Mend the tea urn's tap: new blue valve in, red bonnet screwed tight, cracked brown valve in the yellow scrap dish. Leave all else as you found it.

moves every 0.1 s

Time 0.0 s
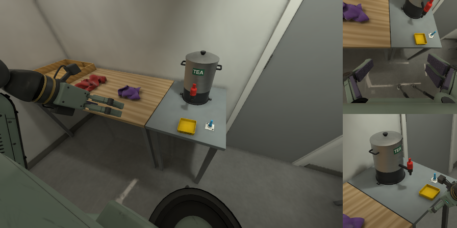C544 R443566326540577549589480459120e416595248

R500500500500500500460
R503500503501501503460e499495497
R508500507503503508460e498491497
R516499513506507516460e498484500
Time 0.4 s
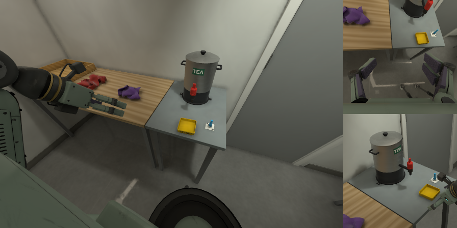C544 R445566328535579551589488456104e415593247

R524498520510511524460e497477500
R529498525512514530460e497469500
R531499527513514533500e498464499
R533497529513515534500e499461503
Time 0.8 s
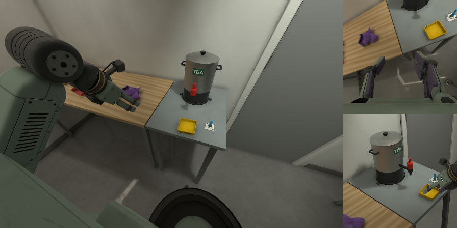C544 R458565338510579560574534442068e414581247

R533497528513515533500
R533497529513516532500
R535497530514517533500
R538497532511518532500
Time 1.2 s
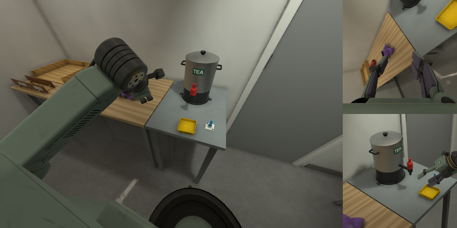C544 R472564351491567574533572439060e415568256

R540497533506520529500
R544498535499523525500
R545499536493524519500
R544499535486524514500e524480555
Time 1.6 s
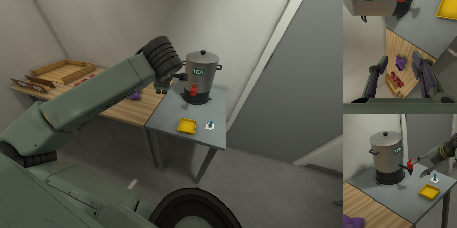C544 R490563365493567574487573433060e421556273

R545500535480524510500e532483562
R547501536477524508500e540481563
R545501535477523508500e547481559
R545501534476523508500
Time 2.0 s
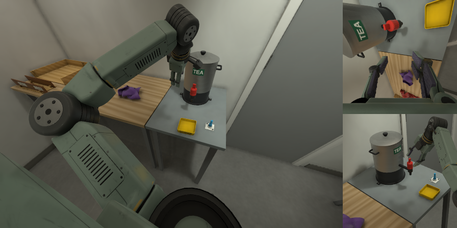C544 R510564380504588548453544423060e438548298

R545502534474523508500
R541506530474523508500
R535510526475524508500e574493543
R525511518480520506500e562497530
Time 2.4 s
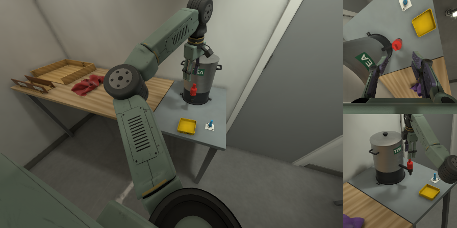C544 R526567392503599510425509434060e468543320

R515509511487513504500
R507505506493507502500
R503503503498503501500
R501501501500501501500
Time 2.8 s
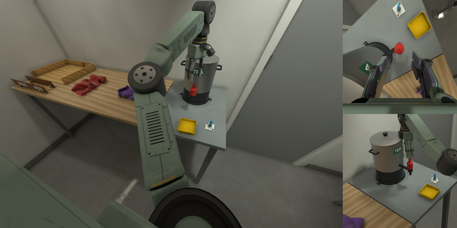C544 R529569394500600500419500441060e481543326

hold
R500500500500500500500
hold
hold
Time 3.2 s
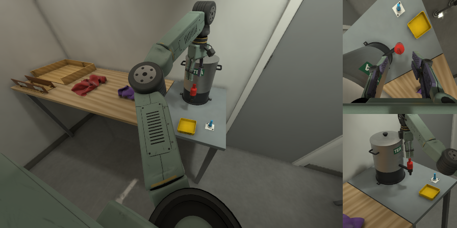C544 R529569394500600500419500442060e482543326

hold
R501507500
R502517499500500500487
R503531497
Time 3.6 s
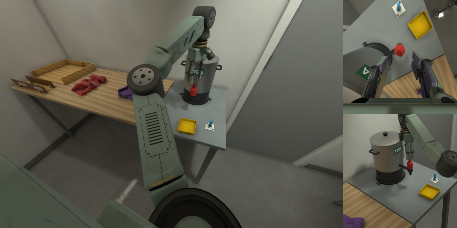C544 R530574394500600500419500442059e480545326

R503540496
R502541497
R501537499
R500526500
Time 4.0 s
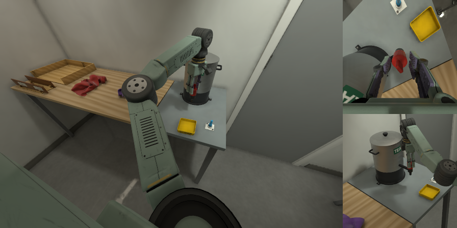C544 R531590393500600500419500442047e474553327

R500517500
R500508500
hold
hold
R500499500500500500473
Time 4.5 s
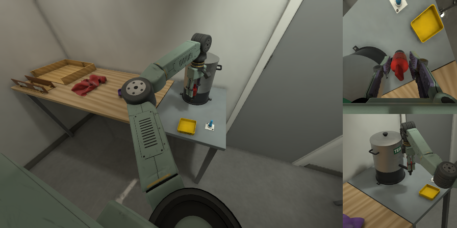C544 R531593393500600500419500442047e473555327

hold
hold
hold
hold
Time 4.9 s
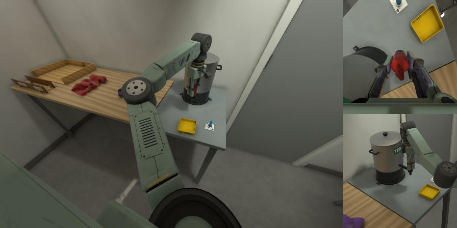C544 R531593393500600500419500442035e473555327

hold
hold
hold
hold
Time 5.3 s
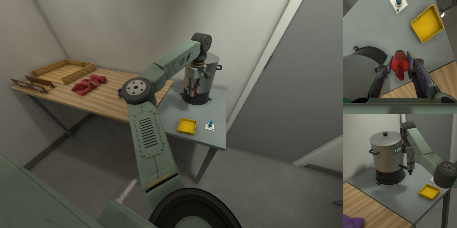C544 R531593393500600500419500442034e473555327

hold
R500501500500497500500
R500501500500494501500
R500501500500488500500
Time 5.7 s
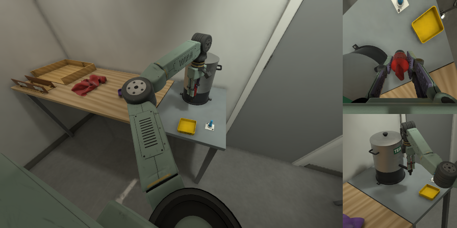C544 R531593393500600500422500437034e473555327

R500501500500480500500
R500501500499465500500
R500501500499451500500
R500501500500443500500
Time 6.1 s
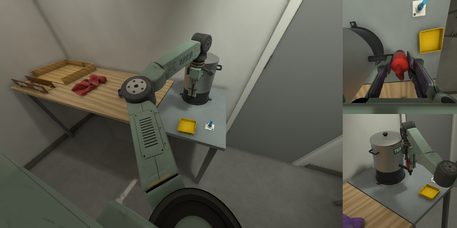C544 R531593393500600500466500406034e473554327

R500501500500442500500
R500501500499443500500
R500501499500448500500
R500502499500465500500
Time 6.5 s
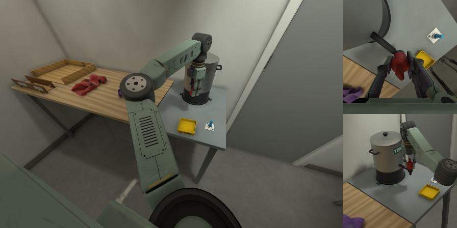C544 R531593393500600500542500409034e473551326

hold
hold
R500502499499500500500
hold
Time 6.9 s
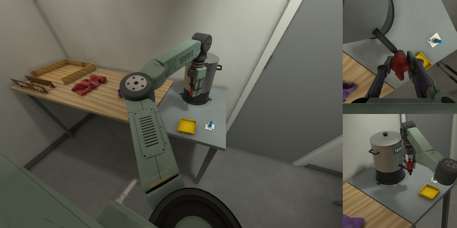C544 R531593393500600500547500412034e473551326

hold
R500500500500500500500
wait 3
R500501500500503500511
R500501500500508500500
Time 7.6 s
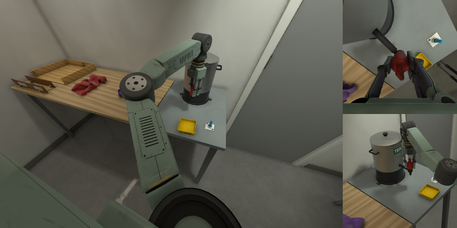C544 R531593393500600500544500410035e473551326

R500501500499526500500
R501500500500546500500
R501500500500555500500
R500500500500557500500
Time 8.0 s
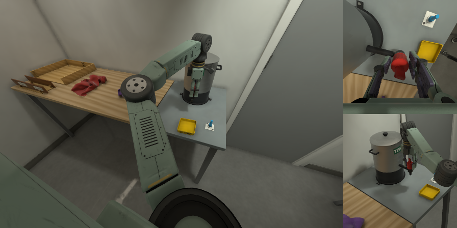C544 R531593393500600500482500402045e473553326

R500500500500557500500
R500500500500558500500
R500500500500557500500
R500500500500557500500
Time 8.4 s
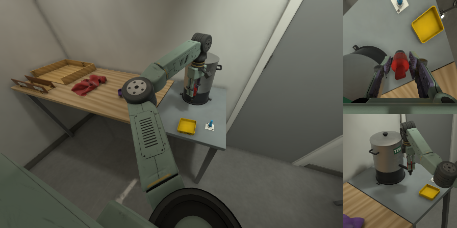C544 R531593393500600500415500448045e473555327

R500500500500556500500e500496499
R500500500500557500500
R499500500500557500500
R500500500500554500481
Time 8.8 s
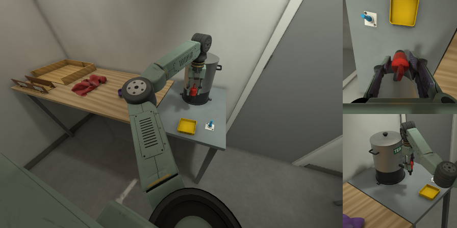C544 R531593393500600500404500527045e473555327

R500500500500536500500
R500500500500516500500
R500500500500501500500
R500500500500490500500
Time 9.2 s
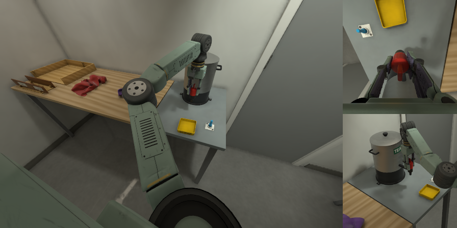C544 R531593393500600500411500546035e473556327

R500500500500471500500
R500500500500453500500
R500500500500445500500
R500500500500443500500
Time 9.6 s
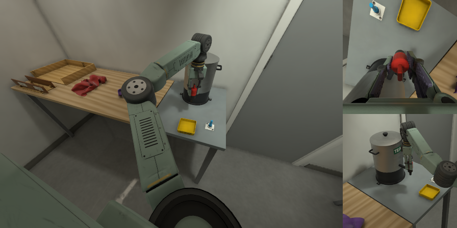C544 R531593393500600500402500481034e473554327

R500500500500443500500
R500500500500444500500e501490497
R500500500500442500500
R500500500500442500500
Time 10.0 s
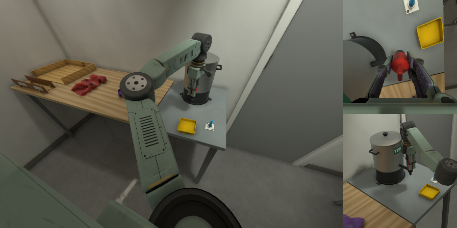C544 R531593393500600500448500415034e473551326

R500500500500442500500
R500500500500444500500
R501501500500444500500
R501501500500446500500
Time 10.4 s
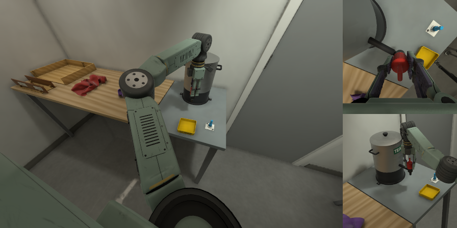C544 R531593393500600500527500404034e473547325

R501501500500465500500
hold
R501501500500498500490
hold
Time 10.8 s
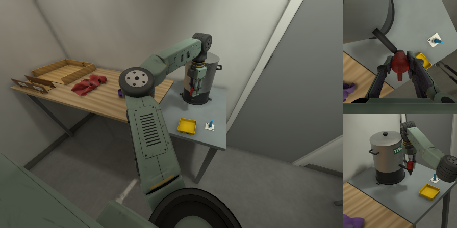C544 R531593393500600500547500412034e474546324

hold
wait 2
R501500500500503500511
R501500500500508500500
R501500500500526500500
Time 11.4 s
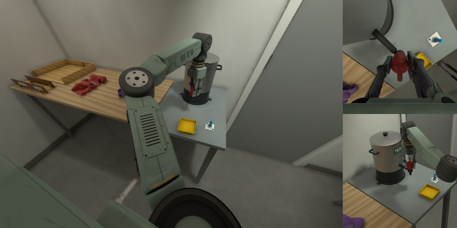C544 R531593393500600500542500409039e474546324

R500500500500545500500
R499500500500556500500
R499500500500557500500
R500500500500556500500
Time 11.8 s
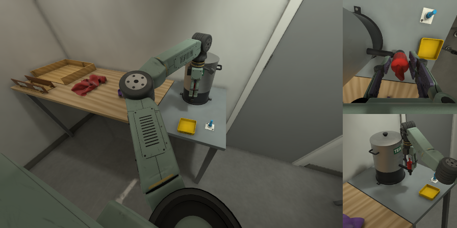C544 R531593393500600500472500404045e473549325

R500500500500558500500
R500500500500558500500
R500500500500558500500
R500500500500557501500
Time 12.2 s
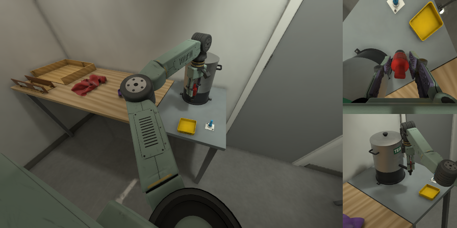C544 R531593393500600500410501456045e473552326

R500500500500557501500
R500500500500557500500
R500500500500554500481
R500500500500537500500
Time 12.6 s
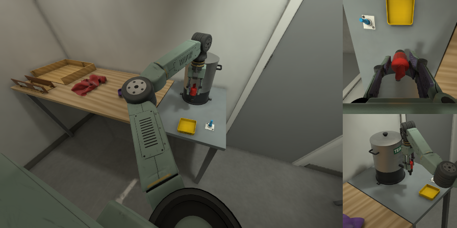C544 R531592393500600500406500535045e473555327

R500501500500517500500
R500500500500501500500
R500500500500490500500
R500500500500471500500
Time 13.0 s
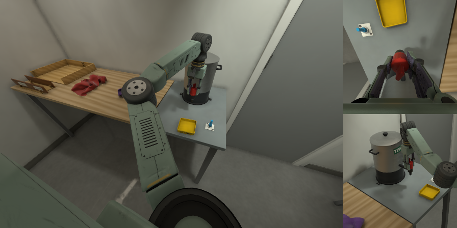C544 R531593393500600500410500543035e473555327

R500500500500454500500
R500500500500444500500
R500500500500443500500
R500500500500443500500
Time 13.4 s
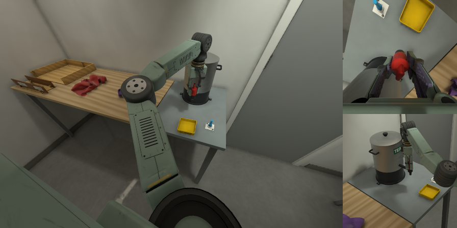C544 R531593393500600500404500472034e473553327

R500500500500442500500
R500501500500443500500
R501501500500443500500
R501501500500442500500
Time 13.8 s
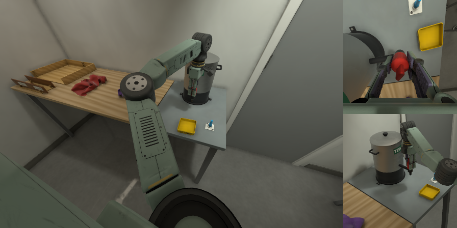C544 R531592393500600500457500410034e473550326

R501501500500444500500
R501501500500443500500
R501501500500446500500
R501501500500466500500
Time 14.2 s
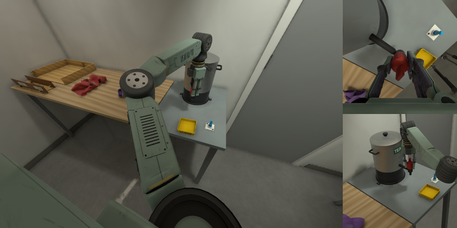C544 R531592393500600500536500407034e474547325

hold
R501501500500498500500
hold
hold
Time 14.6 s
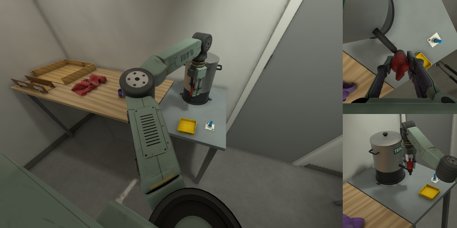C544 R531592393500600500547500412034e474547325

R501501500500503500511
R501500500500508500500
R501500500500527500500
R500500500500546500500
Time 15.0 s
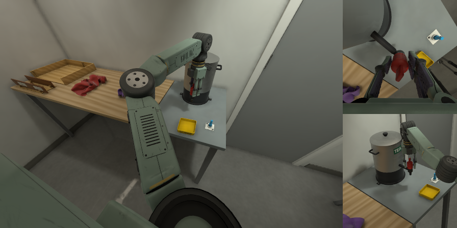C544 R531592393500600500531500405045e474548325

R499500500500555500500
R500500500500556500500
R500500500500556500500
R500500500500557500500
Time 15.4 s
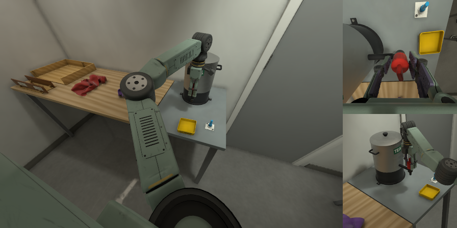C544 R531592393500600500453500412045e473551326

R500500500500558500500
R500500500500558500500
R500500500499556500500
R500501500500557500500
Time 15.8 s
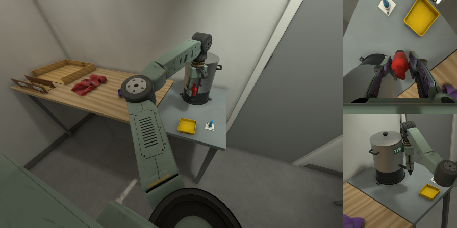C544 R531592393500600500403500476045e473554327

R500500500500557500500
R500500500500554500481
R500500500500535500500
R500500500500515500500
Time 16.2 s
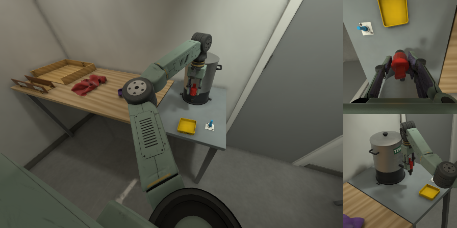C544 R531593393500600500411500545037e473556327

R500500500500501500500
R500500500500491500500
R500500500500471500500
R500500500500453500500
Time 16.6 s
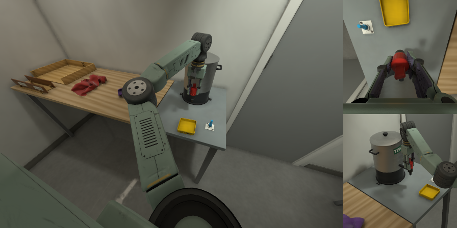C544 R531593393500600500405500531034e473555327

R500500500500445500500
R500500500500443500490
R500500500500443500500
R500500500500442500500
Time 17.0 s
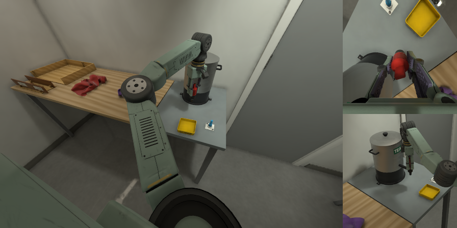C544 R531592393500600500412500452034e473553326

R500500500500443500500
R500500500500443500500
R500500500500443500500e501489497
R501500500500443500500
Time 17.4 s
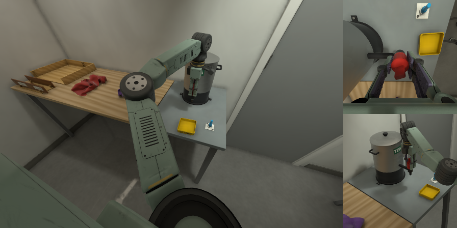C544 R531592393500600500476500403034e473550325

R501500500500443500500
R501500500500446500500
R501500500500467500500
R501500500500487500500
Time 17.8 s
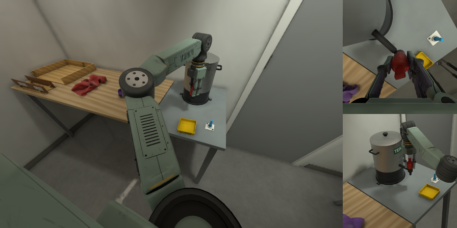C544 R531593393500600500544500410034e474547324

hold
R501500500500500500500
hold
R501500500500501500511
R501500500500502500500
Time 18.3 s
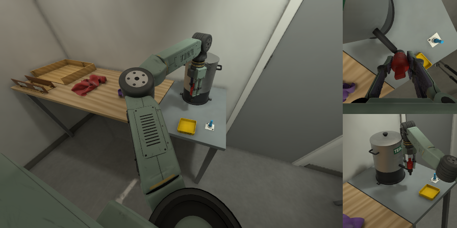C544 R531593393500600500547500411034e474546324

R501500500500508500500
R500500500500526500500
R499500500500545500500
R500500500500556500500
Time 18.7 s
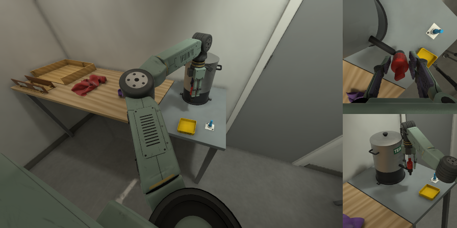C544 R531592393500600500513500401045e473548325

R500500500500558500500
R500500500500557500500
R499500500500558500500
R500500500500557500500
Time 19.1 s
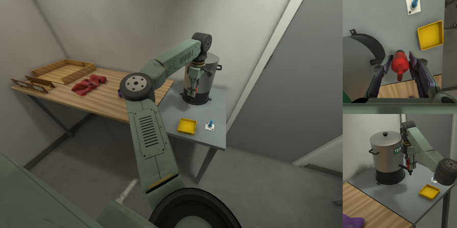C544 R531592393500600500435500424045e473551326

R500500500500557500500
R500500500500557501500
R500500500500557501500
R500500500500557500500
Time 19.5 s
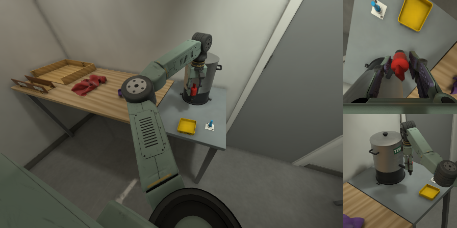C544 R531592393500600500400500497045e473554327

R500500500500553500481
R500500500500537500500
R500500500500516500500
R500500500500501500500
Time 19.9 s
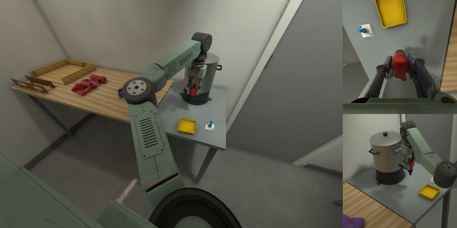C544 R531592393500600500412500548035e473555327

R500500500500490500500
R500500500500471500500
R500500500500453500500
R500500500500444500500
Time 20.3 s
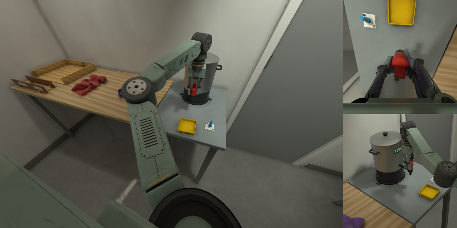C544 R531592393500600500401500512034e473554327

R500500500500443500500
R500500500500443500500
R500501500500442500500
R500501500500442500500
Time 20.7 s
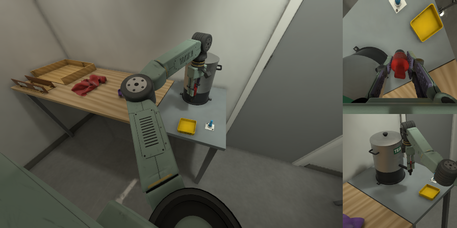C544 R531592393500600500424500435034e473552326

R501501500500443500500
R501501500500443500500
R501501500500444500500
R501501500500444500500
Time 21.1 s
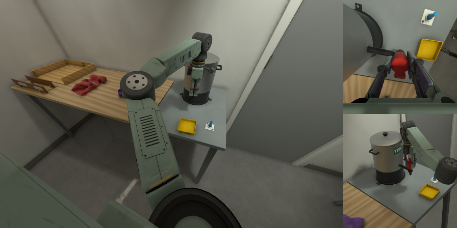C544 R531592393500600500497500400034e474549325

R501501500500447500500
R501501500500466500500
R501501500500487500500
hold
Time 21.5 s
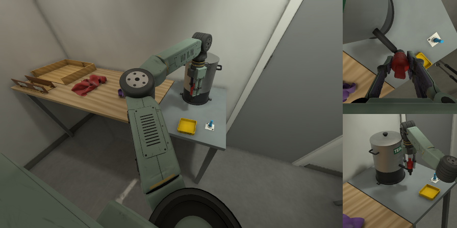C544 R531592393500600500547500411034e474547325

hold
R500500500500500500500
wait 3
R501500500500503500511
R501500500500508500500
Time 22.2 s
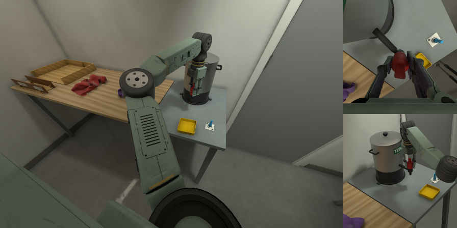C544 R531592393500600500546500411036e474547325

R501500500500526500500
R500500500500545500500
R500501500500556500500
R500501500500557500500
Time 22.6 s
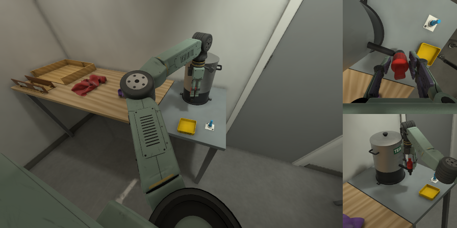C544 R531592393500600500492500400045e474549325

R499500500500557500500
R500500500500557500500
R500500500500557500500
R500500500500557500500
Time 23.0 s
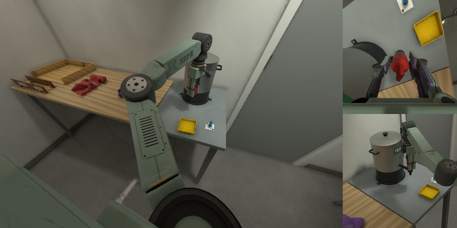C544 R531592393500600500421500438045e473552326

R500500500500558500500
R500500500500557500500
R500500500500558500500
R500500500500553500481
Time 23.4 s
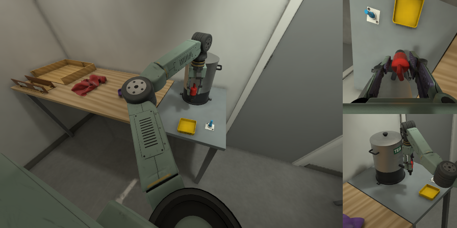C544 R531592393500600500402500518045e473555327

R500500500500536500500
R500500500500515500500
R500500500500501501500
R500500500500491500500
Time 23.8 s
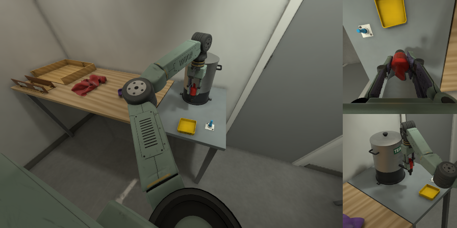C544 R531592393500600500412500547035e473555327

R500500500500471500500
R500500500500453500500
R500500500500444500500
R500500500500442500500
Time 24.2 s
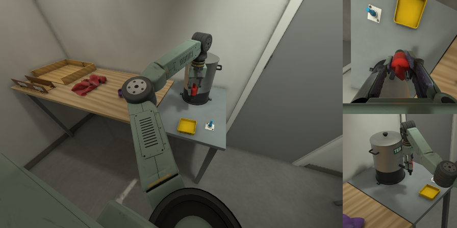C544 R531592393500600500400500492034e473554327

R500500500500443500490
R500500500500443500500
R500500500500443500500
R500501500500442500500
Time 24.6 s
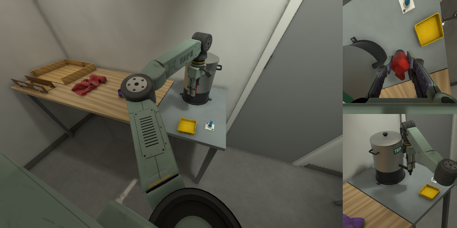C544 R531592393500600500439500421034e473552326

R500501500500443500500
R501501500500443500500
R501501500500442500500
R501501500500448500500
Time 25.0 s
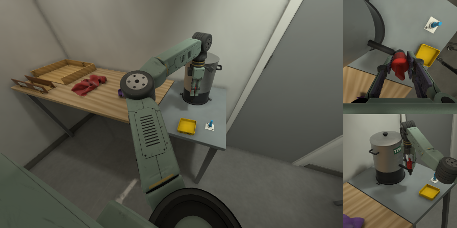C544 R531592393500600500518500402034e474549325

R501501500500467500500
R501501500500487500500
hold
hold
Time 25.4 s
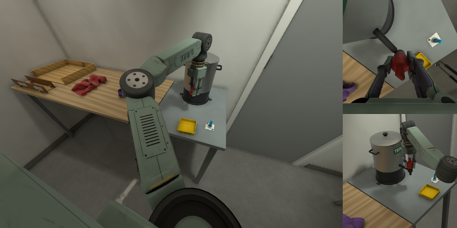C544 R531592393500600500546500411034e474548325

R501501500500502500511
R501500500500508500500
R500500500500527500500
R500500500500545500500
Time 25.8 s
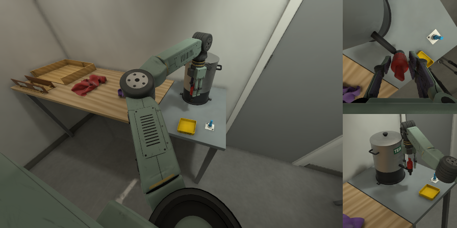C544 R531592393500600500530500405045e474548325

R500500500500554500500
R500500500500557500500
R499500500500557500500
R500500500500557500500
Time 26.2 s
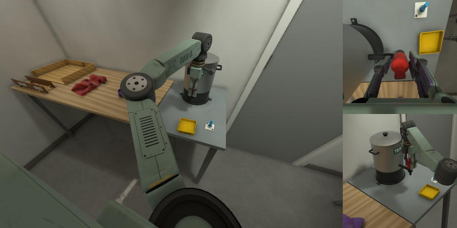C544 R531592393500600500452500412045e473551326

R500500500500557500500
R501500500500557500500
R500500500500558500500
R500500500500557500500
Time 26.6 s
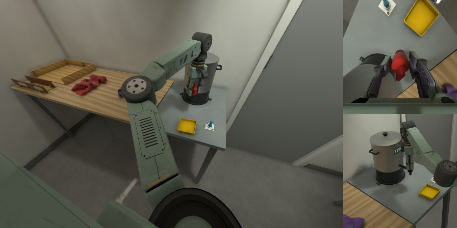C544 R531592393500600500403500476045e473554327

R500500500500557500500
R500500500500554501481
R500500500500536501500
R500500500500516500500
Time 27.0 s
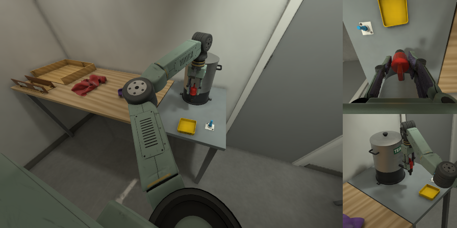C544 R531592393500600500411500545038e474556327

R500500500500501500500
R500500500500490500500
R500500500500471500500
R500500500500454500500
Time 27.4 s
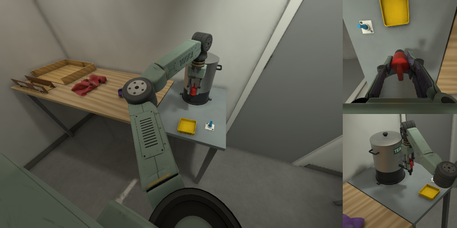C544 R531592393500600500405500531034e473555327

R500500500500445500500
R500500500500444500500
R500500500500443500500
R500500500500443500500
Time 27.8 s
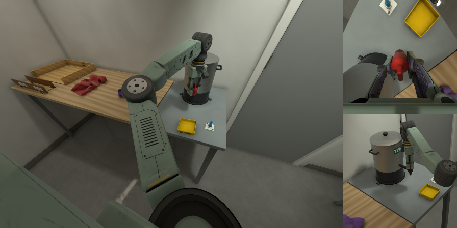C544 R531592393500600500412500453034e474553327

R500500500500442500500
R501500500500443500500
R501500500500443500500
R501501500501443500500
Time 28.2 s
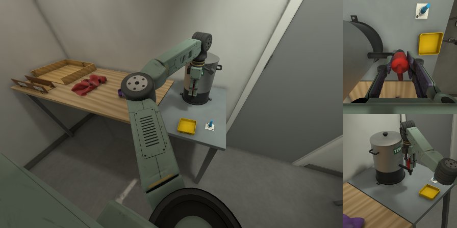C544 R531592393500600500476500403034e474551326

R501501500501443500500
R501501500500446500500
R501501500500466500500
R501501500500487500500
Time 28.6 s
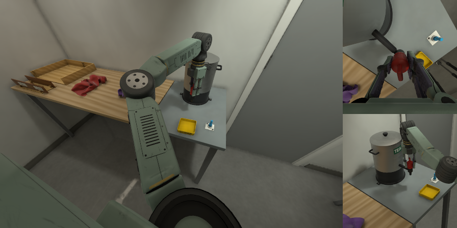C544 R531592393500600500544500410034e474548325

hold
hold
R501500500500502500511
R501500500500508500500
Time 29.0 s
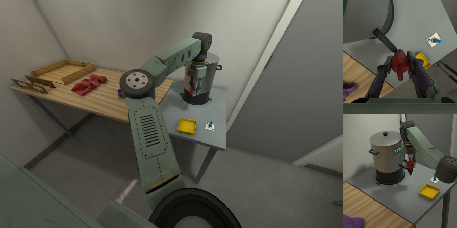C544 R531592393500600500546500411035e474548325

R501500500500527500500
R500500500500546500500
R499500500500555500500
R499500500500556500500
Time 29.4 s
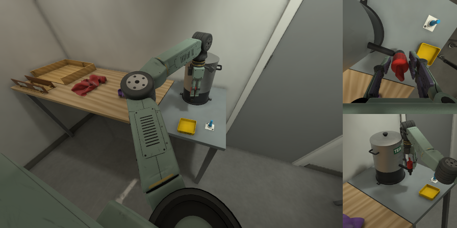C544 R531592393500600500492500400045e474550326

R500500500500557500500
R500500500500557500500
R500500500500557500500
R500500500500557500500
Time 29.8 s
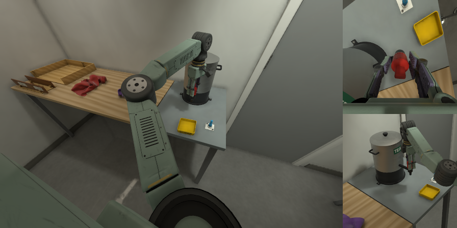C544 R531592393500600500421500439045e473553327

R500501500500557500500
R500500500500558500500
R500500500500558500500
R500500500500553500481
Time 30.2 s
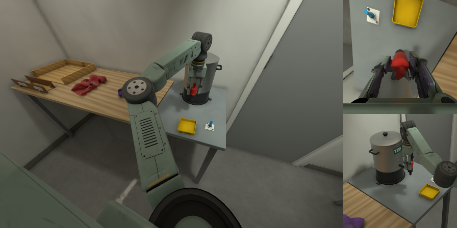C544 R531592393500600500402500518045e473555327

R500500500500535500500
R500500500500516500500
R500500500500501500500
R500500500500491500500
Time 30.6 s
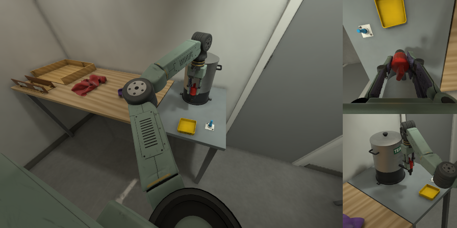C544 R531592393500600500412500547035e473556327

R500500500500472500500
R500500500500455500500
R500500500500446500500
R500500500500446500500
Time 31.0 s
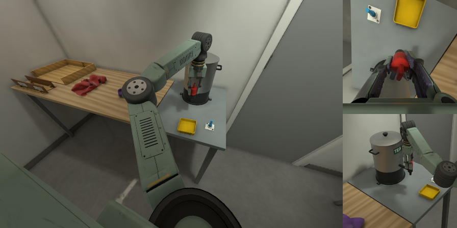C544 R531592393500600500400500494034e473554327

R500500500500445500490
R500500500500446500500
R500500500500444500500
R500501500500444500500
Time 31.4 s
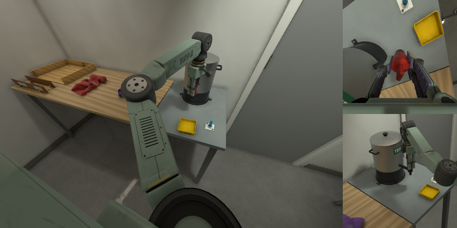C544 R531592393500600500435500424034e473552326

R501501500500445500500
R501501500500444500500
R501501500500444500500
R501500500500447500500
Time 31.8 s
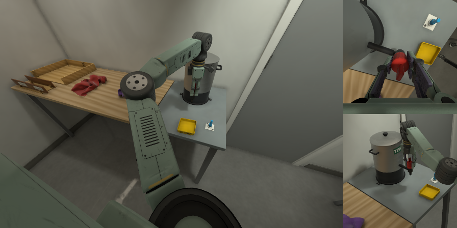C544 R531592393500600500511500401034e474550326

R501499500500463500500
R500498500500479500500
R500498500500491499500
hold
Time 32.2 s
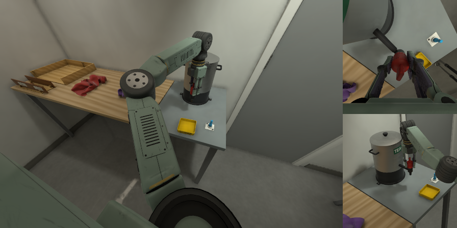C544 R531591393500600500546500411034e474548325

R501500500500500500500
hold
R500499500
R500492500500499500500
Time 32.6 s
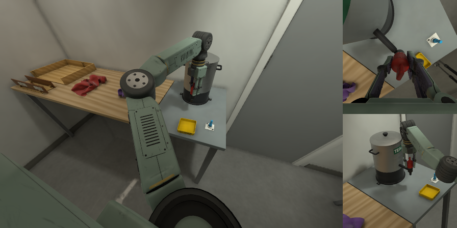C544 R531591393500600500546500411034e474548325

R500483500500497500500
R503474499500494500500
R508471498500491500500
R525480493500486500500
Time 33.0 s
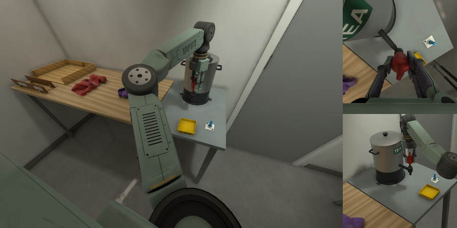C544 R532582392500600500554500416034e477544324

R541493490500482500500
R548509488500479501500
R545521489500477500500
R531536492500480500500
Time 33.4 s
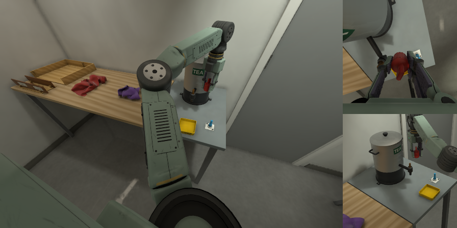C544 R550584388499600500576500435034e487542327

R518547495500484499500
R509553498500486499500
R505553499500488499500
R504553499500489500500e496517505
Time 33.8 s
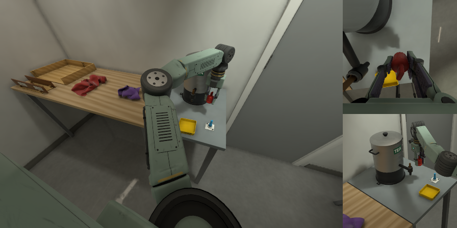C544 R556605386500600500588500453034e486550330

R504549499500489500500e497516504
R504537499501492500500
R502525499501495500500
R501511499
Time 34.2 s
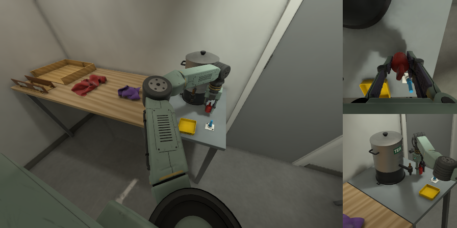C544 R557621386500600500593500464034e486556331

R500503500500499500500
hold
hold
R499504500
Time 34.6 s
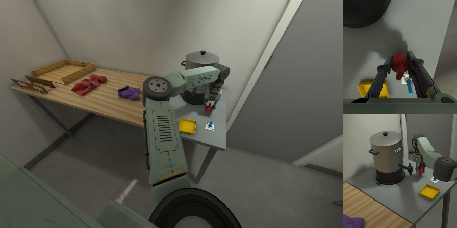C544 R557622386500600500594500465034e486557331

R499509500
R500513500
R500514500
R500512499500500499500
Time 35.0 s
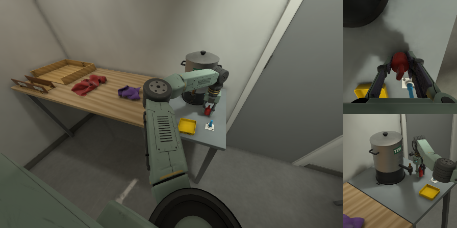C544 R557627386500600500593500464034e485559332

R500509499500500499516
R500504500
hold
hold
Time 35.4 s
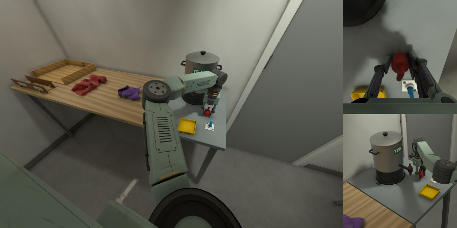C544 R557629386500600500593500465049e485560332

hold
hold
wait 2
R500492500501498500506
R500483500504497499500
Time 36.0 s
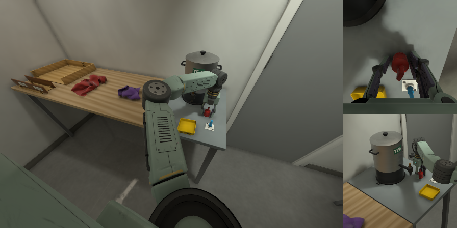C544 R557628386500600501594500466051e484559332

R500468501507495498500
R499457501510492497483
R498450501513490497500e484475487
R497447501516488498500e483487490
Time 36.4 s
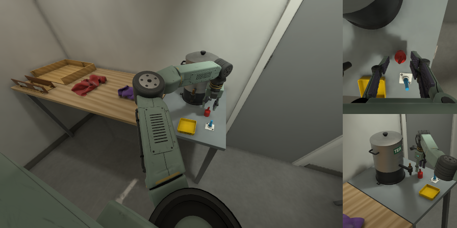C544 R557612386503599515597500476049e479550327

R496447502518487498500e484491491
R494446503520485498500e485494492
R489447503523483499500e487496493
R483451503524482500500e488497494
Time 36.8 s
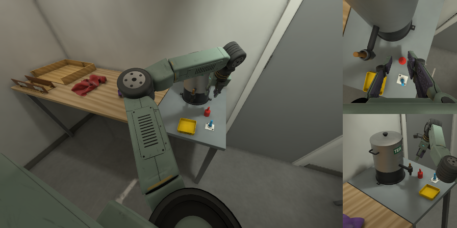C544 R554589387500590544600502497038e472547324

R471464504526481502500e484496491
R459479505528479504496e479491486
R453496506527480506500e481491486
R457509506523483506500
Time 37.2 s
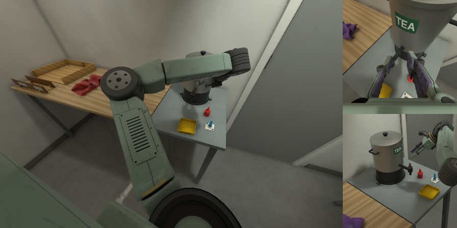C544 R539578389480566572596501526034e465544319

R473519506514490504500
R489523505
R497520503500499500500
R500515501
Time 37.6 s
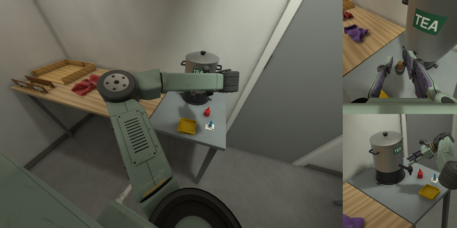C544 R531587391471556578594500535034e462546319

R500507500
R500503500
hold
hold
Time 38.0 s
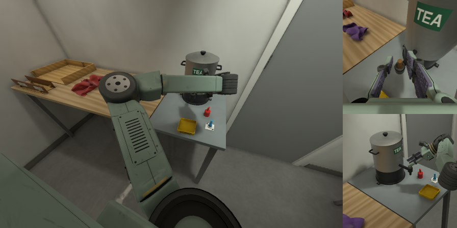C544 R531589391471556578594500535034e462547319

R500500500500500500466
hold
hold
hold
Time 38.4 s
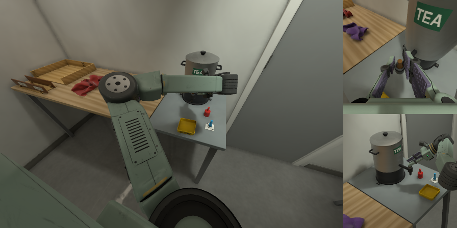C544 R531589391471556578594500535019e462547319

hold
hold
hold
hold
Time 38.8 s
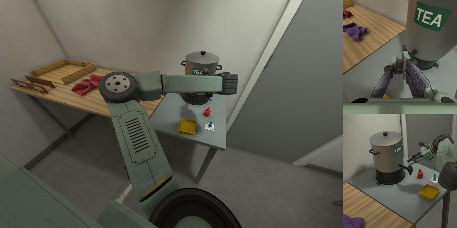C544 R531589391471556578594500535011e462547319

R500492500
R500484500
R500477499
R499474496
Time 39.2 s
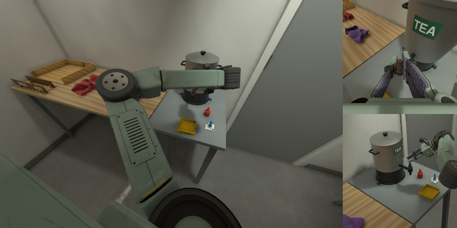C544 R531582391471556577594500535011e462545318

R495480484
R491487470
R488496458499500500500
R486504452
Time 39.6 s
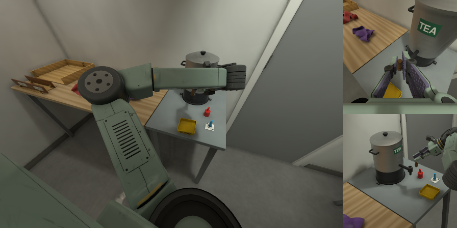C544 R527577377472556578594500535011e457541313

R486517453498499500500
R487530459
R491543471
R495550481498500500500
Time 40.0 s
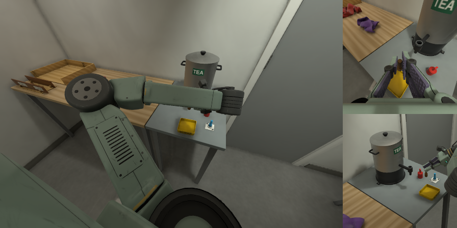C544 R522591362471557577594500535011e451544310

R497553487
R497549490
R498538492499500499500
R499523495
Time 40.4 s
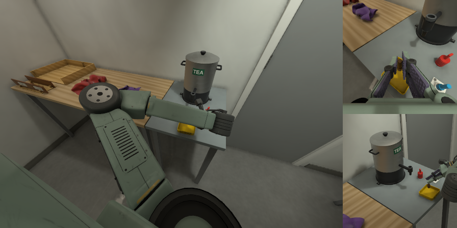C544 R521609358472559576594500535011e451552313

R500512497
R500504499
hold
hold
R500505500
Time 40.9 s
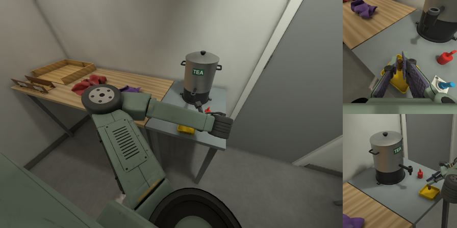C544 R521611358472559576594500535011e451553314

R501512499
R501517499
R501517499e505505505
R500514499
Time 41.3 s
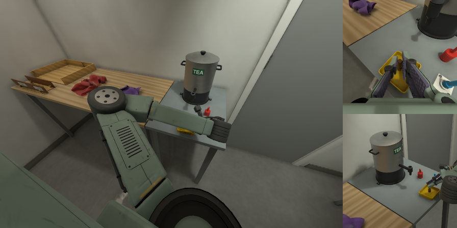C544 R522617357472559576594500535011e452556316

R500509499500500500519
R500505500
hold
hold
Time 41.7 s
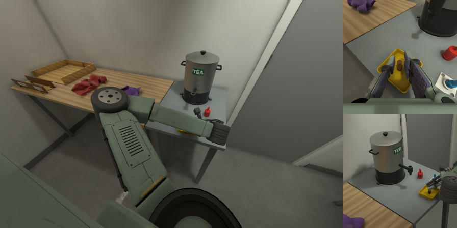C544 R522619357472559576594500535027e453557317

hold
hold
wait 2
R500493500500500500510
R501486500
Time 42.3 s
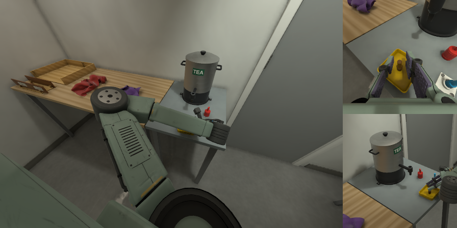C544 R522618357472559576594500535030e453556316

R506477500
R514473500
R528482500
R542494500e545496526
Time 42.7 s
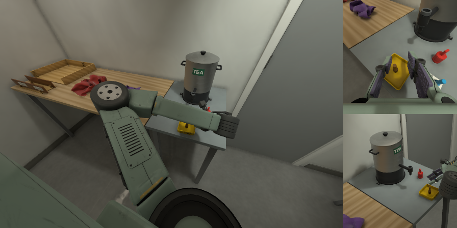C544 R528609357472559576594500535040e457553318

R550502501501500501500e558485526
R549503500502500501500e558487522
R545502499e550498518
R541502500
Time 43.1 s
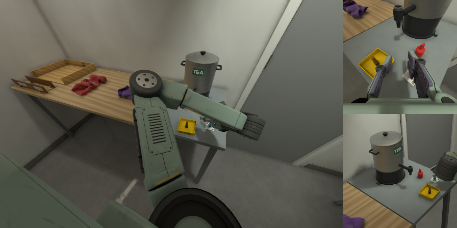C544 R548610357471557577594500535040e481550328

R530502500
R517501500
R508499500
R504500500
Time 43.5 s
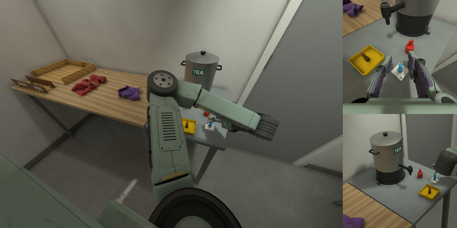C544 R557611357471557576593500535040e490551331

R502500500
R501500501501500500500
hold
hold
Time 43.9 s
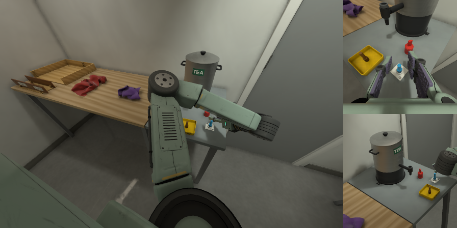C544 R558611357471557577594500535040e491551331

hold
R499505501500500500486
R498511503
R498517503
R499518502e503501501
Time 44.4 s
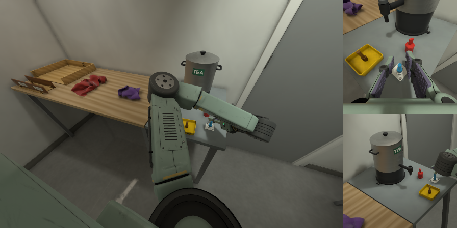C544 R557614358471557577594500535026e491553331

R500516501e506494499
R500511500e505493499
R500506500e502497500
R500502500e500498500
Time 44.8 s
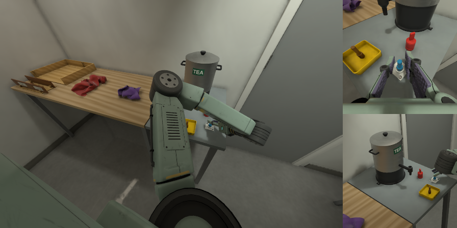C544 R557619358471557577594500535026e493551331

hold
R500499500499500500474
hold
R500500500
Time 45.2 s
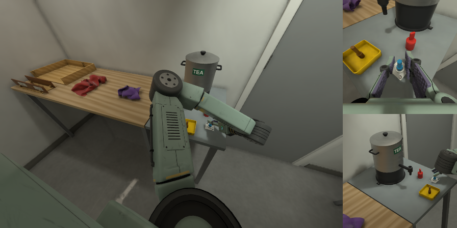C544 R557619359471557577594500535026e493551331

hold
hold
hold
hold
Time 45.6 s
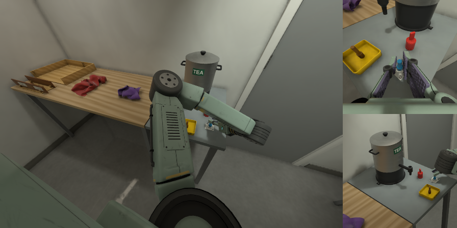C544 R557620358471557577594500535012e493551331

hold
hold
hold
hold
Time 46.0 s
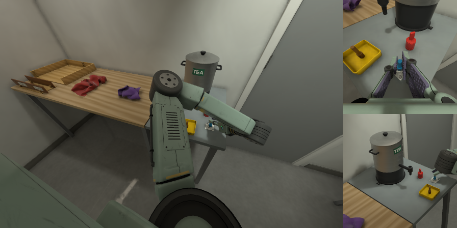C544 R557620358471557577594500535011e493551331

hold
R500493500
R500485500
R498474503
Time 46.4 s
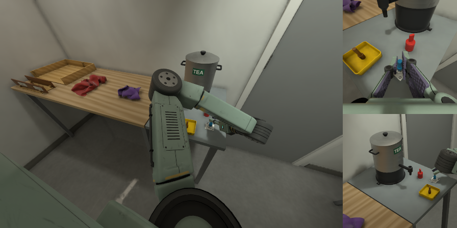C544 R557616358471557577594500535010e492549330

R495467506501500500500
R491459511
R488455515
R487454517
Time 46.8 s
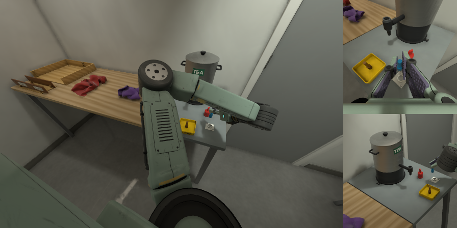C544 R554600363471557577594500535010e485541325

R486455518501500501500e478488487
R483457521e476499491
R480462525e475500491
R475472532
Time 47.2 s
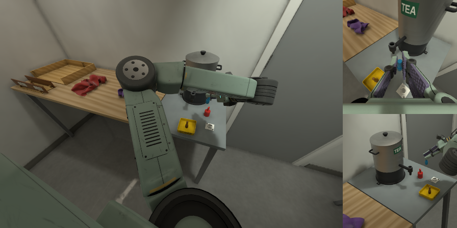C544 R547582372471557577594500535010e475538321

R472482536e475508493
R471493537500500500500e475521499
R473500534
R479502526
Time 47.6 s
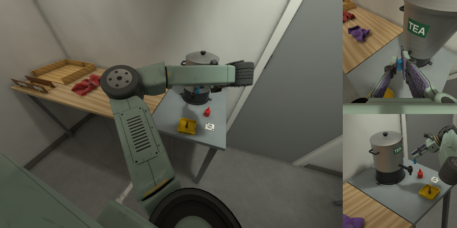C544 R535578387471557577593501536010e465543319

R487502517
R494501508
R498501502
hold
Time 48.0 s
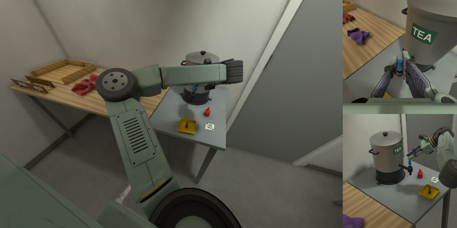C544 R531578391471557577594500535010e463544318

hold
R500506500
R500511500
R500513500
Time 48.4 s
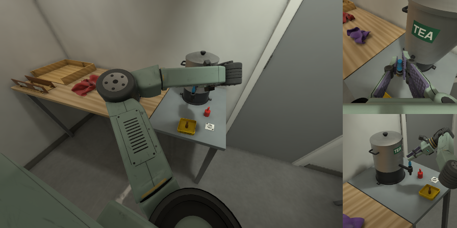C544 R531580391471557577594500535010e463545319

R501512500
R500512500499500499500
R500511500
R500510500
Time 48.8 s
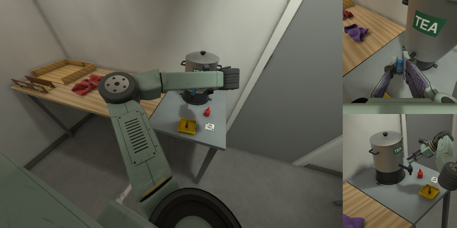C544 R531585391471557577594500535010e462548319

R500510500
R500509500
R500506500
hold
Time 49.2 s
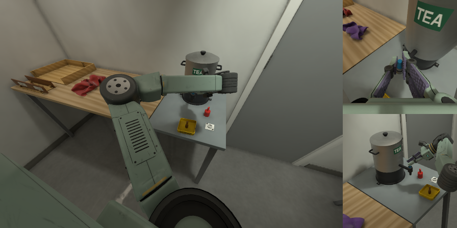C544 R531589391471557577594500535010e462549320

hold
R500501500500500500519
hold
hold
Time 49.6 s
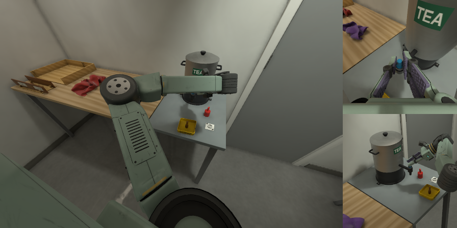C544 R531589391471557577594500535019e462549320

hold
hold
hold
R500495500500500500506
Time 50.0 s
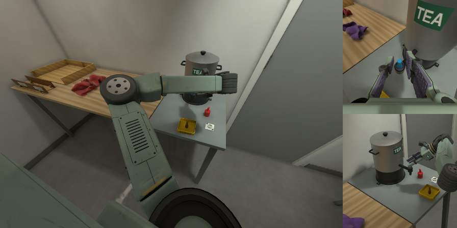C544 R531589391471557577594500535030e462549320

R500487500
R505479499496503500530
R514475498490508499500
R526479496482513497500
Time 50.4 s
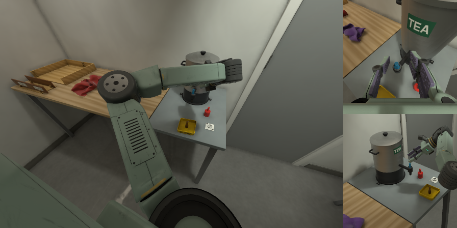C544 R535580391477565573596502528054e463546319

R536490494475518496500
R541503493470522496500
R540514493469523496500
R532527494470521498500
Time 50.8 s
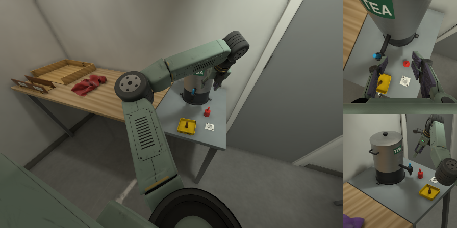C544 R552582388499591542600502497060e471549324

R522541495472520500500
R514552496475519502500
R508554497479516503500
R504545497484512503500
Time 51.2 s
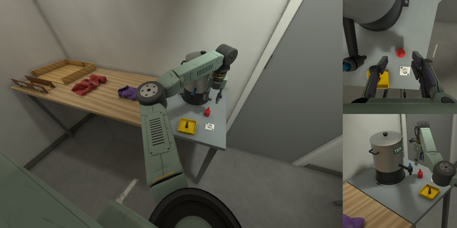C544 R557603386502600508596500471060e482561331

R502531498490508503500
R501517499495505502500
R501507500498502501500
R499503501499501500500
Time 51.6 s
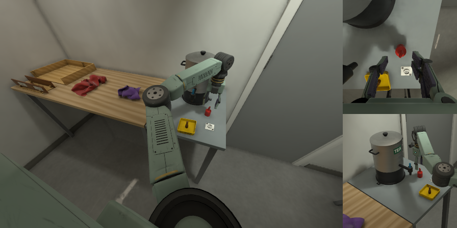C544 R558610386500600500594500465060e486565333

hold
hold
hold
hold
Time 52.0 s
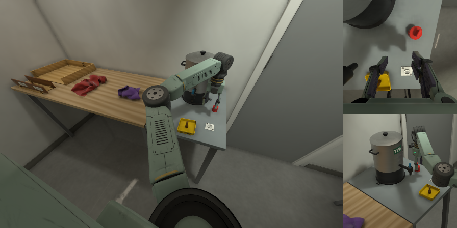C544 R557610386500600500593500464060e485566333

R500500500
hold
hold
R503500501500503500500
R506500503500508500500
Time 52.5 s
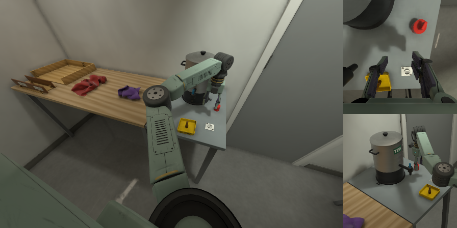C544 R558610386500600500592500461060e486566333

R511500507500517500500
R516500510500526500500
R520500512500532500500
R522500513500534500500
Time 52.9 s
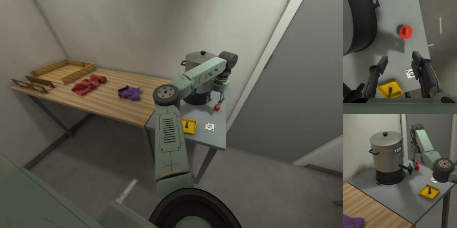C544 R565610390500600499571499429060e494566335

R521500513501534500500
R520500513501533500500
R516500510501526500500
R510500506501516500500
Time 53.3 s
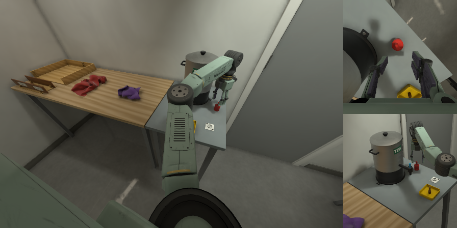C544 R573610395500600499536500407060e506565335

R505500503501509500500
R502500502500504500500
hold
R500500500500501500500
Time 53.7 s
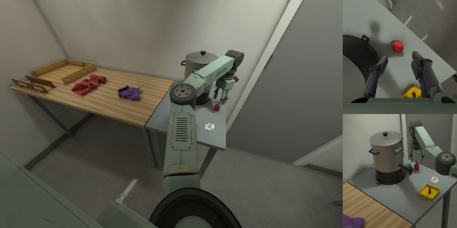C544 R574610396500600500530500405060e509565335

hold
R500500500
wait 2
R504500503
R508500506
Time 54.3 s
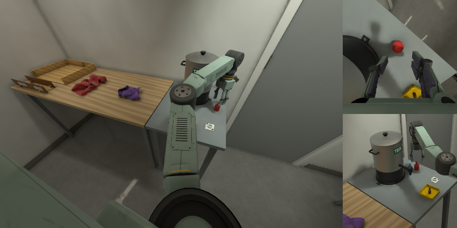C544 R574610396500600500530500405060e510565335

R509500506
R507500505
R504500504501500499500
R503500502
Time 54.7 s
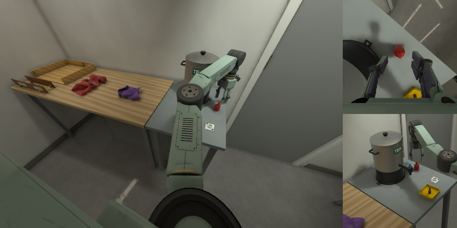C544 R577610398500600500530500405060e515565335

R502500501
hold
hold
hold
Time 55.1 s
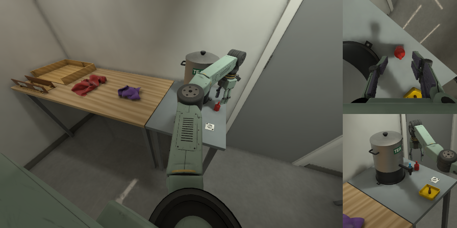C544 R578610398500600500530500405060e515565335

R500506501
R501513501500500500488
R501525500
R500533500
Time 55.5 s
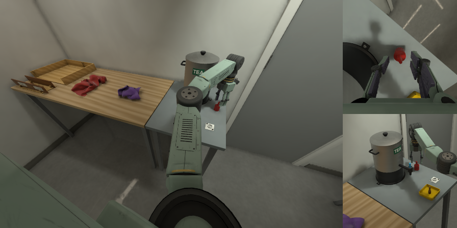C544 R578618399500600500530500405049e515568335

R500535500
R500528500
R500521500
R500514500
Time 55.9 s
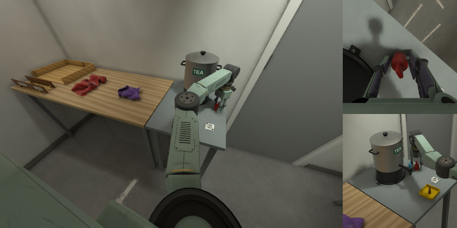C544 R578629399500600500530500405048e513574336

R500507500
hold
hold
R500500500500500500472
hold
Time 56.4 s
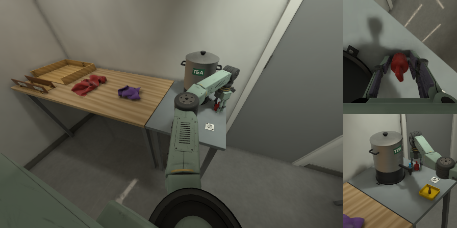C544 R578630399500600500530500405048e513575336

hold
hold
hold
hold
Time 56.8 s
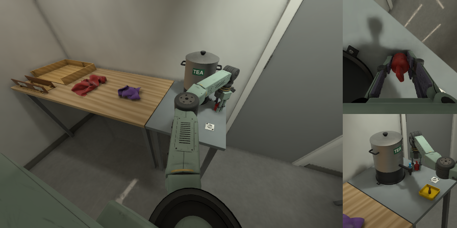C544 R578630399500600500530500405035e513575336

hold
hold
hold
hold
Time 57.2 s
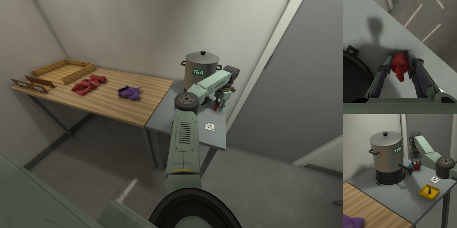C544 R578630399500600500530500405034e513575336

R500492500
R500482500
R498466500500499500500
R496455500499498500500
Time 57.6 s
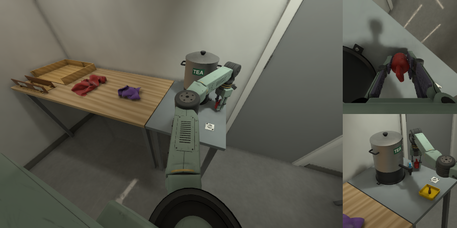C544 R578623399500600500530500405034e513571335

R494447499499497500500
R493446499500496501500
R493446499500496501500
R492445499500496500500
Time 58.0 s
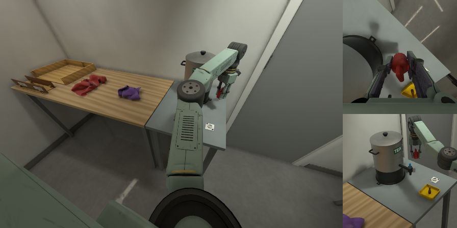C544 R575600398500600500535500406034e516559333

R486449498500497500500
R476453497500496500500
R463468495500496500500e471488500
R452482493500496500500
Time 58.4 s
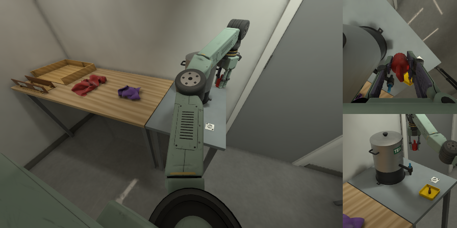C544 R565581397500600500540500408034e511550331

R445494493499496500500
R445500493499497500500e445497494
R448503493499497500500e449494490
R451503493499497501500
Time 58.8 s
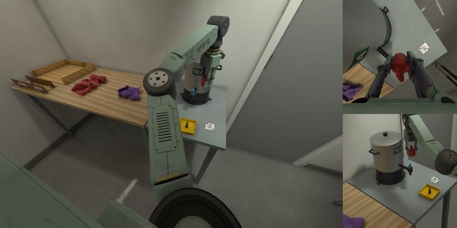C544 R543579394500600501545500411034e487549329

R462502494
R475502496499499500500
R488501498
hold
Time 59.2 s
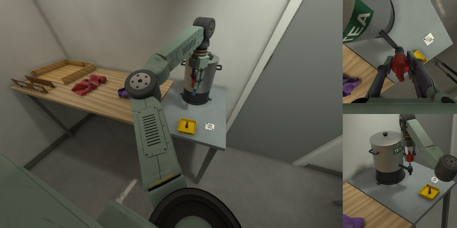C544 R531580393500600500547500412034e477549327

hold
hold
R501507501
R501514501
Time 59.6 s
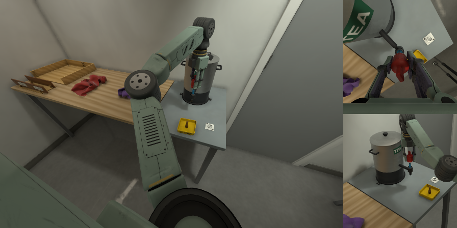C544 R531581393500600500546500411034e477550327

R501521501
R500523500501500500500
R500519500
R500513500
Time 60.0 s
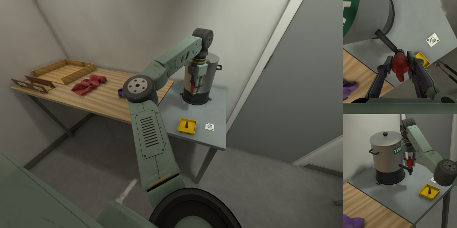C544 R531590393500600500546500411034e474554327

R501508500
R500506500500501500500
R500504500500505500500
R500502500500512500500
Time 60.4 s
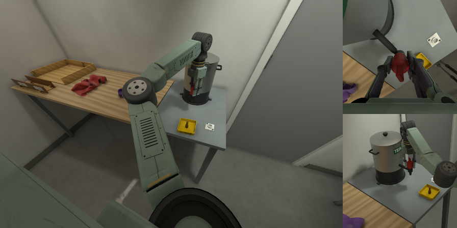C544 R531592393500600500544500410034e474555327

R501502500500529500500e500494498
R501502499500547500500
R501502499500556500500
R500502499500558500500
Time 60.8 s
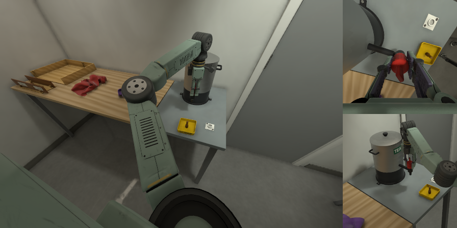C544 R531592393500600500488500401034e473554327

R500501499500558500500
R500501500500557501500e500500500
R500501500500557501500e500493498
R500501500500558500500
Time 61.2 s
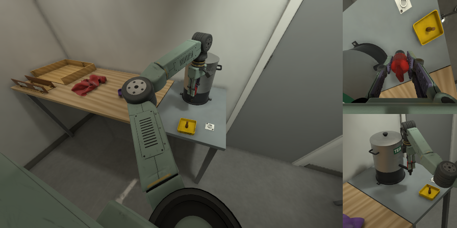C544 R531592393500600500419500441034e473554327

R500501500500558500500
R500501500500557500500
R500501500500557500500
R500501501500553501500
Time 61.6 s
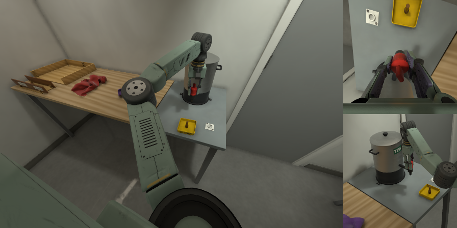C544 R531592392500600500402500521034e473556327

R500501501500533500500
R500501501500513500500
hold
hold
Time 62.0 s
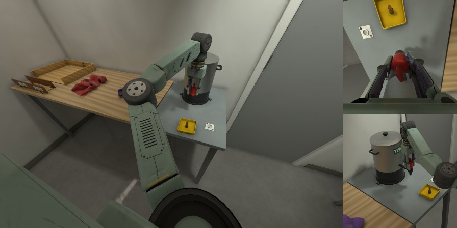C544 R531592393500600500413500549034e473556328

R501501501500497500511
R501500502500492500500
R501500502500474500500
R501500500500454500500
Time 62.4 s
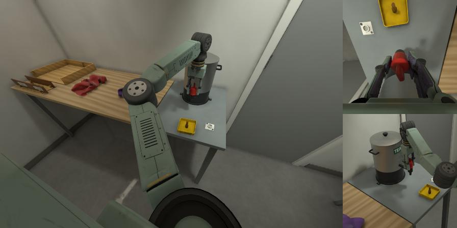C544 R531592393500600500406500534045e474556328

R500500499501444500500
R500500500500442500500
R499500501500442500500
R500500500500444500500
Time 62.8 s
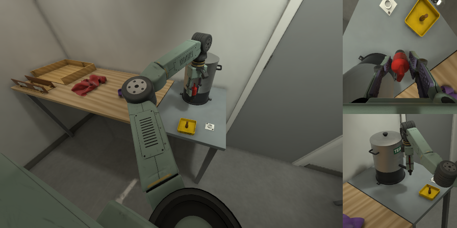C544 R531593393500600500411500454045e473554327

R500499500500444500500
R500499500500444500500
R500500500500442500500
R500500500500442500500
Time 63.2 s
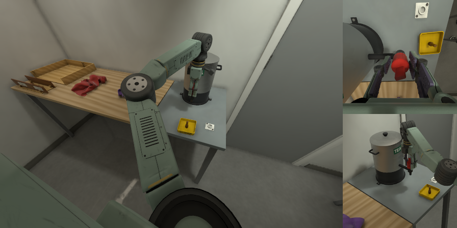C544 R531592393500600500473500404045e473551326

R500500500500443500500
R500500500500447500481
R500500500500464500500
R500500500500485500500
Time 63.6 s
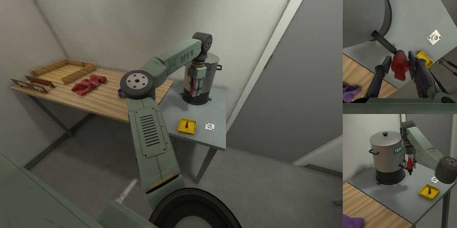C544 R531592393500600500543500410038e474549325

R500500500500500500500
R500500500500510500500
R500500500500528500500
R500500500500546500500
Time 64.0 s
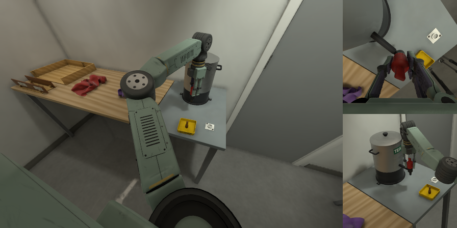C544 R531592393500600500528500404034e474549326

R500500500500555500500
R500500500500557500500
R500500500500558500500
R500500500500556500500
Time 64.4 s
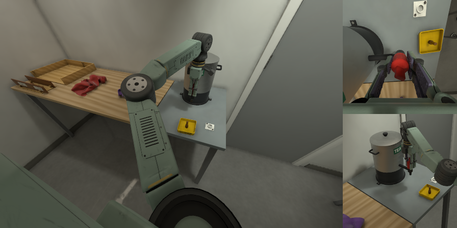C544 R531592393500600500450500414034e473552326

R500500501500557500500
R500500501500557500500
R500500501500557500500
R500500501500557500500
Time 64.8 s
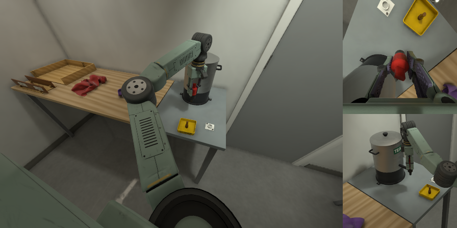C544 R531592393500600500402500479034e473555327

R500500501500558500500
R500500501500553500500
R501500501500534500500
R501500501500513500500
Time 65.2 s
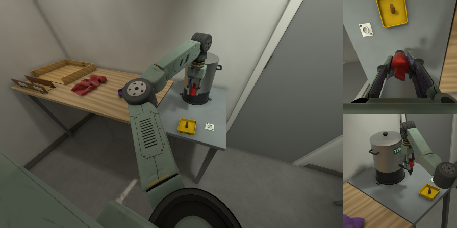C544 R531592393500600500412500547034e473556328

hold
hold
R500500500500500500500
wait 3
R501500501500498500511
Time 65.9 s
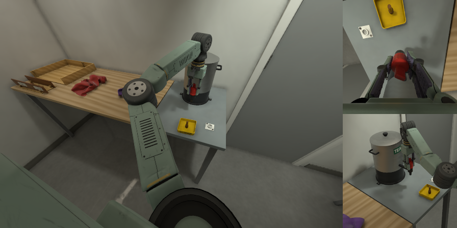C544 R531592393500600500413500549034e473556328

R501500501500492500500
R501500501500473500500
R500500500500455500500
R500500500501446500500
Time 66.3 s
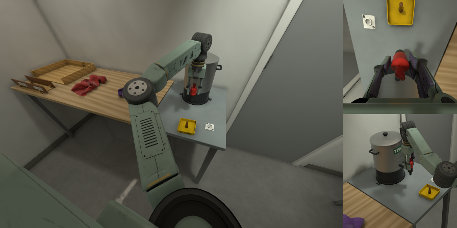C544 R531592393500600500401500516045e474555327

R500500500501443500500
R500500500500443500500
R500500500500442499500
R500500500500442499500
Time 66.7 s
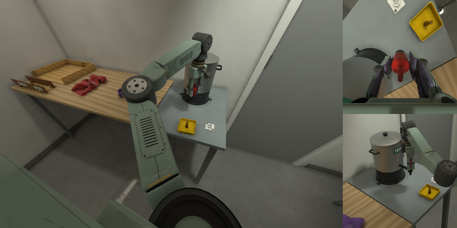C544 R531592393500600500422500438045e473553327

R500500500500443500500
R500500500500444500500
R500500500500443500500
R499500500500442500500
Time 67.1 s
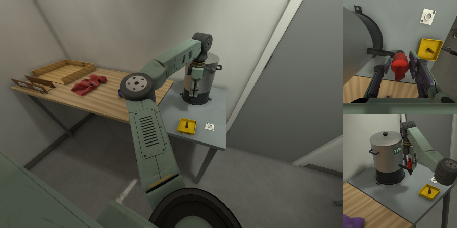C544 R531593393500600500494500400045e473551326

R500500500500447500481
R500500500500463500500
R500500500500484500500
R500500500500500499500
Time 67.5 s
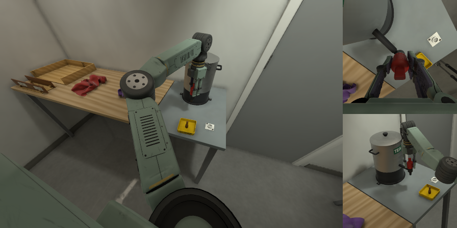C544 R531593393500600500546500411035e474549325

R500500500500510500500
R500500500500528500500
R500500500500546500500
R500500500500556500500
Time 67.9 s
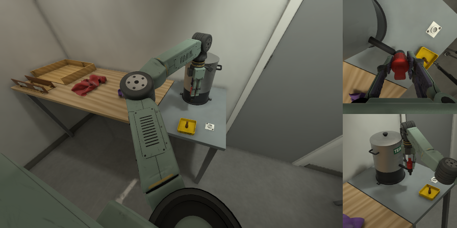C544 R531593393500600500509500400034e473550326

R500500500500557500490
R500500500500556500500
R500500500500558500500
R500500500500558500500
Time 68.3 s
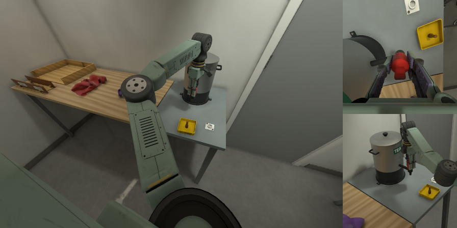C544 R531593393500600500432500426034e473553327

R500500500500556500500
R500499501500557500500
R500499501500557500500
R500499501500557500500
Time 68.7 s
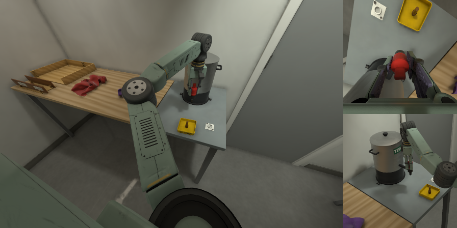C544 R531593393500600500400500499034e473555327

R501499501500554500500
R501499501501534500500
hold
hold
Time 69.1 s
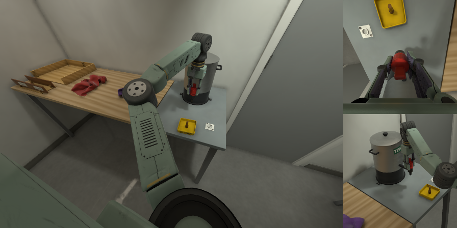C544 R531593393500600500413500549034e473556328

hold
R500500500500500500500
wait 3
R501500501500498500511
R501500501500492500500
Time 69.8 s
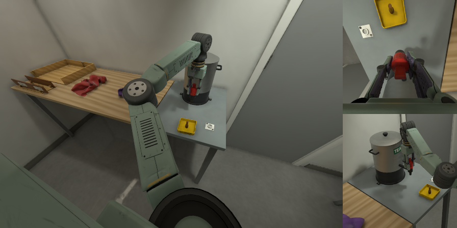C544 R531593393500600500412500547038e473556328

R501500500501474500500
R500500500501455500500
R500500500500445500500
R500500500500442500500
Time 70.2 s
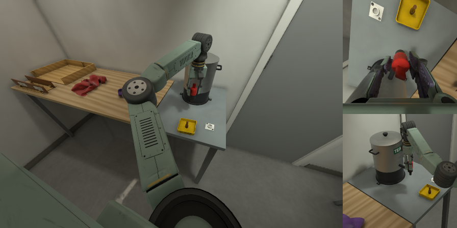C544 R531593393500600500401500484045e473555327

R500500500500442500500
R499500500500444500500
R500499500500443499500
R500500500500442499500
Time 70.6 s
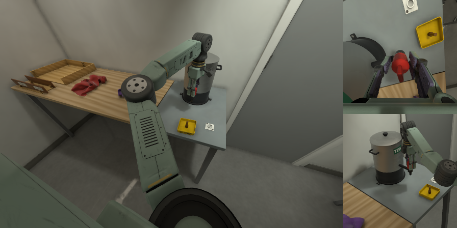C544 R531593393500600500445500417045e473553327

R500500500500443500500
R500500500500443500500
R500500500500443500500
R500500500500447500481
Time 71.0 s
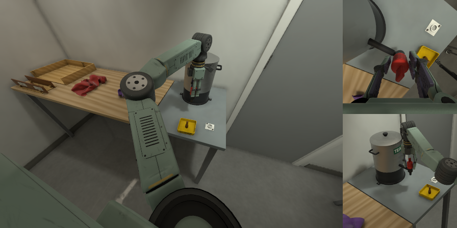C544 R531593393500600500524500403045e473550326

R500500500500464500500
R500500500500484500500
R500500500500499500500
R500500500500510500500
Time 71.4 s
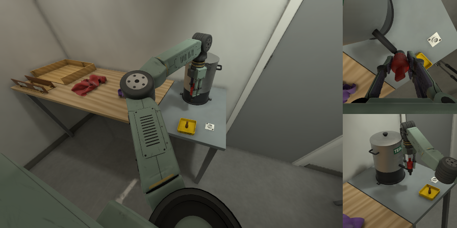C544 R531593393500600500543500410035e474549325

R500500500500529500500
R500500500500547500500
R500500500500555500500
R500500500500558500500
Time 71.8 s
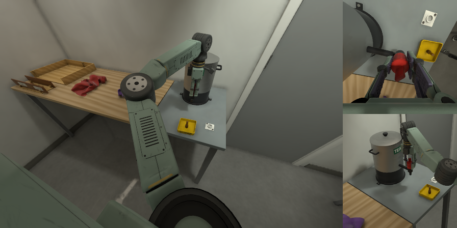C544 R531593393500600500478500402034e473551326

R500499500500558500500
R500499500500556500500
R500499501500557500500
R500499501500558500500
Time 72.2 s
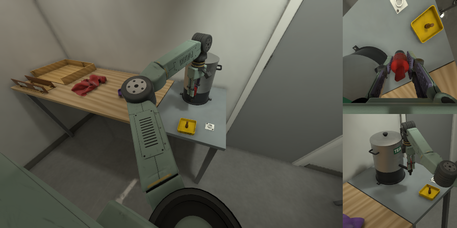C544 R531593393500600500413500451034e473554327

R500499501500558500500
R500499501500556500500
R500499501500557500500
R501499501501553500500
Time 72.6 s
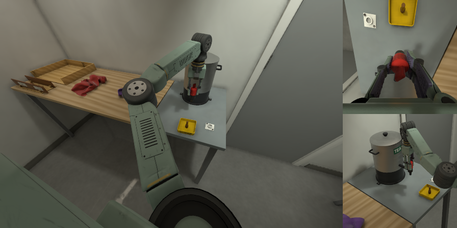C544 R531593393500600500405500530034e473556328

R501499501501534500500
R501499501501513500500
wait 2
R500500500500500500500
hold
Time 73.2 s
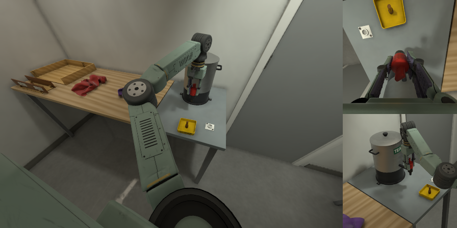C544 R531593393500600500413500550034e473557328

hold
hold
R501500501500497500511
R501500501500492500500
R501500501500474500500
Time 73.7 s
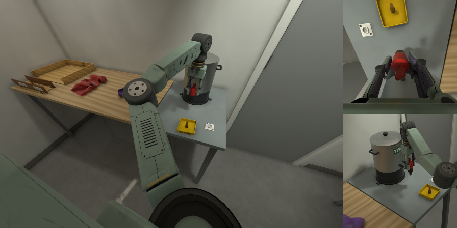C544 R531593393500600500409500542045e473556328

R500500500501455500500
R500499500501444500500
R500499500500442500500
R500500500500443499500
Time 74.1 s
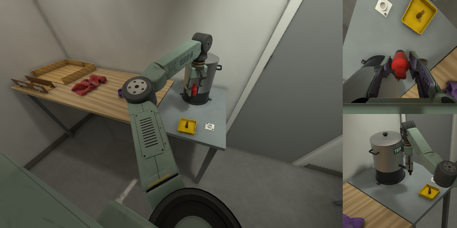C544 R531593393500600500407500464045e473554327

R500501500500443500500
R500500500500444500500
R500500500500444500500
R499500500500443500500
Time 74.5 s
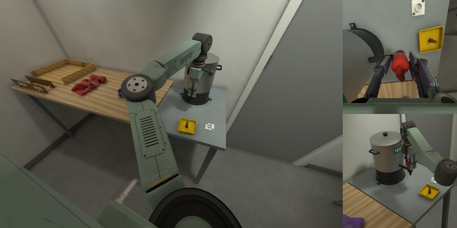C544 R531593393500600500463500407045e473552326

R500500500500443499500
R500500500500442500500
R500500500500446500481
R500499500500464500500
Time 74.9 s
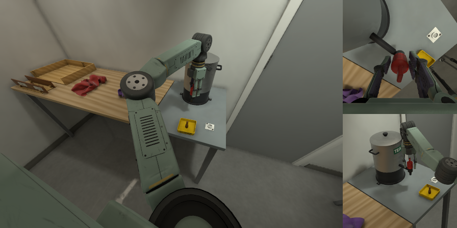C544 R531593393500600500540500408044e474550326

R500500500500484500500
R500500500500500500500
R501500500500510500500
R501500500500529500500
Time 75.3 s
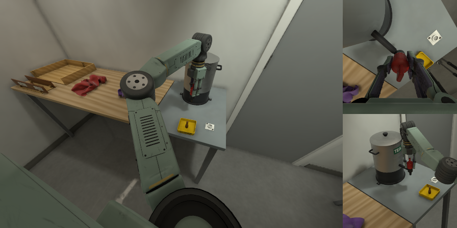C544 R531593393500600500536500407034e474549325

R501500500500547500500
R500500500500556500500
R500500500500558500490
R500500500500557500500
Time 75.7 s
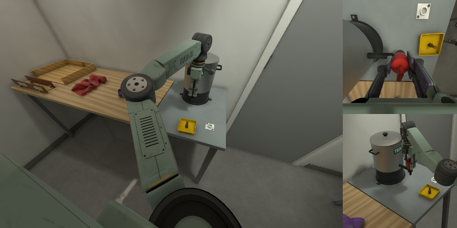C544 R531593393500600500459500409034e473552326

R500500500500556500500
R500500500500558500500
R500500500500557500500
R500500500500557500500
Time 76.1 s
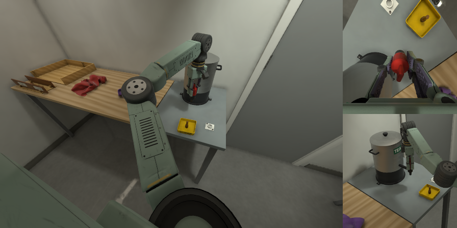C544 R531593393500600500405500469034e473554327

R500500501500557500500
R500500501500558500500
R501500501500552500500
R501500501500534500500
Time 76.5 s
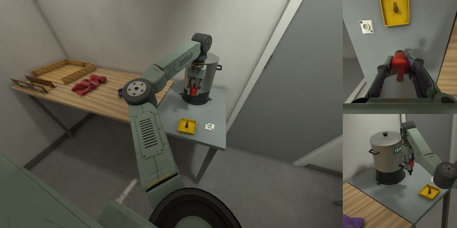C544 R531593393500600500410500544034e473556328

R501500501500514500500
hold
hold
R500500500500500500500
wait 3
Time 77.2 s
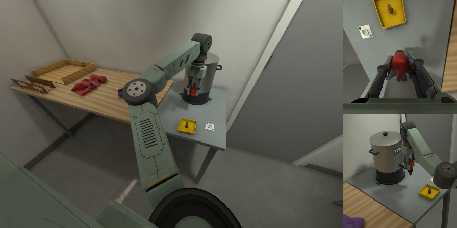C544 R531593393500600500413500550034e473557328

R501500501500497500511
R501500501500492500500
R501500500500474500500
R500500500500455500500
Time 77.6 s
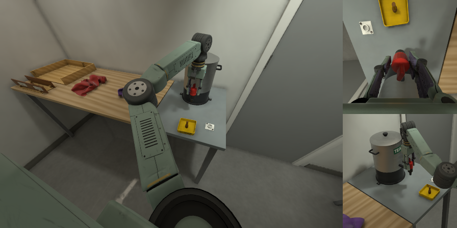C544 R531593393500600500406500534045e473556328

R499500500500445500500
R500500500500443500500
R500500500500442500500
R500500500500444500500
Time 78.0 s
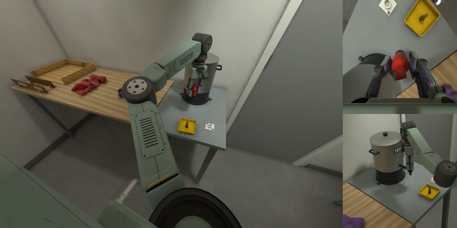C544 R531593393500600500411500455045e473554327

R500500500500443500500
R500500500500442500500
R500500500500442500500
R500500500501442500500
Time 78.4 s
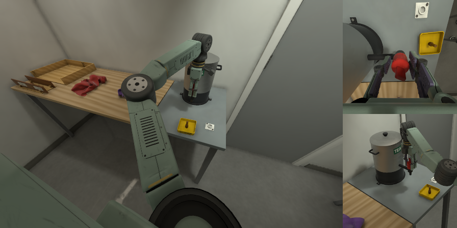C544 R531593393500600500473500404045e474552326

R499500500501443500500
R500500500500446499481
R500500500500464499500
R500500500500485500500
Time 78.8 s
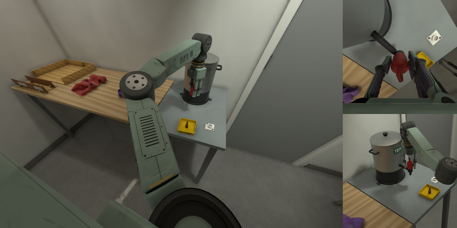C544 R531593393500600500543500410038e473549325

R500500500500499500500
R500500500500509500500
R500500500500529500500
R500499500500547500500
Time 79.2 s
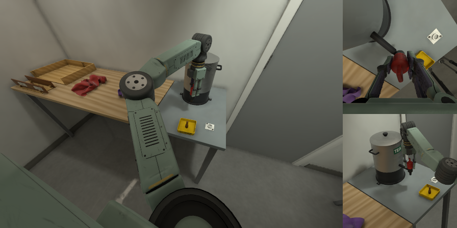C544 R531593393500600500529500404034e473550325

R500499500500556500500
R500499500500557500500
R500499500500557500500
R500499500500557500500
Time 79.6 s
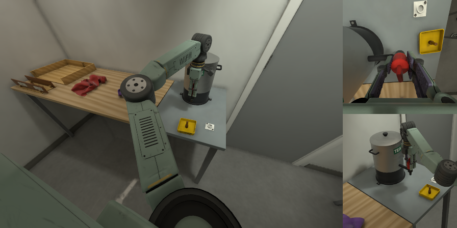C544 R531593393500600500449500414034e473553326

R500499501500556500500
R500499501500558500500
R500499501500558500500
R500499501501557500500
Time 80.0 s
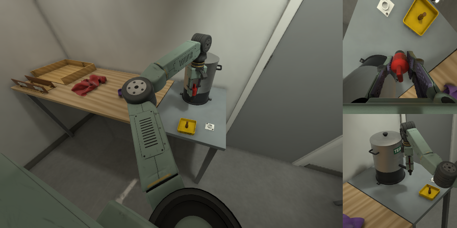C544 R531593393500600499402500479034e473555327

R501499501501557500500
R501499501501554500500
R501499501501535500500
hold
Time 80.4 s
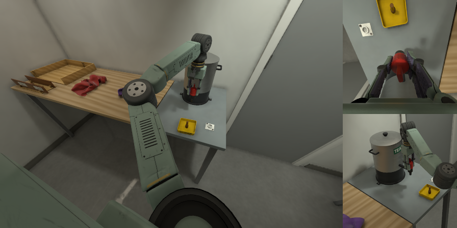C544 R531593393500600500412500547034e473557328

hold
hold
R500500500500500500500
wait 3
R501500501500498500511
R501500501501492500500
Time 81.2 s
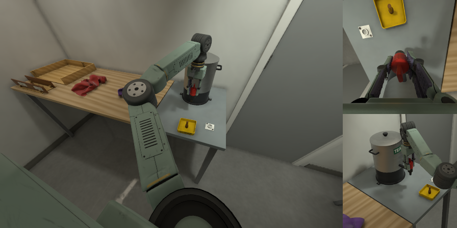C544 R531593393500600500413500549035e473557328

R501500501501474500500
R500500500500454500500
R500499500500445500500
R500499500500443500500
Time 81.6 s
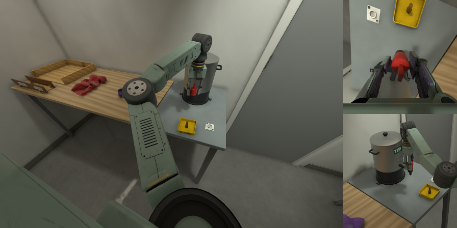C544 R531593393500600500400500494045e473555327

R500500500500444500500
R499501500500443500500
R500500500500443499500
R500500500500442499500
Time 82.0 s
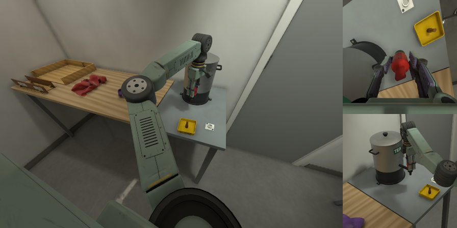C544 R531593393500600500437500423045e473553327

R500500500500443500500
R500500500500444500500
R500499500500444500500
R500499500500447500481
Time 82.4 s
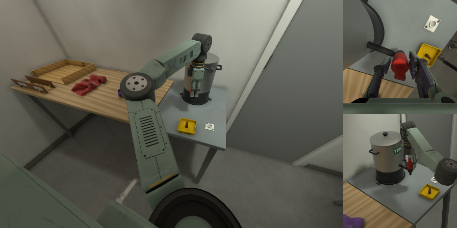C544 R531593393500600500514500401045e473550326

R500500500500464500500
R500501500500483500500
R500500500500499500500
R500500500500510500500
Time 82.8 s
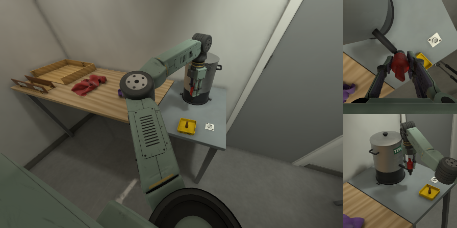C544 R531593393500600500545500411035e473549325

R500500500500529500500
R500500500500546500500
R500500500500556500500
R500500500500558500490
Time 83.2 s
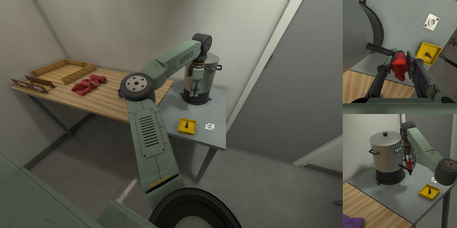C544 R531593393500600500489500401034e473551326

R500499500500558500500
R500499500500557500500
R500499500500558500500
R500499500500557500500
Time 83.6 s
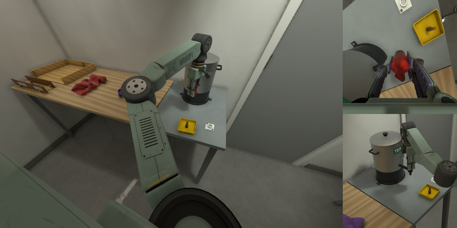C544 R531593393500600500419500441034e473554327

R500499501500557500500
R500499501500557500500
R500499501500558500500
R501499501500554500500
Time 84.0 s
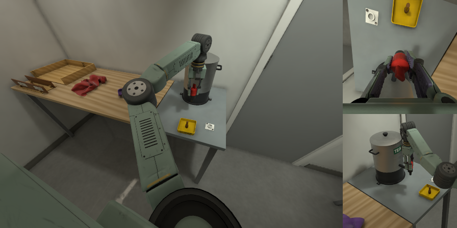C544 R531593393500600500402500521034e473556327

R501499501500533500500
R501499501501513500500
hold
hold
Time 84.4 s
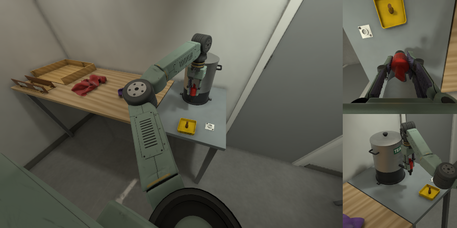C544 R531593393500600500413500549034e473557328

R500500500500500500500
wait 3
R501500501500498500511
R501500501500493500500
R501500501501479500500
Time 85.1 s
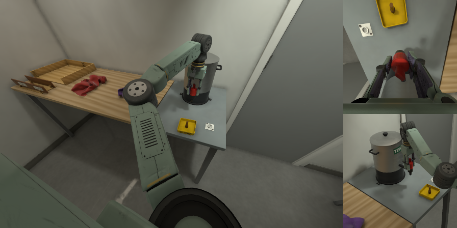C544 R531593393500600500409500542042e473557328

R500500500501464500500
R500499500500457500500
R500499500500455500500
R500500500500455500500
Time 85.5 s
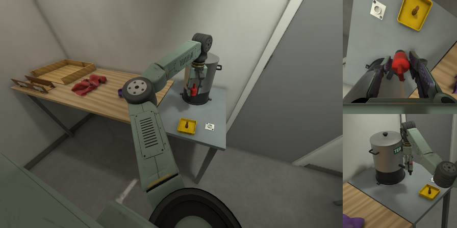C544 R531593393500600500402500481045e473555327

R499501500500455500500
R500500500500455499500
R500500500500458499475
R500500500500472500500
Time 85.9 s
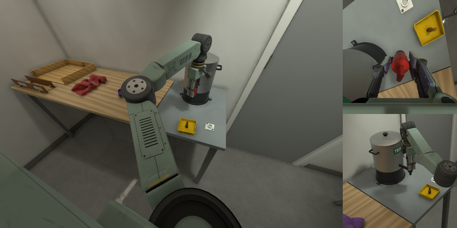C544 R531593393500600500431500428042e473554327

R500500500500488500500
R500500500500500500500
R500500500500509500500
R500500500500522500500
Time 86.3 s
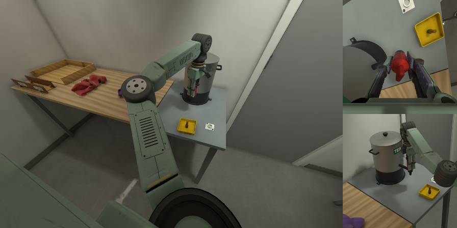C544 R531593393500600500428500431035e473553327

R501500500500534500500
R501500500500541500500
R501500500500542500500
R501500500500539500500
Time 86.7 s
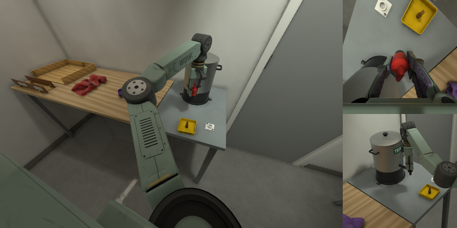C544 R531593393500600500402500481034e473555327

R500500501500536500500
R501500501500532500500
R501500501500527500500
R501500501500522500500
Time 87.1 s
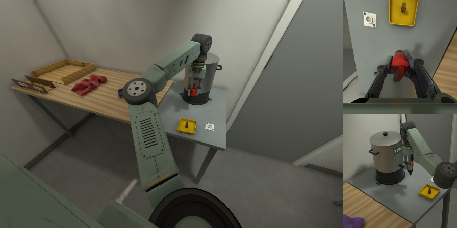C544 R531593393500600500403500523035e473556328

R501500501500519500500
R501500500501512500500
hold
hold
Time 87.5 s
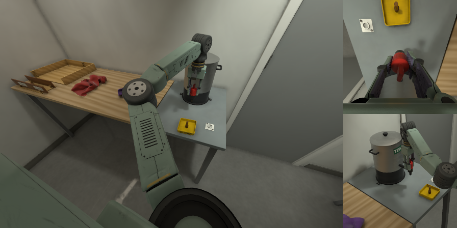C544 R531593393500600500406500535034e473556328

R501500500500501500526
hold
hold
hold
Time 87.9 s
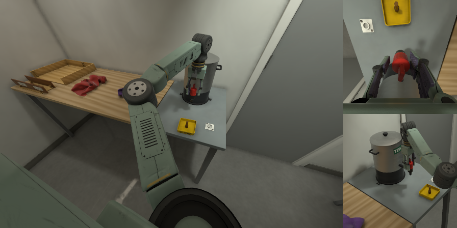C544 R531593393500600500407500536054e473556328

R499499500
hold
R500498500
R500492500
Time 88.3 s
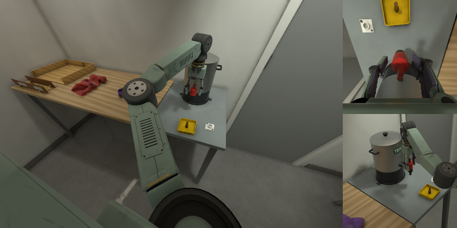C544 R531593393500600500407500536060e473556328

R500482500
R500467500
R500456497502500501540
R500460487512500503540
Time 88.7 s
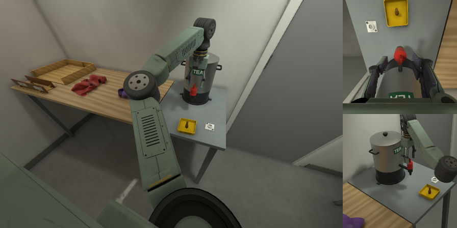C544 R531578392499600503407498536062e476550327

R499471476523500506540
R497480468530500508540
R498485465532500509540
R498489464533500510540e468484470
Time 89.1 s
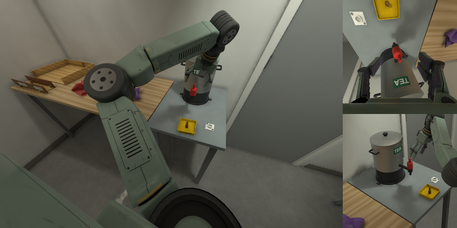C544 R530570379488588546408472529093e461540315

R499490462534501510500e475496479
R499490467529501508500e484499486
R499493476521500505500e492495490
R500496487512500503500
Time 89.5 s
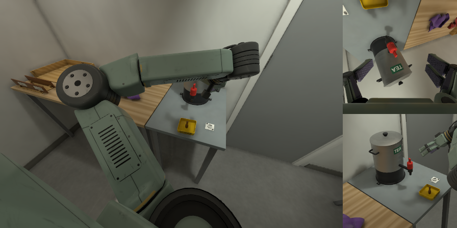C544 R529566366480563575412455515120e453537307

R500499495
R500500499500500501500
R500500500
hold
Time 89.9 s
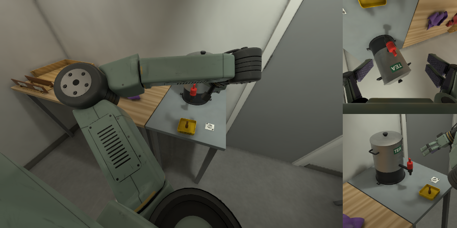C544 R529566366480561576413453515120e453537306

hold
hold
hold
hold
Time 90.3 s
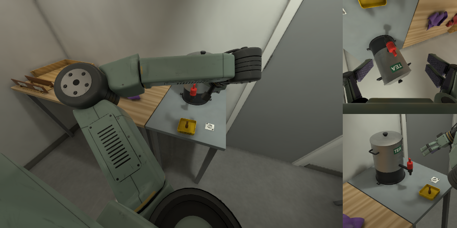C544 R529566366480562576413453515120e453537306

hold
hold
hold
hold
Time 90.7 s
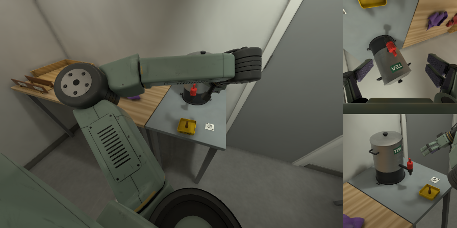C544 R529566366480562576413453515120e453537306

done
